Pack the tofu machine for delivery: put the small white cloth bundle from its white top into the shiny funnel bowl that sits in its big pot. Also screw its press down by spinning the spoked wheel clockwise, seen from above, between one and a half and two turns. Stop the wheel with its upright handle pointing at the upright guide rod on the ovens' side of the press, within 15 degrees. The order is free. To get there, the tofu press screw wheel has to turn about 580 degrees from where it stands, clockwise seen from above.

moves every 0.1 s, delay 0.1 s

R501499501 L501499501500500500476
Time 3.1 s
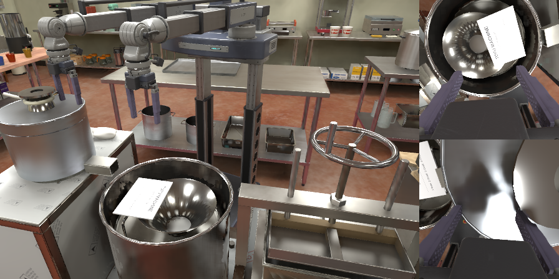C528 R375587489500600500411500546080e387524511 L450587450500600500411500546080e462524472

R501499503500501500500 L505499500499499500500
R501499507500503500500 L511499499498497500500
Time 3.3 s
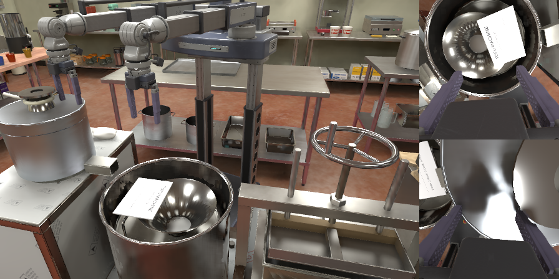C528 R375587489500600500411500546080e387524511 L450587450500600500411500546080e462524472

R501498515500506500500 L525498496495492499500
R502498523500510500500 L540497493491488498500
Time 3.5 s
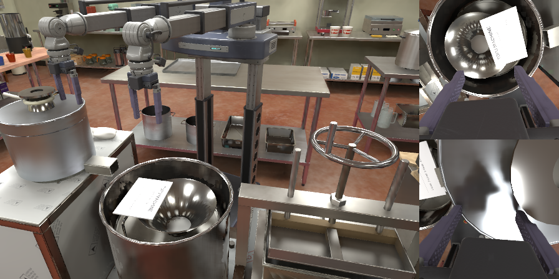C528 R375587490500600500412500548080e387524512 L452587449500600499411501545074e464524473

R503498528500513500500 L551496491489485498500
R503498528500514500500 L554496490489484499500
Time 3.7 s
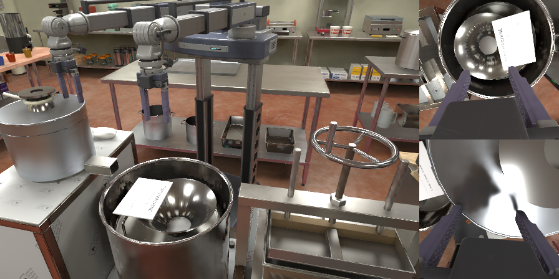C528 R375587496500600500417500555080e387524516 L462587447503600491406505535056e469524475

R502499526500514500500 L555495489489484500500
R502499525500513500500 L557494488488485500500
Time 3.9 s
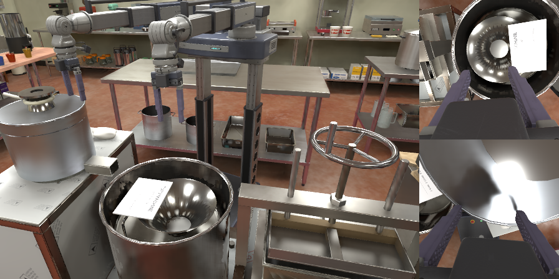C528 R376587501500600500423500564080e388524522 L473586445504599484403508523056e478524478

R502499524500513500500 L557493488488485501500
R502499524500513500500 L558492488489485501500
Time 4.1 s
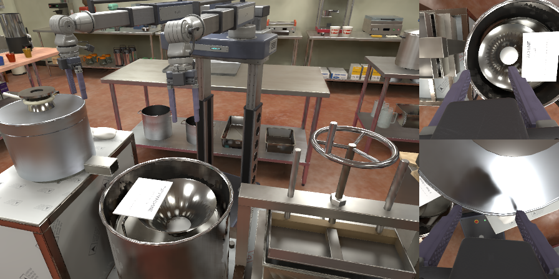C528 R376587506500600500429500570080e388524527 L485585443506597477401509512056e487524480

R502499523500514500500 L559492487489486501500
R501499522500514500500 L558492486490488502500
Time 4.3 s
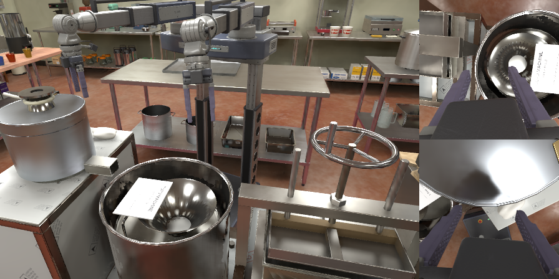C528 R376587511500600500436500577080e389524531 L497584440508595470400508501056e497524483

R501499521500514500500 L558492486490489502500
R502499520500513500500 L557492485491490502500
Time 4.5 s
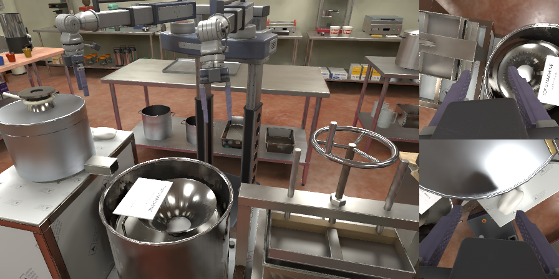C528 R376587514500600500442500582080e389524536 L506583438509593466400507494056e506524484

R502499520500513500500 L557492484492491502500
R501499520500513500500 L557493483493492502500
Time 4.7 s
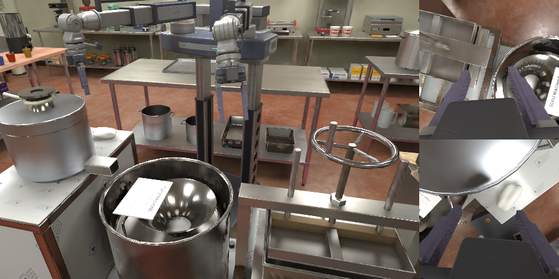C528 R377587519500600500452500588080e390524539 L520581434510591459401504485056e515524485

R501499520500514500500 L556494482494493501500
R501499519500513500500 L555495480495495501500
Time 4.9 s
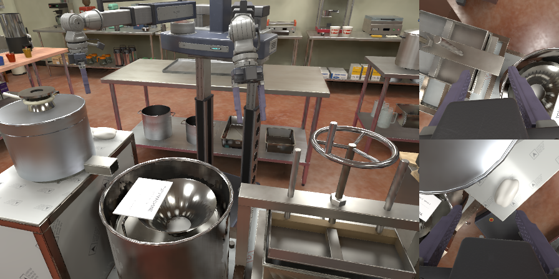C528 R377587522500600500458500591080e390524543 L529581432511589457402503480056e525524484

R501499518500513500500 L553496477496496501500
R501499518500514500500 L553497474
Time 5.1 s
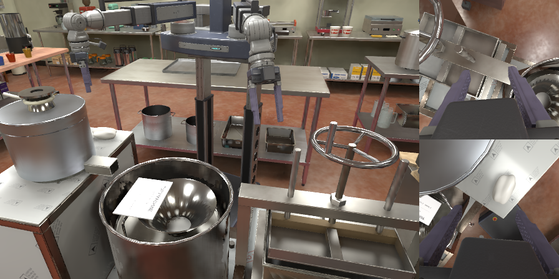C528 R377587527500600500469500595080e391524547 L543580427512588454403500476056e534524482

R502499518500514500500 L549498469
R501499517500513500500 L545498464499499500500
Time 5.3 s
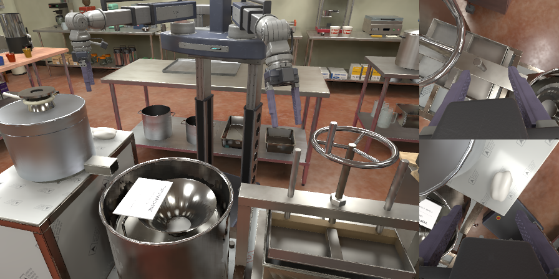C528 R377587530500600500479501598080e391525550 L554579421512587453403500475056e543525477

R501499516501513500500 L537498460
R501499515501512500500 L528498458
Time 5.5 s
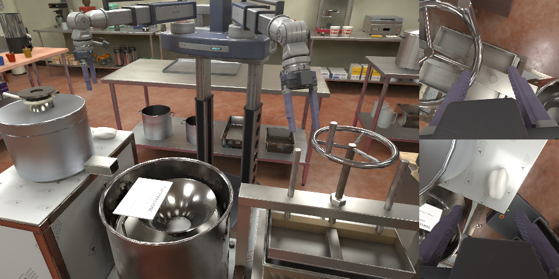C528 R378587533500600500488500599080e392525554 L563579413512587452403500474056e551525470

R500499513500510500500 L519499461
R500499511500508500500 L512498466
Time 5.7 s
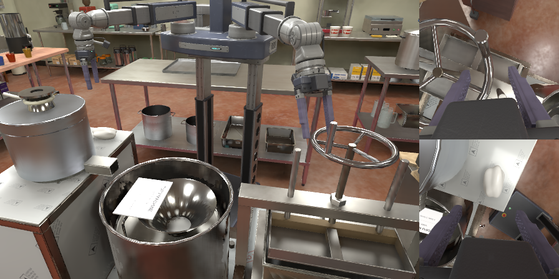C528 R378587536500600500495500600080e392525556 L567579407512587452403499474056e556525462

R500499508500506500500 L507498476
R500499506500504500500 L504498485
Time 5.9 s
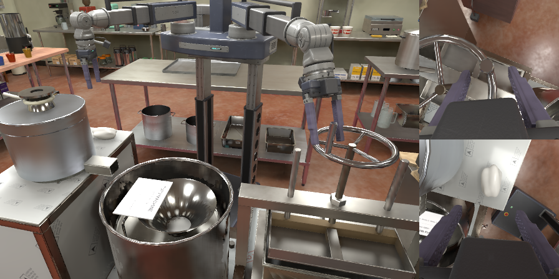C528 R378587538500600500502500600080e392525558 L571579398513587452403500474056e559525454

L502498493
hold
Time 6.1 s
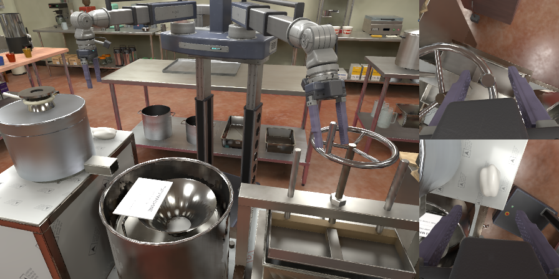C528 R378587539500600500505500600080e392525559 L572579395513587452403500474056e560525451

hold
hold
hold
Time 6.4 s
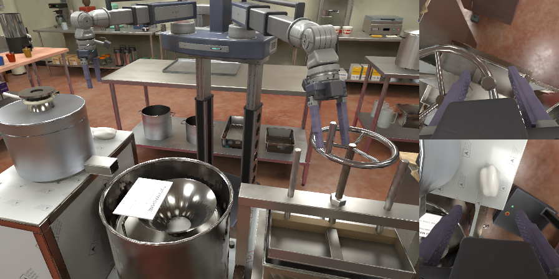C528 R378587539500600500505500600080e392525559 L572579395513587452403500474056e560525450

hold
hold
R499499502
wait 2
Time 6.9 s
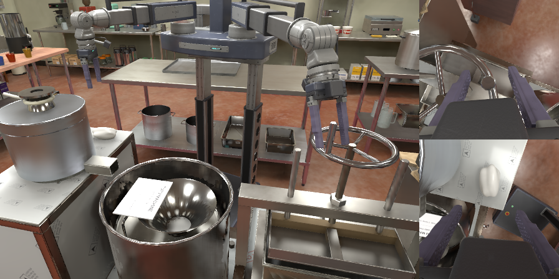C528 R378587539500600500505500600080e392525560 L572579395513587452403500474056e560525450

hold
L500499501500500500460
L500499501500500500460
L500499501500500500460
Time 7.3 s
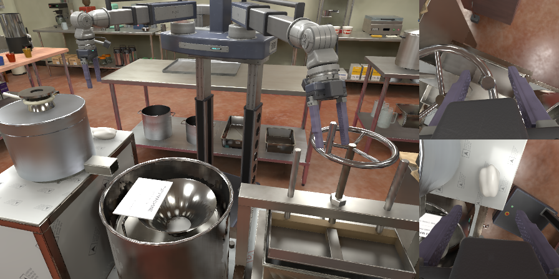C528 R378587539500600500505500600080e392525560 L572579395513587452403500474056e560525450

hold
L500498501500500500460
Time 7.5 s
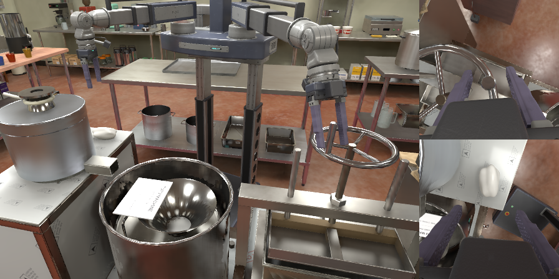C528 R378587539500600500505500600080e392525560 L572579395513587452403500474045e560525450

L500498501500500500460
hold
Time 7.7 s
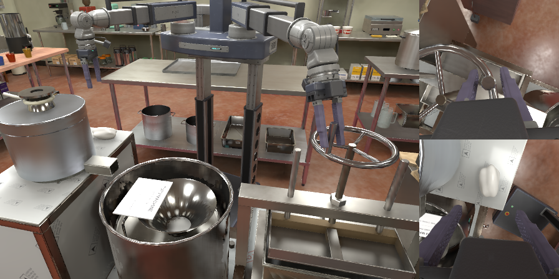C528 R378587539500600500505500600080e392525560 L572579395513587452403500474027e560525450

hold
hold
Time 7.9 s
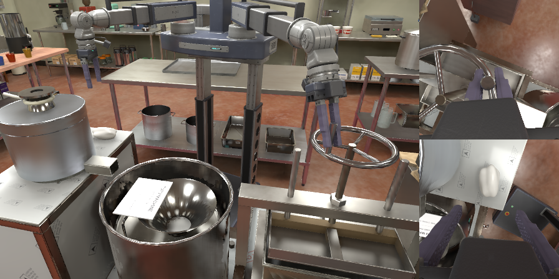C528 R378587539500600500505500600080e392525560 L572579395513587452403500474016e560525450

hold
L499498503
L497498507
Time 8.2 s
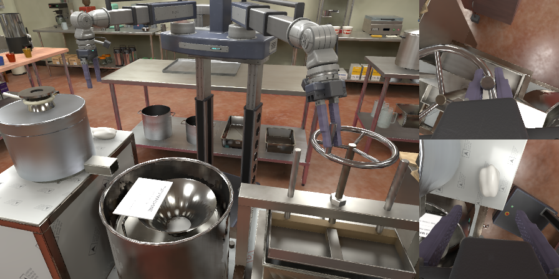C528 R378587539500600500505500600080e392525560 L572579395513587452403500474016e560525450

L494498515500500500500
R500499501 L491498527
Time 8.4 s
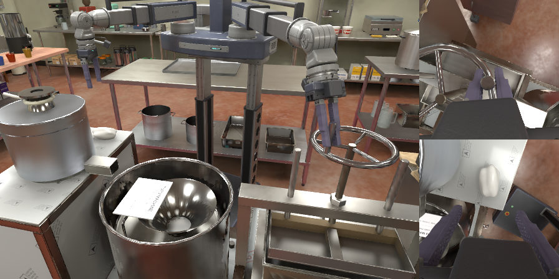C528 R378587539500600500505500600080e392524560 L571579396512587452403500475016e560524451

L493498539
L499498548
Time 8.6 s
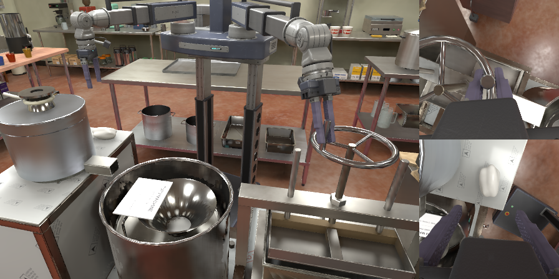C528 R378587539500600500505500600080e392524560 L569579401512587452403500476016e558524455

L509498552
L520498551
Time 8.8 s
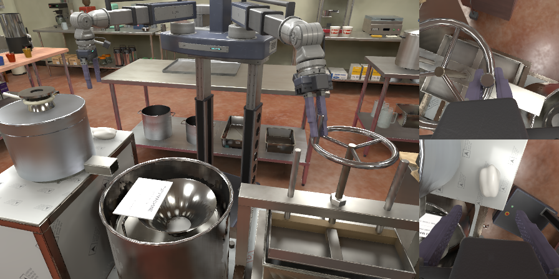C528 R378588539500600500505500600080e392525560 L568579410512587452403500476016e557525463

L532498547
L542497538
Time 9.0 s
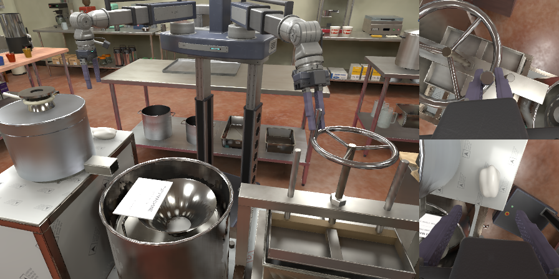C528 R377588539500600500505500600080e392525560 L571580420512587452403500476016e559525473

L552497529
R502497501 L556497516
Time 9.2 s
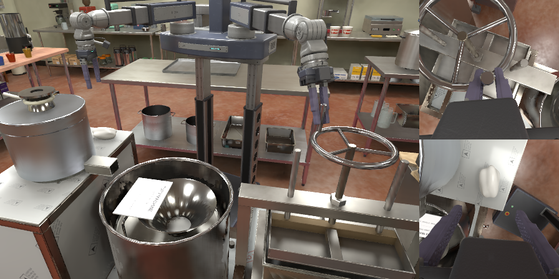C528 R377588539500600500505500600080e392525560 L578580428511587453403500477016e564525480

L559497503
L557498491
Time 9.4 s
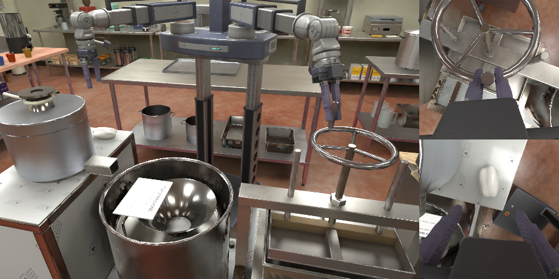C528 R378587539500600500504500600080e392525560 L588579432511587453403500476016e572525485

L551498480
L545498472
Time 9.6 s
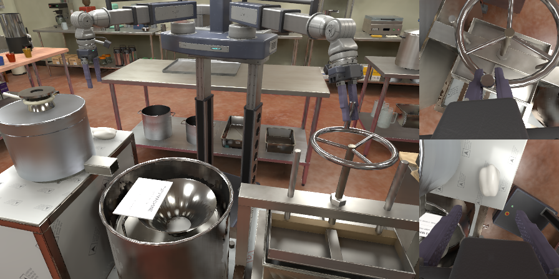C528 R378587539500600500504500600080e392524560 L600579430512587453403500476016e581524484

R500500501 L537498465
L530498458
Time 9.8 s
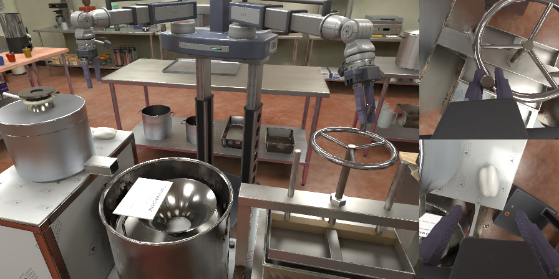C528 R378587539500600500505500600080e392524560 L606579426512587453403500476016e590524479

L521498452
L511497449
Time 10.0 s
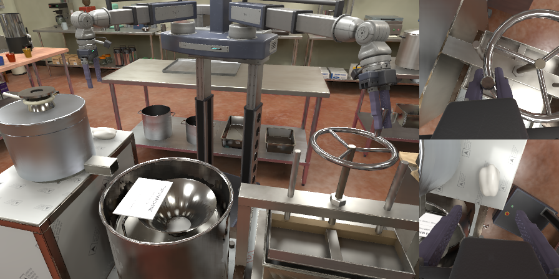C528 R378587539500600500505500600080e393525560 L614579416512587453403500476016e596525471

R498499501 L500497450
L489497451
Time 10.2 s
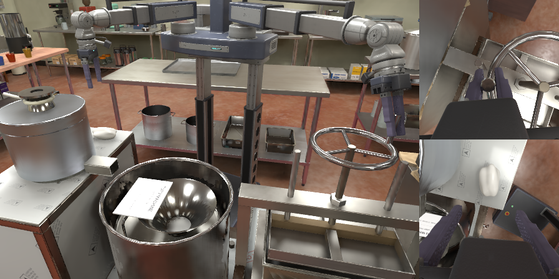C528 R378587539500600500505500600080e393525560 L616580406512587453403500476016e599525462

L478497454
L468497459
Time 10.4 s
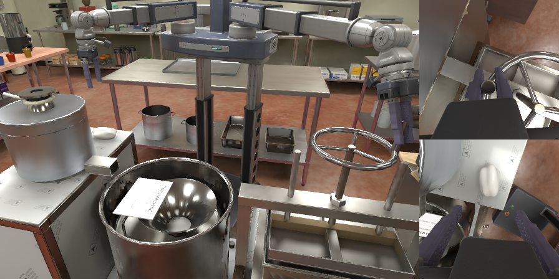C528 R378587539500600500505500600080e392524560 L615580399512587453403500476016e598524452

L459497467
L451497476
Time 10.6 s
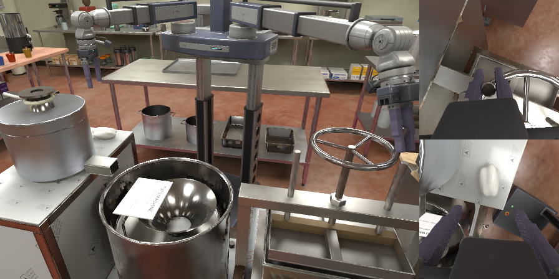C528 R378587539500600500504500600080e392524560 L609580388512587453403500475016e594524444

R498500502 L444496488
L442496500
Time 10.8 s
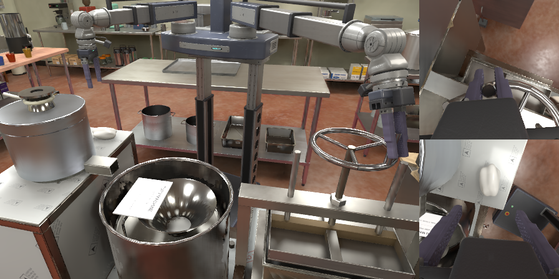C528 R378587539500600500505500600080e392524560 L600580383512587453403500476016e588524438

L445496511
L449496522
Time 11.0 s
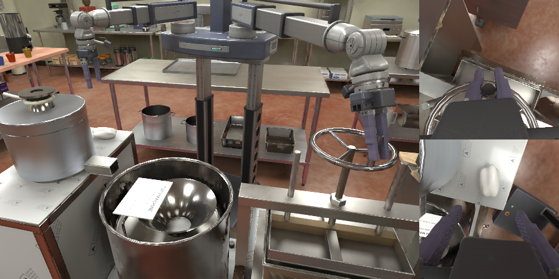C528 R378587539500600500505500600080e392524560 L589580382512587453403500476016e578524437

L454496531
L461496539
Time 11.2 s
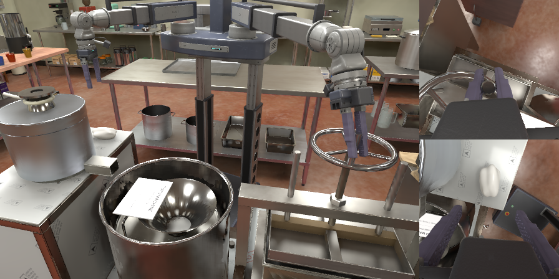C528 R378587539500600500505500600080e392524560 L580580386512587453403500476016e569524440

R499499503 L469496547
L479496552
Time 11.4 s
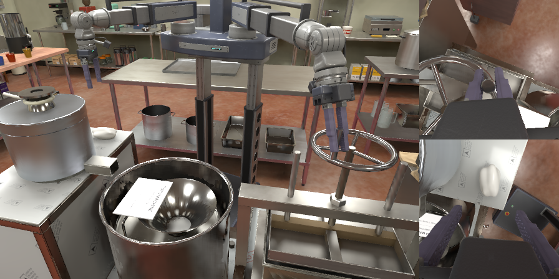C528 R378587539500600500505500600080e392524560 L574580391512587453403500476016e562524446

L490496555
L501496555
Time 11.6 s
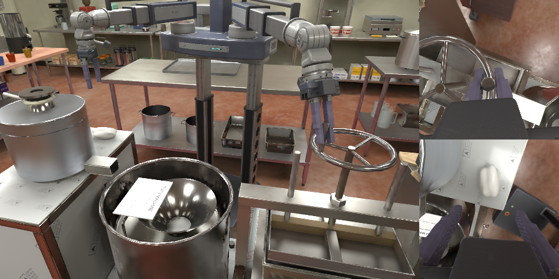C528 R378587539500600500505500600080e392524560 L569580402512587453403500476016e558524455

L513495553
L524495550
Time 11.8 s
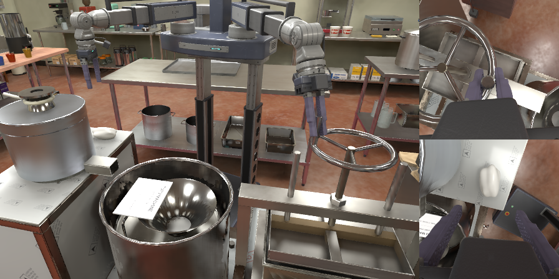C528 R378587539500600500505500600080e392524560 L569580412512587453403500476016e557524465

L536495545
L545495536
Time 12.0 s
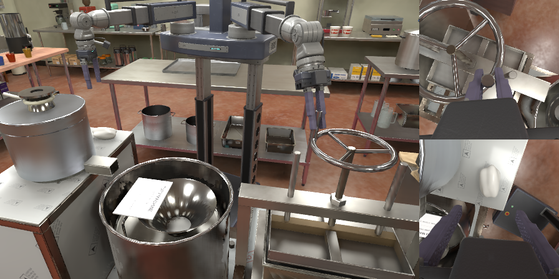C528 R378588539500600500505500600080e392524560 L572580421511587453403500477016e560524474

R501497503 L553496525
L556497512
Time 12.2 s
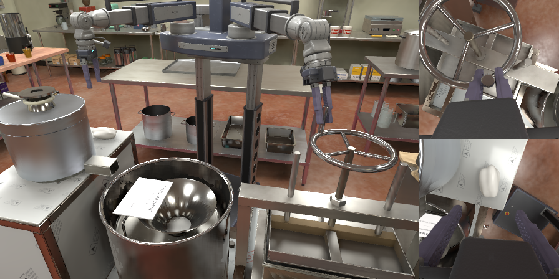C528 R378587539500600500505500600080e392524560 L578580427511588453403500476016e566524481

L555497499
L554498489
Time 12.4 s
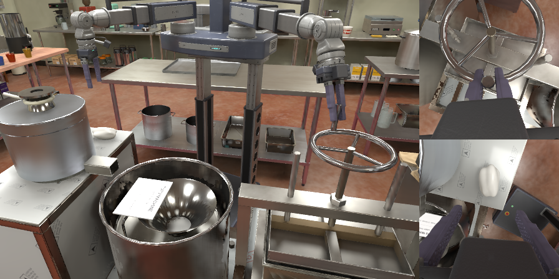C528 R378587539500600500504500600080e393524560 L588579431511588453403500476016e574524485

L548498479
R499500501 L543498471
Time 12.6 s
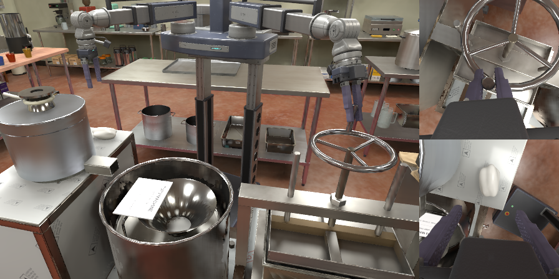C528 R378587539500600500504500600080e392524560 L602579428512587453403500476016e583524483

L535498463
L526498457
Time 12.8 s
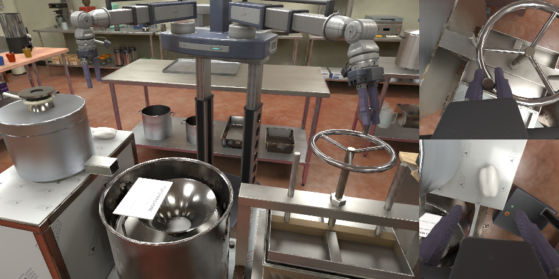C528 R378587539500600500505500600080e392524560 L610579422512587452403500476016e591524477

L517498455
L507498458
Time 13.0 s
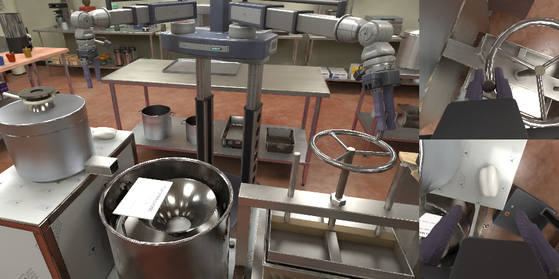C528 R378587539500600500505500600080e392524560 L615579414512587452403500476016e596524469

L501497466
L497497476
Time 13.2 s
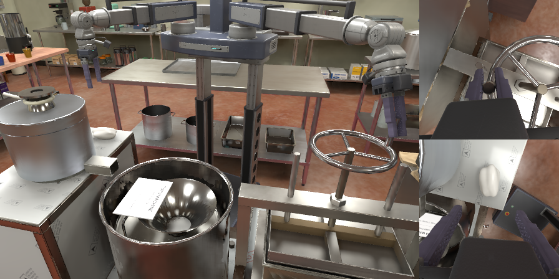C528 R378587539500600500505500600080e392524560 L616580406512587453403500476016e599524461

L496497486
hold
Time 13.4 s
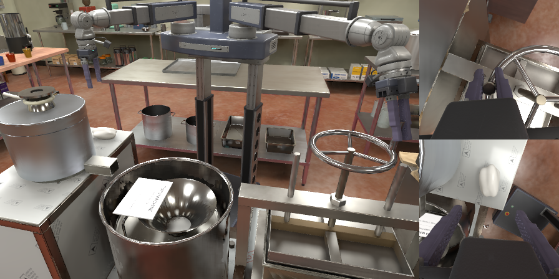C528 R378587539500600500505500600080e392524560 L616580402512587453403500476016e599524456

hold
hold
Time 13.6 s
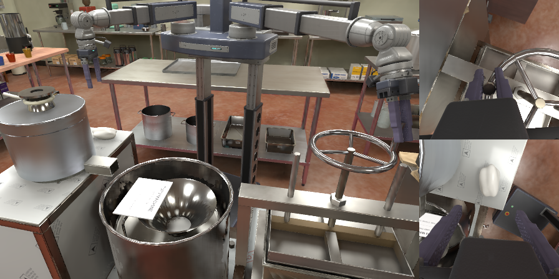C528 R378587539500600500505500600080e392524560 L616580401512587453403500476016e599524454

hold
L497497499499498500540
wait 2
L497497500500499500500
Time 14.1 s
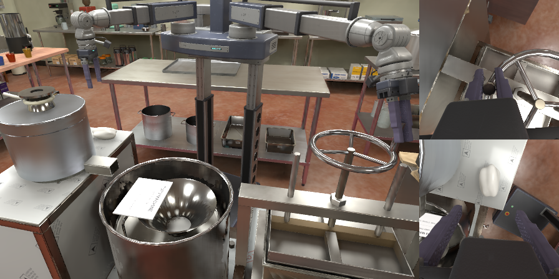C528 R378587539500600500505500600080e392525560 L616580401512587452403500475016e598525454

hold
hold
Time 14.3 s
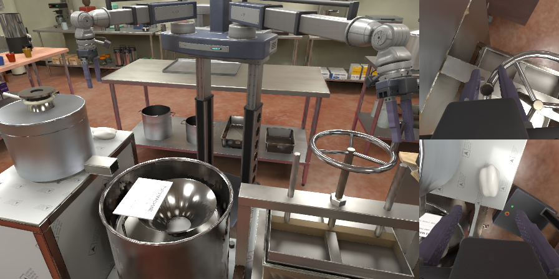C528 R378587539500600500505500600080e392524560 L615579400512587452403500475026e598524454

hold
hold
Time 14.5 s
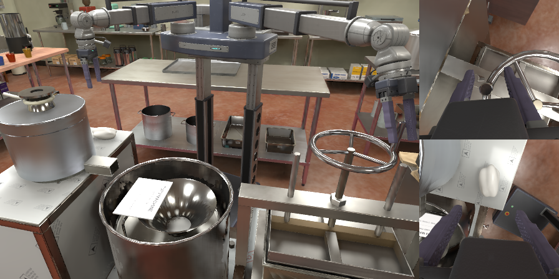C528 R378587539500600500505500600080e392524560 L615579401513587452403500474048e598524454

hold
hold
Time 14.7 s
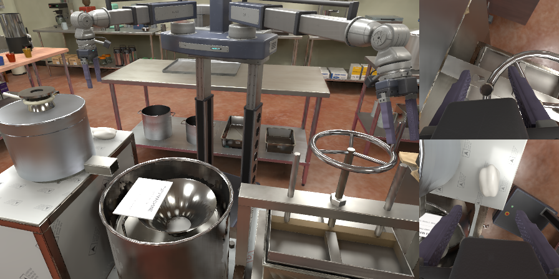C528 R378587539500600500505500600080e392524560 L615579401513587452403500474056e598524454

L499498505
L497498512
L493498526
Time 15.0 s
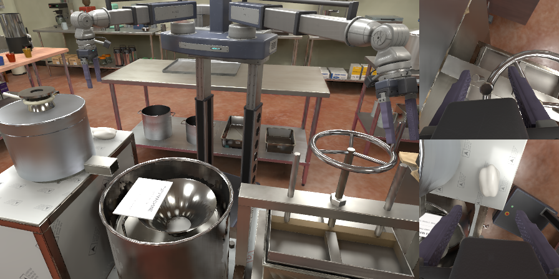C528 R378587539500600500505500600080e392524560 L615579401513587452403500474056e598524454

R499499501 L487498542500499500500
L483498554
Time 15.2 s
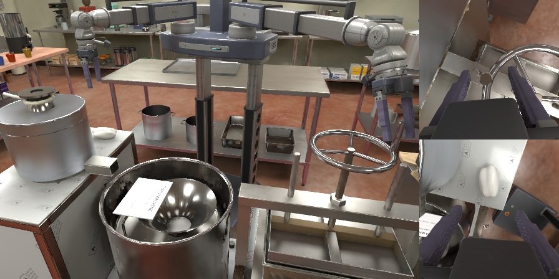C528 R378587539500600500505500600080e392524560 L614579405513587452403500474056e597524459

R498499500500499500500 L482498557500499500500
L482499556500499500500
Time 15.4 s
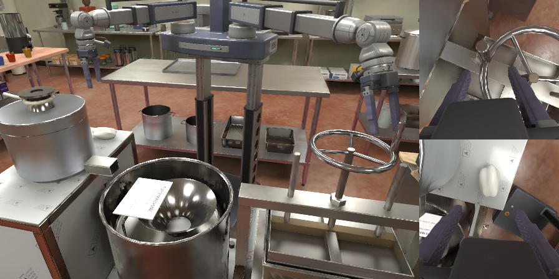C528 R378587539500600500505500600080e392524560 L611579413513587452404500473056e593524469

R499499500500499500500 L481499555500498500500
L480499555
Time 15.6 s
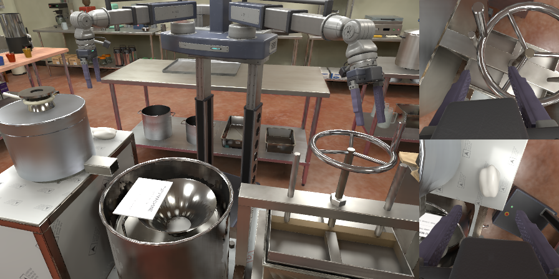C528 R378587539500600500504500600080e392524559 L607579427513587452404500473056e589524480

R499499500500499500500 L480499555500498500500
L480499555501498500500
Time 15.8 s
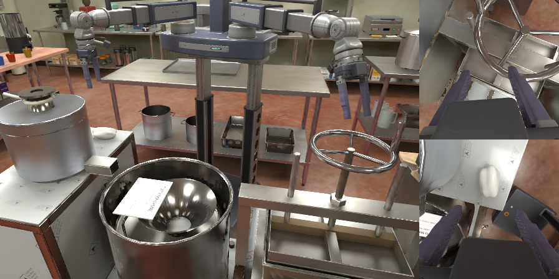C528 R378587539500600500503500600080e392524559 L603579438514587452404500471056e585524491

L480499555501498500500
R499499500500499500500 L479499555500498500500
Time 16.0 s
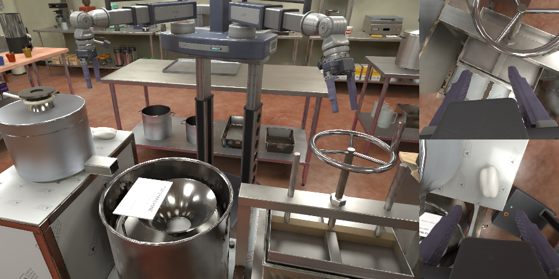C528 R377587539500600500503500600080e392524559 L599579447515587452405500470056e580524502

L479499554500498500500
R498500500 L480500552500498500500
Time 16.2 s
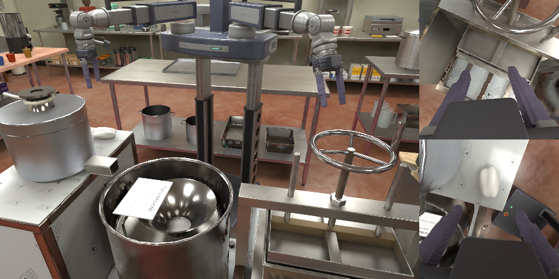C528 R377587539500600500502500600080e392524559 L594579460516587453405500469056e575524513

L482500546500498500500
R499499500500499500500 L486500536500498500500
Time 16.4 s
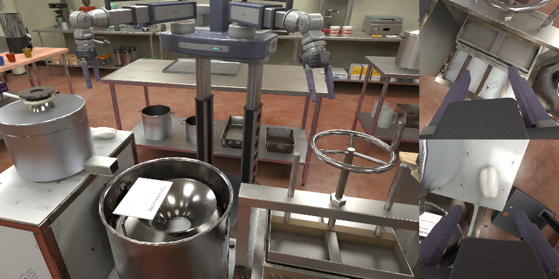C528 R377587539500600500502500600080e392524559 L590579471516587453405500467056e571524524

L491499524
R500499500 L495500514
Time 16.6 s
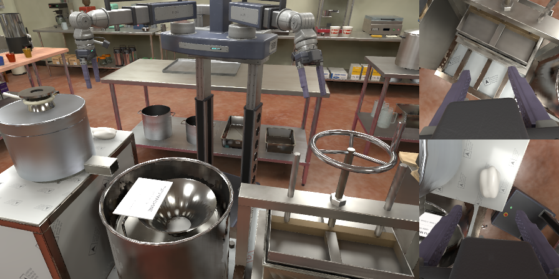C528 R377587539500600500501500600080e392525559 L587579479517587453406500466056e567525532

hold
hold
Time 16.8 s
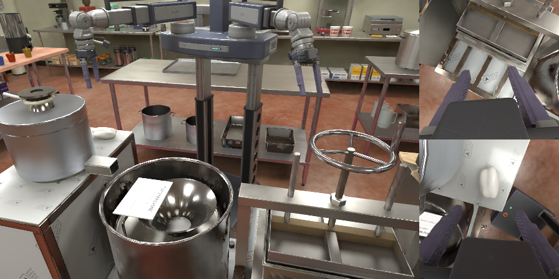C528 R377587539500600500501500600080e392524559 L585579482517587453406500466056e566524535

hold
hold
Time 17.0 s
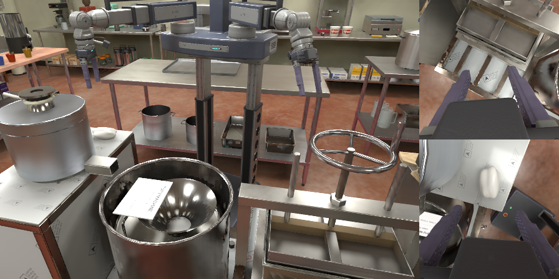C528 R377587539500600500501500600080e392524559 L585579483517587453406500466056e566524535

hold
R500502500e500503501 L500502500e500503500
R500508500e500508501 L500508500e500508500
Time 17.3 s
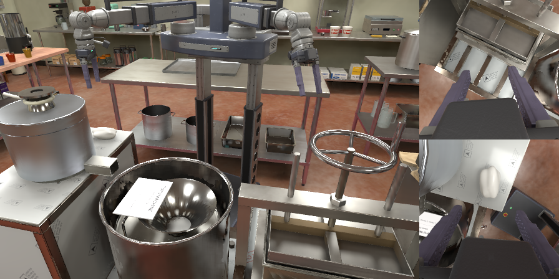C528 R377587539500600500501500600080e392524559 L585579483517587454406500466056e566524535

R500515500e500515501 L499514500e500515500
R499520501e500520501 L499520501e500520499
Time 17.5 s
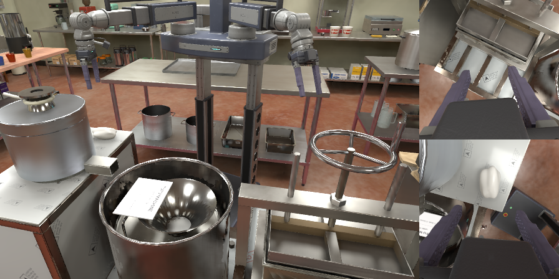C528 R377588539500600500501500600080e392526559 L585580482517587454406500466056e566526535

R499525501e500522501 L499525501e501522497
R500530500e500523501 L500530500e502523495
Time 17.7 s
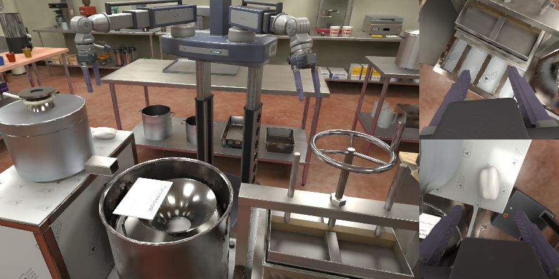C528 R377593539500600500501500600080e392530559 L585584483517587453406500466056e566530535

R500530500e500524501 L500530500e502524495
R500529500e500524501 L500528500e501524498
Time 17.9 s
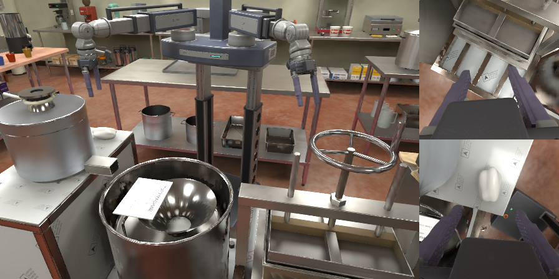C528 R377597539500600500501500600080e392535559 L585590483517588455406500466056e566535535

R499530500e500524501 L500528501e500524499
R500530500e500524501 L500527500e500524499
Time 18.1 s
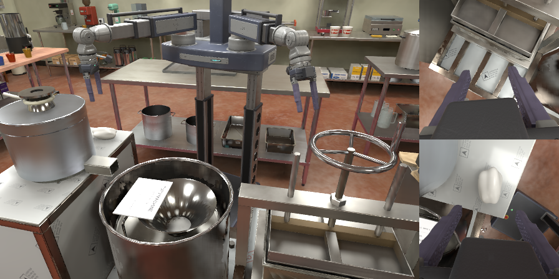C528 R377601539500600500501500600080e392540559 L585594483516588455406500466056e566540534

R500529501e500523501 L500527500e500523499
R500530501e500523501 L500527500e500523499
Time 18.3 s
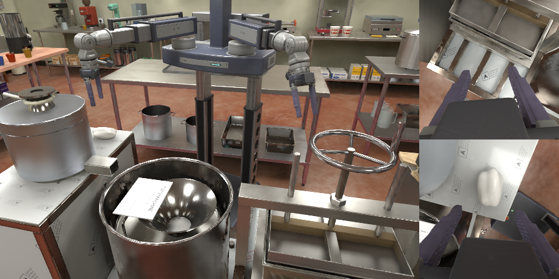C528 R377608539500600500501500600080e391545559 L585600483516588455406500466056e566545534

R499529500e500523501 L499527501e500523500
R500529500e500523500 L499527500e500523499
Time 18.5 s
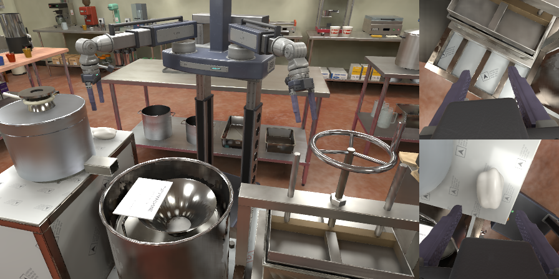C528 R377611539500600500501500600080e392550559 L585604483517588455406500466056e566550534

R500530500e500523501 L500527500e500523498
R500530500e500524501 L500528500e501524498
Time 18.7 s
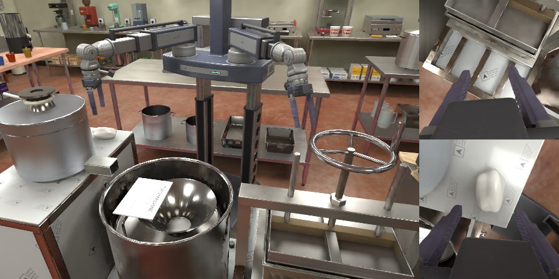C528 R377618539500600500501500600080e392555559 L585610483517588455406500466056e566555534

R500529500e500523501 L500527501e500523499
R500527501e500523501 L500525500e500523500
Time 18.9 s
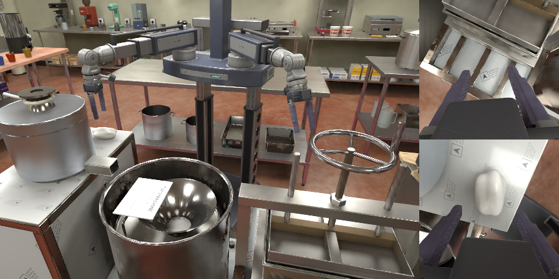C528 R377621539500600500501500600080e392560559 L585614483517588455406500466056e566560534

R500524501e500523501 L500521500e499523503
R499517500e500518501 L500516500e499518503
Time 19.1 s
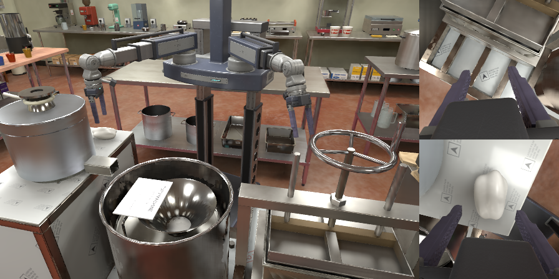C528 R377628539500600500501500600080e392565559 L585620483517588455406500466056e566565534

R499508500e500509500 L499508501e499509501
hold
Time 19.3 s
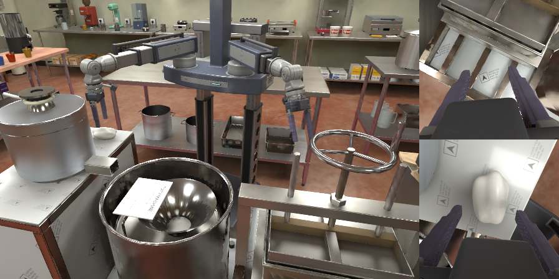C528 R377632539500600500501500600080e392569559 L585624482517587453406500466056e566569535

hold
hold
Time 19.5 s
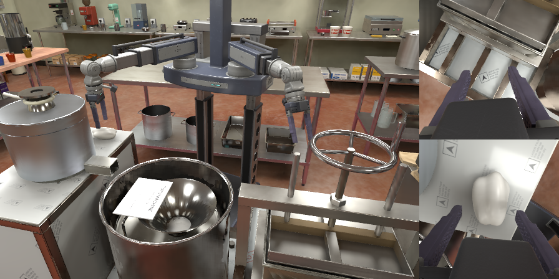C528 R377632539500600500501500600080e392570559 L585624483517587453406500466056e566570535

R500499500 L500499500
hold
R500500500 L500500500
R500506500e500506501 L500506501e500506500
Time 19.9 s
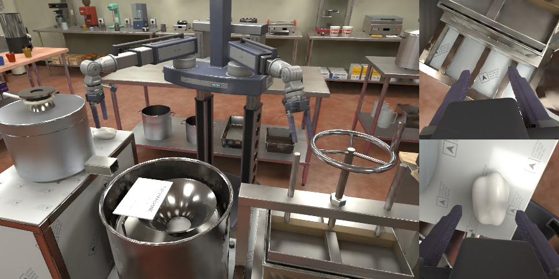C528 R377632539500600500501500600080e392570559 L585624483517587453406500466056e566570535

R500514500e500515501 L500514501e500515500
R500522500e500521501 L500523500e501521498
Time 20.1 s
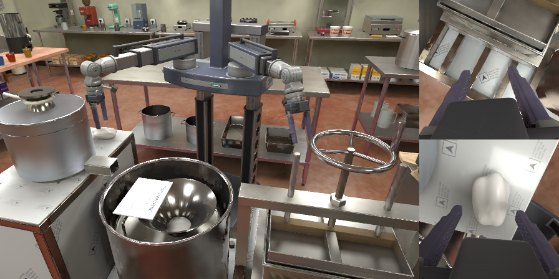C528 R377634539500600500501500600080e392570559 L585626483517587453406500466056e566570535

R500527500e500523501 L500527500e501523496
R500527500e500524501 L500527500e501524497
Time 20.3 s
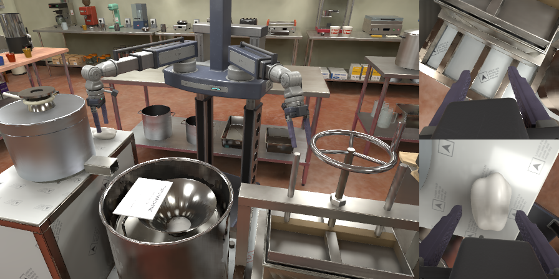C528 R377639539500600500501500600080e392575559 L585631483517587454406500466056e566575535

R500524501e500524501 L500523500e500524500
R499517501e500518501 L499516500e499518501
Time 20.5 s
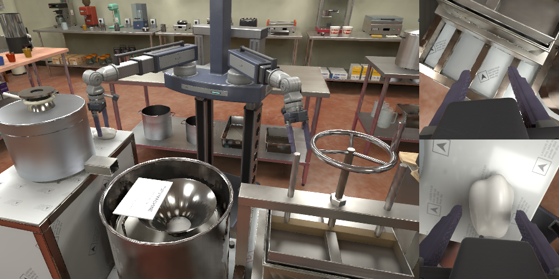C528 R377644539500600500501500600080e392580559 L585636483517587454406500466056e566580535

hold
hold
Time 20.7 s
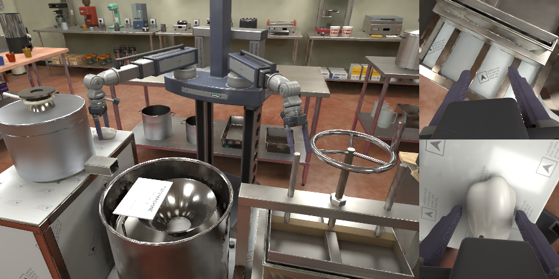C528 R377647539500600500501500600080e392584559 L585639482517587453406500466056e566584535

R500498500
hold
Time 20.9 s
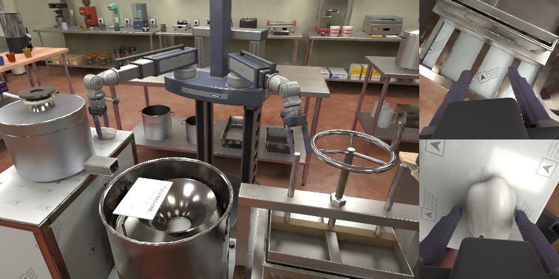C528 R377647539500600500501500600080e391584559 L585639483517587453406500466056e566584535

hold
R500500500499500500460
R500500500499500500460
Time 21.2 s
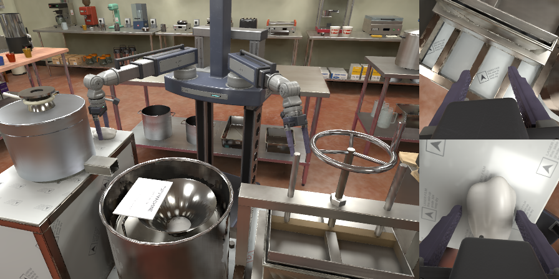C528 R377647539500600500501500600080e392584559 L585639482517587453406500466056e566584535

R500499501500500500460
R500499501500500500460
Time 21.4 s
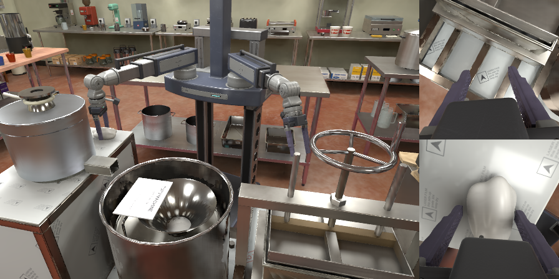C528 R377647539500600500501500600073e392584559 L585639483517587453406500466056e566584535

R500499500500500500490
R500499500500500500490
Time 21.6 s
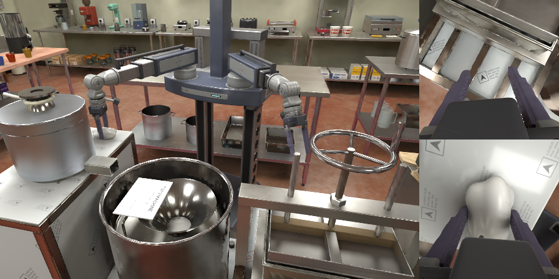C528 R377647539500600500501500600055e392584559 L585639482517587453406500466056e566584535

R500499500500500500490
R499499500500500500490
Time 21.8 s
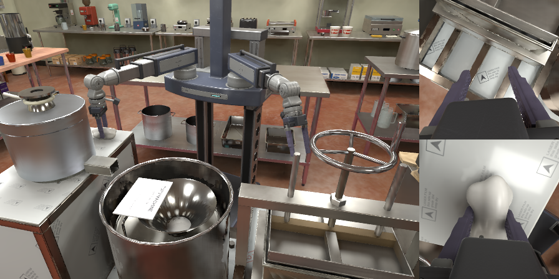C528 R377647539500600500501500600043e392584559 L585639483517587453406500466056e566584535

R499499500500500500490
R500499500500500500490
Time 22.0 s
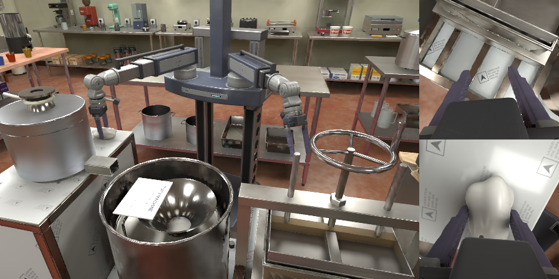C528 R377647539500600500501500600056e392584559 L585639483517587453406500466056e566584535

R500499501500500500490
R500499501500500500490
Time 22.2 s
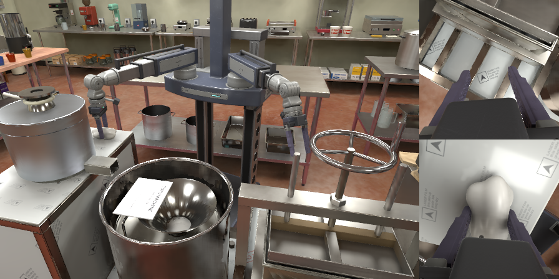C528 R377647539500600500501500600050e392584559 L585639483517587453406500466056e566584535

R500499500500500500490
R500499500500500500490
hold
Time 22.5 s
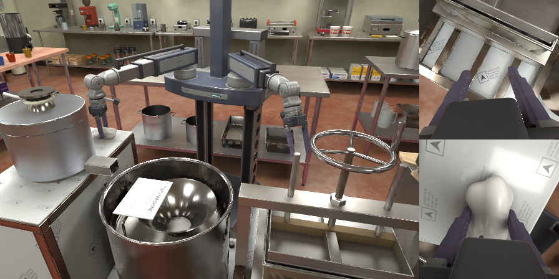C528 R377647539500600500501500600050e392584559 L585639483517587453406500466056e566584535

R499499500500500500490
R499499500500500500490
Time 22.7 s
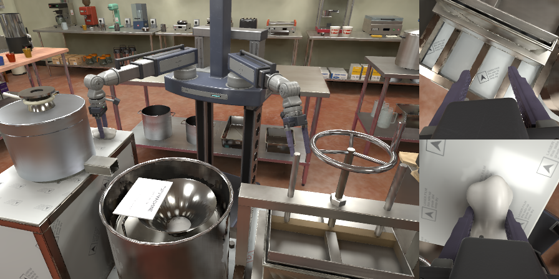C528 R377647539500600500501500600042e392584559 L585639482517587453406500466056e566584535

R500499500500500500490
R500499501500500500490
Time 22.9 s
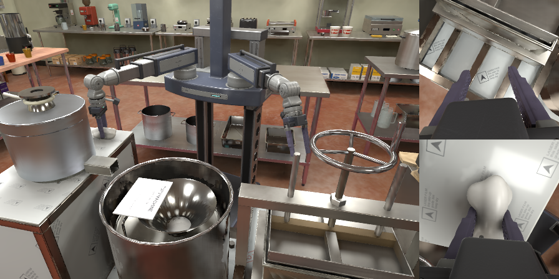C528 R377647539500600500501500600035e392584559 L585639483517587453406500466056e566584535

hold
hold
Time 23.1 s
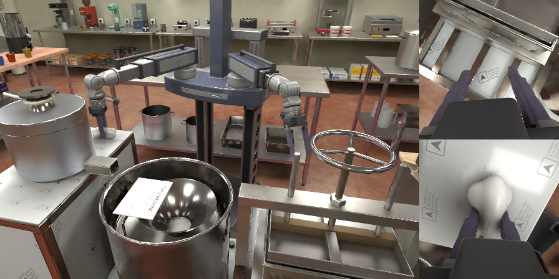C528 R377647539500600500501500600028e392584559 L585639483517587453406500466056e566584535

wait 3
L500498500
R500493500e500494500 L500493500e500494500
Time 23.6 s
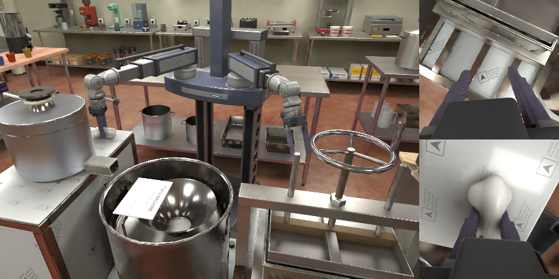C528 R377647539500600500501500600028e392584559 L585639483517587453406500466056e566584535

R500485500e500486500 L500485500e500486500
R500478500e500479500 L500478501e500479501
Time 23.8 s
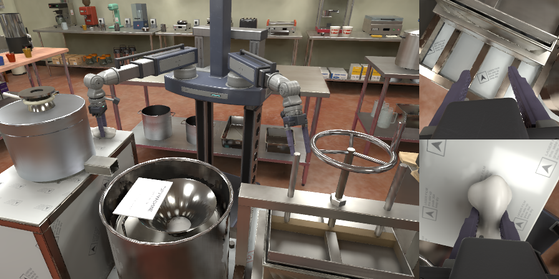C528 R377646539500600500501500600028e392584559 L585637482517587453406500466056e566584535

R500477501e500478500 L500477501e500478500
R500481501e500481500 L499480500e500481500
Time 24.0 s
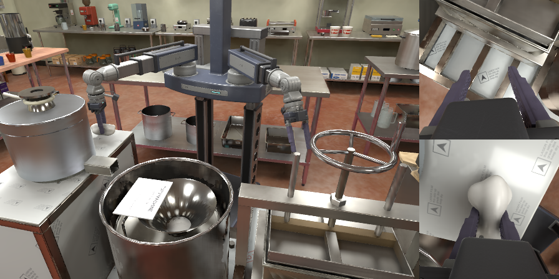C528 R377641539500600500501500600028e392580559 L585633483517587453406500466056e566580535

R499489500e500490500 L499489500e500490500
hold
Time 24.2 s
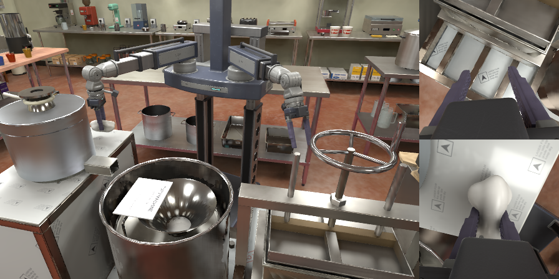C528 R377637539500600500501500600028e392575559 L585629482517587453406500466056e566575535

hold
L500499500
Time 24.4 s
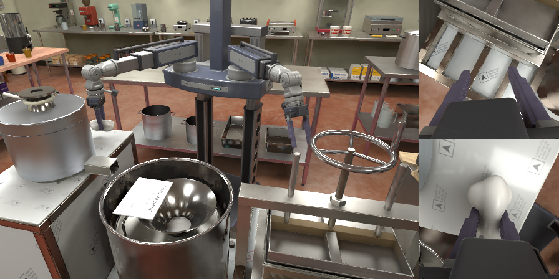C528 R377637539500600500501500600028e392575559 L585629483517587453406500466056e566575535

hold
hold
R507499497500498500500
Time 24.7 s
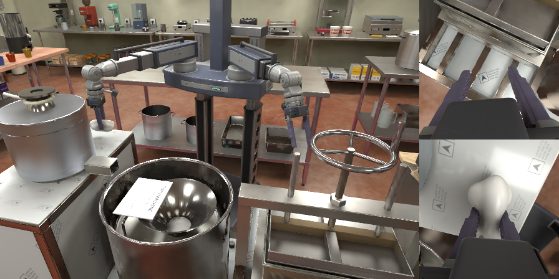C528 R377637539500600500501500600028e392575559 L585629482517587453406500466056e566575535

R515499492500494500500
R529499484500489500500
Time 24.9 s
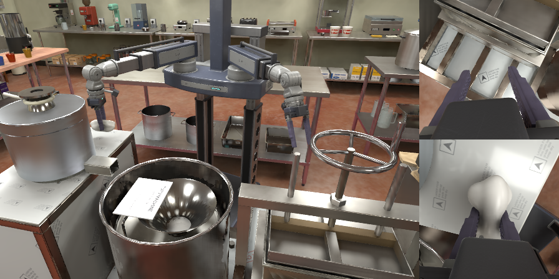C528 R378637538500600500500500600028e392575559 L585629482517587453406500466056e566575535

R541499476500485500500
R547499471500483500500
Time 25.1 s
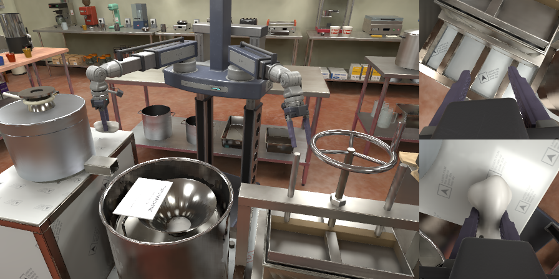C528 R385637534500600500490500600028e397575556 L585629482517587453406500466056e566575535

R547499469500482500500
R546499468500482499500
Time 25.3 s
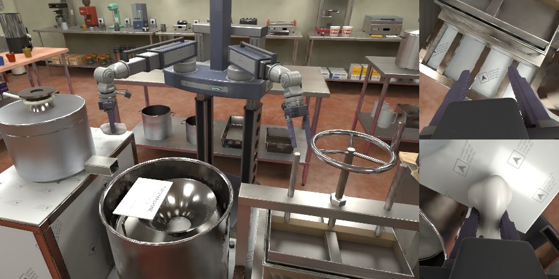C528 R395637528499600500478500598028e405575552 L585629482517587453406500466056e566575535

R545499467500482499500
R544499466500482499500
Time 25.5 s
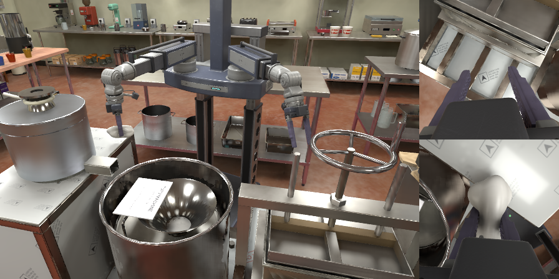C528 R404637522499600500466499594028e413575546 L585629482517587453406500466056e566575535

R543499465499482499500
R542499464499483499500
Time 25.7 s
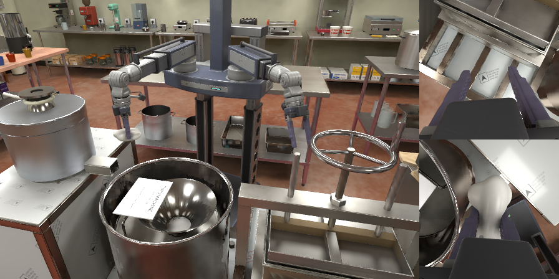C528 R414637515500600500454499589028e420575540 L585629482517587453406500466056e566575535

R541499463500483500500
R540499462500483500500
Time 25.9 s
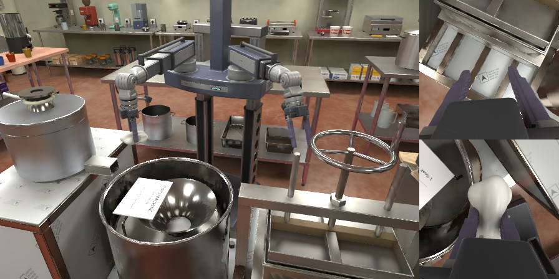C528 R422637507500600500443500582028e427575534 L585629482517587453406500466056e566575535

R539499461500483500500
R538499460500483499500
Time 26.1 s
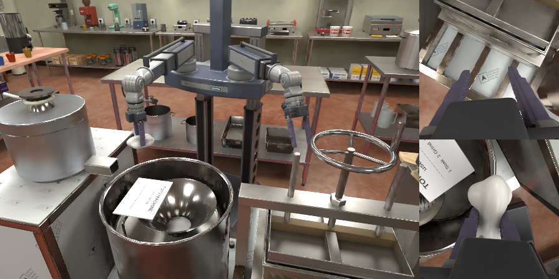C528 R429637502499600500436499577028e434575526 L585629482517587453406500466056e566575535

R537499459500483499500
R536499458499483499500
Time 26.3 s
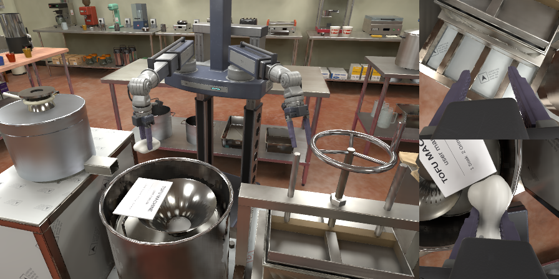C528 R437637493499600500427499568028e441575518 L585629482517587453406500466056e566575535

R536499457499483500500
R535499457500483500500
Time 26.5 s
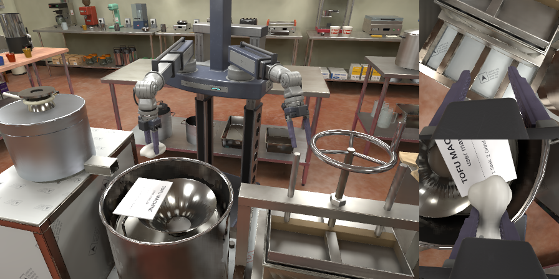C528 R446637483500600500418500557028e447575510 L585629482517587453406500466056e566575535

R534499456500484500500
R532499455500484499500
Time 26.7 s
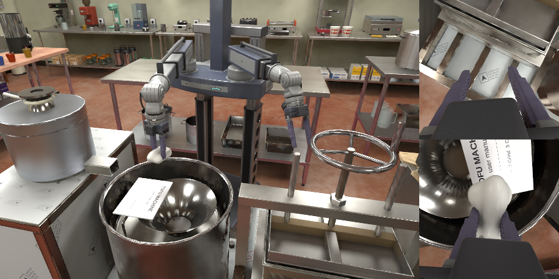C528 R454637474500600500411499546028e453575501 L585629482517587453406500466056e566575535

R531499455499484499500
R528499459499486500500
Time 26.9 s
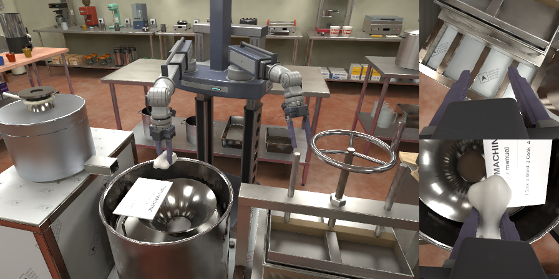C528 R460637465500600501407500536028e459575492 L585629482517587453406500466056e566575535

R524499465500488500500
R516499475500491500500
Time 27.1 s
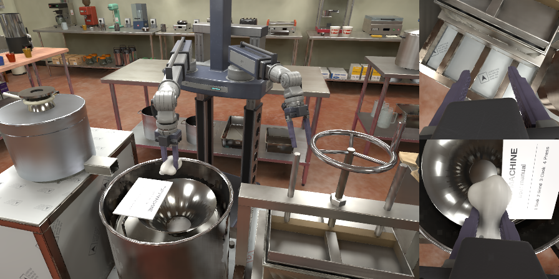C528 R466637456500600500404500527028e464575483 L585629482517587453406500466056e566575535

R509499484500494500500
R504499493
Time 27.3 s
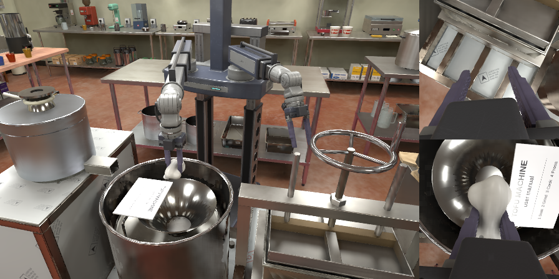C528 R470638452500600500402500521028e468575477 L585629482517587453406500466056e566575535

hold
hold
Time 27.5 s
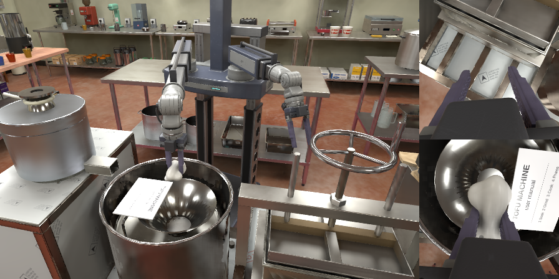C528 R470637450500600500402499520028e469575475 L585629482517587453406500466056e566575535

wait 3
R498499501
hold
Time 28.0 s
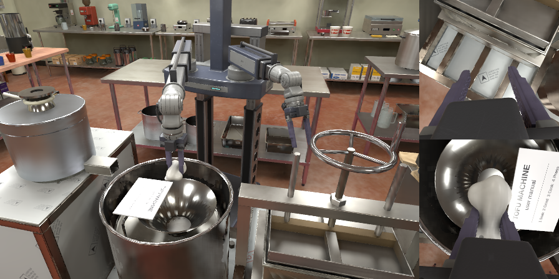C528 R470637450500600500402500520028e469575475 L585629482517587453406500466056e566575535

hold
hold
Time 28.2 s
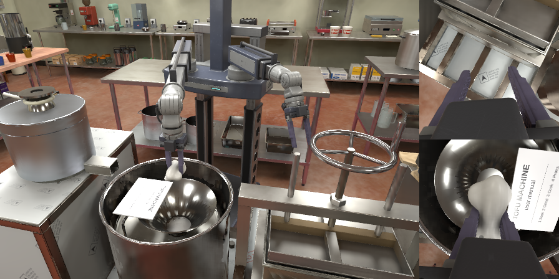C528 R470637450500600500402500520028e469575475 L585629482517587453406500466056e566575535

R499500501 L499500501
R499503501e499504501 L499503501e500504500
R499509501e499510500 L499508501e500510500
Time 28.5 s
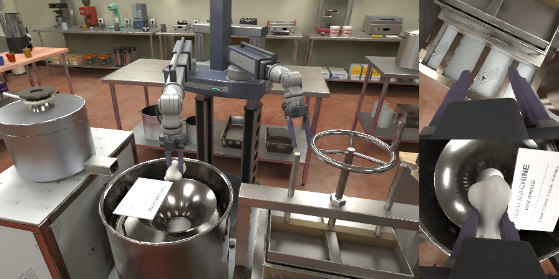C528 R470637450500600500402500520028e469575475 L585629482517587453406500466056e566575535

R499514500e499516500 L500514501e500516500
R499520500e499520500 L500520501e501520499
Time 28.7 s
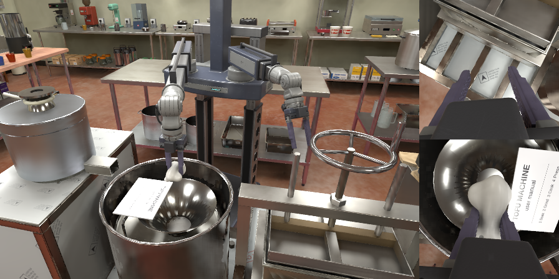C528 R470639451500600500402500520028e469576476 L585631482517587453406500466056e566576535

R499524500e499523500 L499524500e501523498
R500529501e500524501 L499528500e501524496
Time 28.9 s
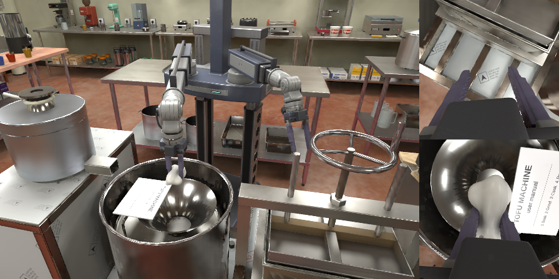C528 R470643450500600500402500520028e469580475 L585635482517587453406500466056e566580535

R500530501e500524501 L499529501e501524496
R500529501e500524501 L499527501e501524498
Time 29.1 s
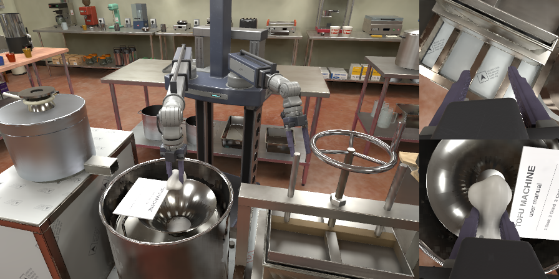C528 R470648450500600500402500520028e469585475 L585640482517587454406500466056e566585535

R499529501e499524501 L499527501e500524499
R499529501e499523501 L499526501e500523499
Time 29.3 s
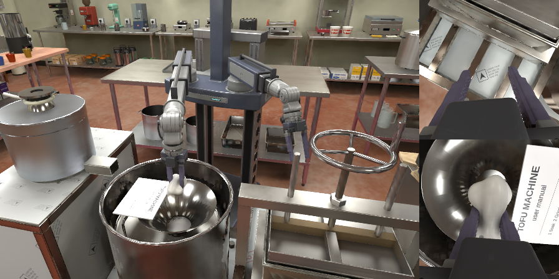C528 R470653450500600500402500520028e469591475 L585646482516588455406500466056e566591534

R499529501e499524501 L500526501e500524500
R499530501e499523500 L500527501e501523499
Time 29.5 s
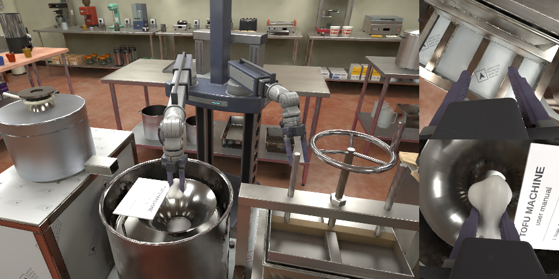C528 R470658450500600500402500520028e469596475 L585651482517588455406500466056e566596534

R500529500e499523500 L499527500e501523498
R500529500e500523500 L499526500e500523499
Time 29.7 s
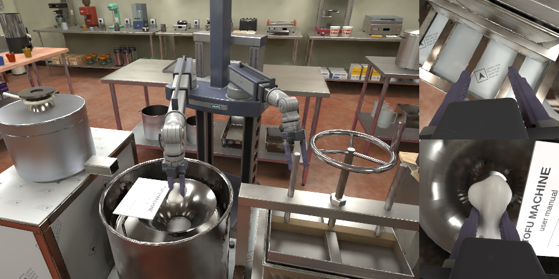C528 R470663451500600500402500520028e469601476 L585656482517588455406500466056e566601534

R500528501e500523500 L499526501e500523500
R499529501e499523501 L500527501e500523500
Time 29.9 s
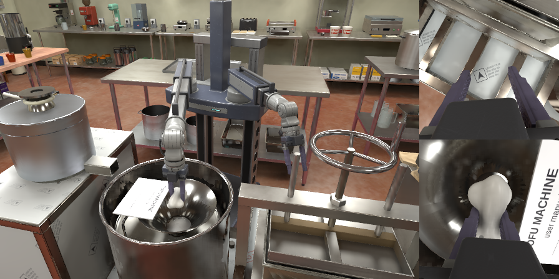C528 R470668450500600500402500520028e469606475 L585661482516588455406500466056e566606534

R499530501e499524501 L500527501e501524499
R499529500e499523500 L499526500e500523499
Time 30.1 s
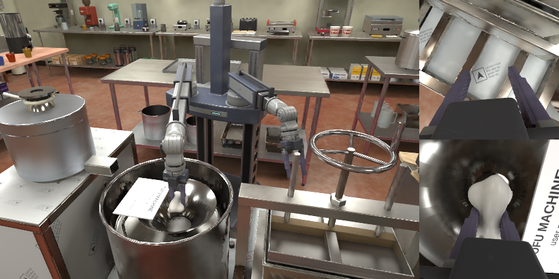C528 R470673451500600500402500520028e469611475 L585666482516588455406500466056e566611534

R499529501e499523500 L499527501e500523499
R499528501e499523501 L499526501e500523500
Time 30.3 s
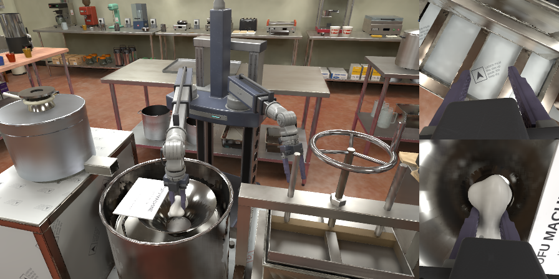C528 R470678450500600500402500520028e469616475 L585671482516588455406500466056e566616534

R500529501e500523501 L500526501e500523500
R500527500e500523500 L499524500e500523501
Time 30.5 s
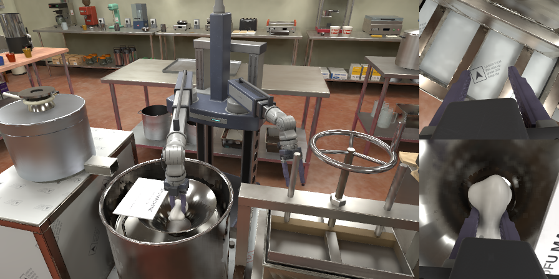C528 R470683451500600500402500520028e469621476 L585676482516588455406500466056e566621534

R500523500e500523500 L499520500e499523503
R499516500e499518500 L499514501e499518503
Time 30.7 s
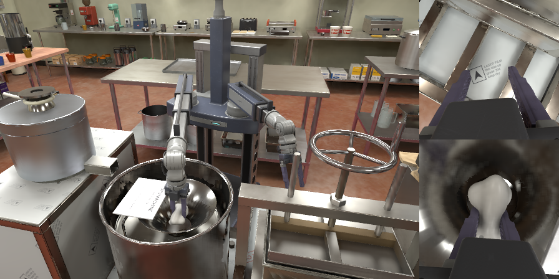C528 R470688450500600500402500520028e469626475 L585681482517588455406500466056e566626534

R499508501e499509501 L500507501e500509502
hold
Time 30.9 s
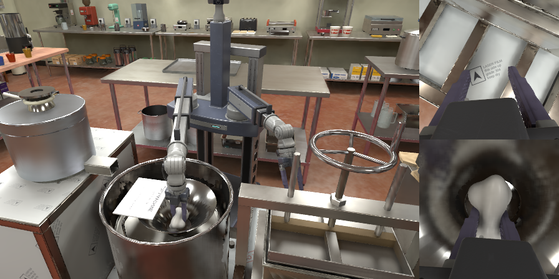C528 R470693450500600500402500520028e469630475 L585684482517587453406500466056e566630535

hold
hold
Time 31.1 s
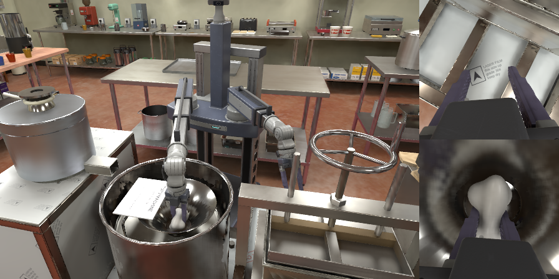C528 R470693450500600500402500520028e469630475 L585685482517587453406500466056e566630535

R501499500500500500540 L499499501
R502499500500500500540
R502499500500500500540
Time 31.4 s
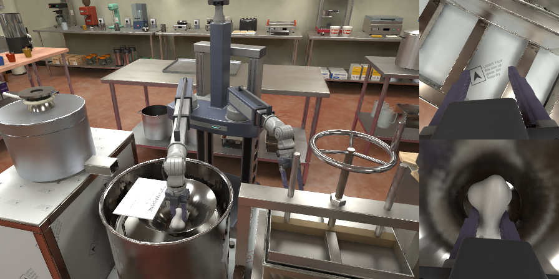C528 R470693450500600500402500520028e469630475 L585685482517587453406500466056e566630535

R500499501500500499540
R499499501500500499536
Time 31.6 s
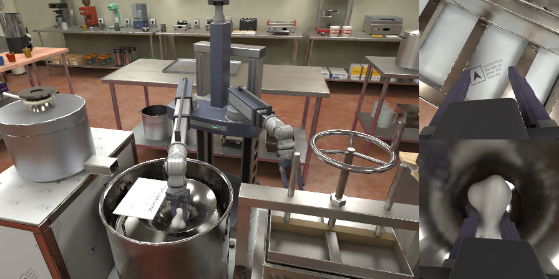C528 R471693450500600500402499520037e469630475 L585685482517587454406500466056e566630535

hold
R500499500
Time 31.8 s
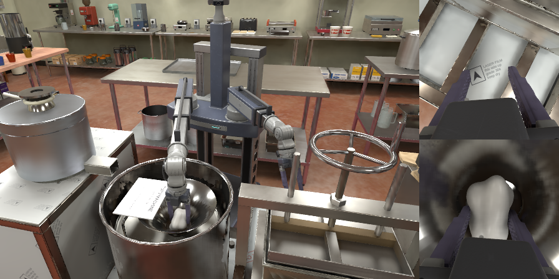C528 R471693450500600500402500520058e469630475 L585685482517587454406500466056e566630535

hold
hold
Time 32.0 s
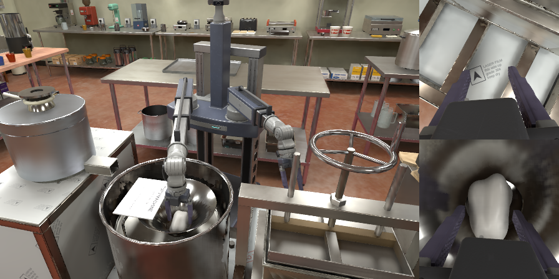C528 R471693450500600500402500520071e469630475 L585685482517587454406500466056e566630535

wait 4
R500499501
hold
hold
hold
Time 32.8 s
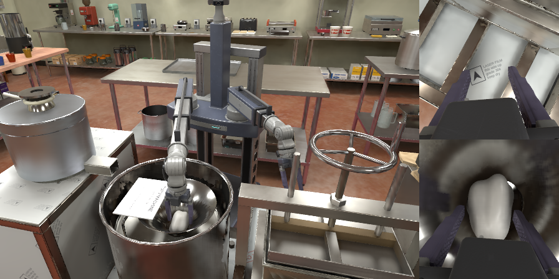C528 R471693450500600500402500520073e469630475 L585685482517587454406500466056e566630535

R499497500 L499497501
R499493500e501494501 L499492501e500494500
R499486500e501487501 L499485500e500487500
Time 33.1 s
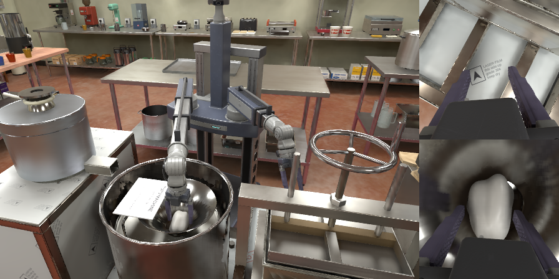C528 R471693450500600500402500520073e469630475 L585684482517587453406500466056e566630535

R500478501e501481501 L500478500e500481500
R500472501e501477501 L500472501e500477502
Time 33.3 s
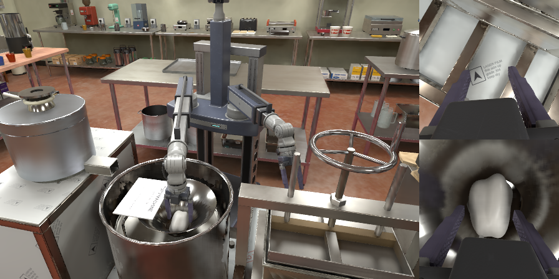C528 R471690450500600500402500520073e469628475 L585681482517587453406500466056e566628535

R500467501e501476501 L500467501e498476505
R499469501e501477501 L499469501e499477503
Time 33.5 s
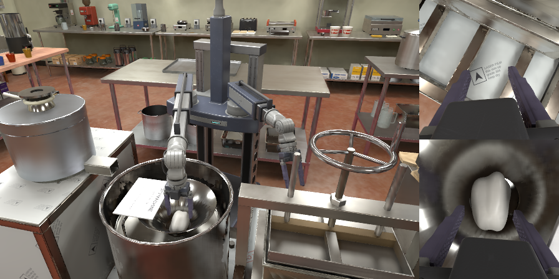C528 R471684450500600500402500520073e469623475 L585676482517586453406500466056e566623535

R499469501e501477501 L499470500e499477501
R499468500e500476501 L499470500e500476500
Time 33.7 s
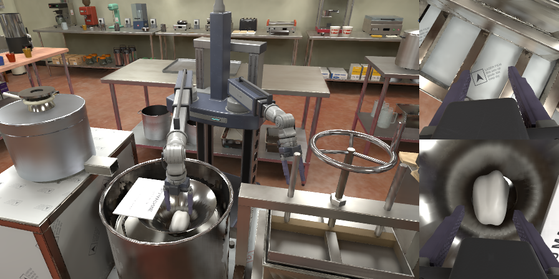C528 R471679450500600501402500520073e469618475 L585671483518586452406500466056e565618536

R499468500e501477501 L499470501e500477501
R499468500e501477501 L499471501e500477501
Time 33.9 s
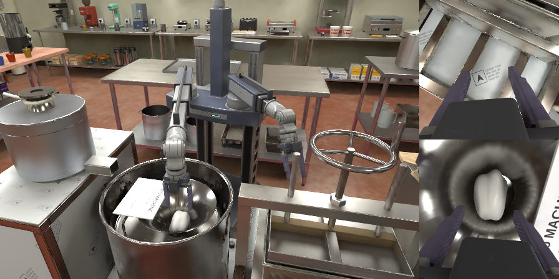C528 R471674450500600501402500520073e469613475 L585666482518586452406500466056e565613536

R499469501e501476501 L500471501e500476500
R500468501e501476501 L500471500e500476500
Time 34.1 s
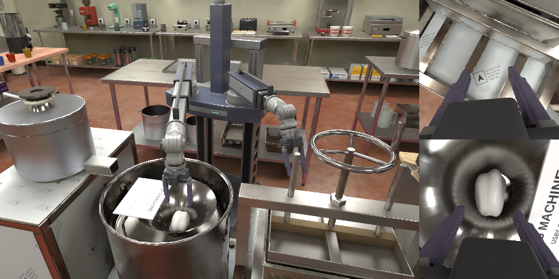C528 R471669450500600501402500520073e469608475 L585661482518586452406500466056e565608536

R500469501e501477501 L499471501e500477500
R500472501e501476501 L499474501e500476498
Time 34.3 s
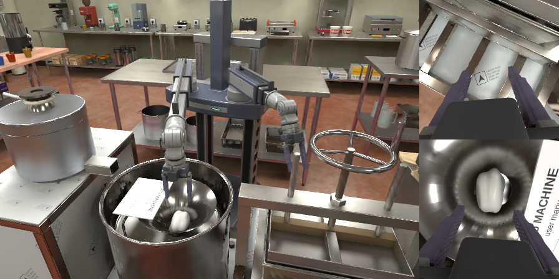C528 R471664450500600501402500520073e469603475 L585656482518586452406500466056e565603536

R499478501e500480501 L499480501e501480496
L500489500
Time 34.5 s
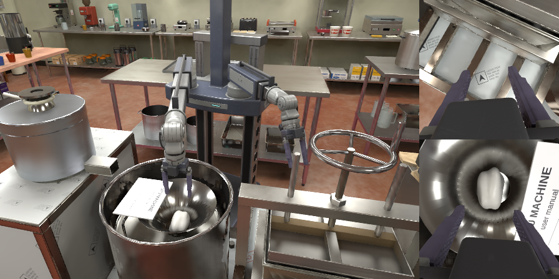C528 R471660450500600500402500520073e469598475 L585651483517586453406500466056e565598536

hold
R499500500
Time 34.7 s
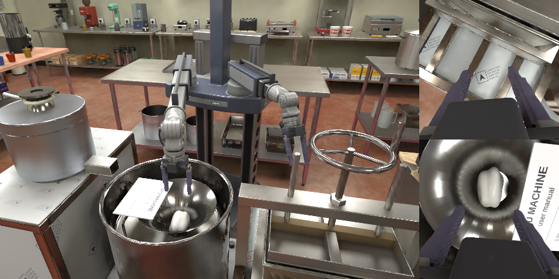C528 R471658450500600500402500520073e469595475 L585650482517587453406500466056e566595535

hold
hold
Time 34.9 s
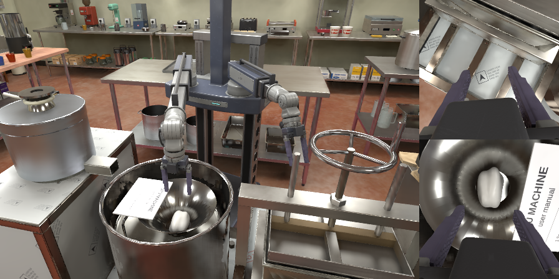C528 R471658450500600500402500520073e469595475 L585650482517587453406500466056e566595535

hold
hold
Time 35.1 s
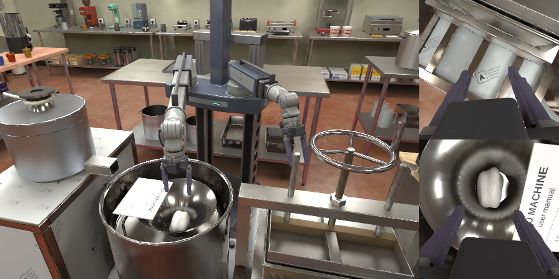C528 R471658450500600500402500520073e469595475 L585650482517587453406500466056e566595535

hold
hold
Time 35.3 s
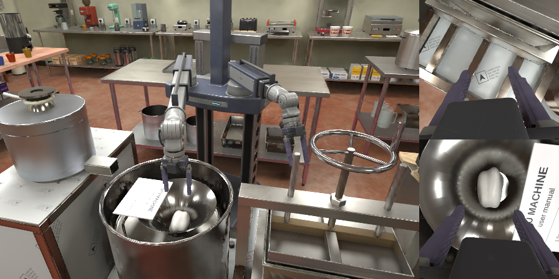C528 R471658450500600500402500520073e469595475 L585650482517587453406500466056e566595535

hold
hold
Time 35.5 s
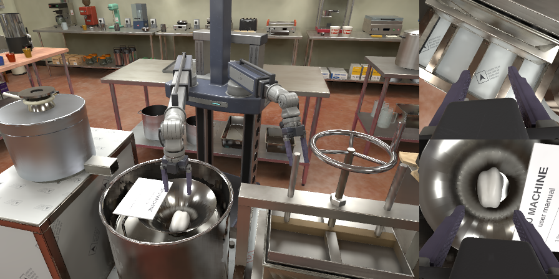C528 R471658450500600500402500520073e469595475 L585650482517587453406500466056e566595535

done
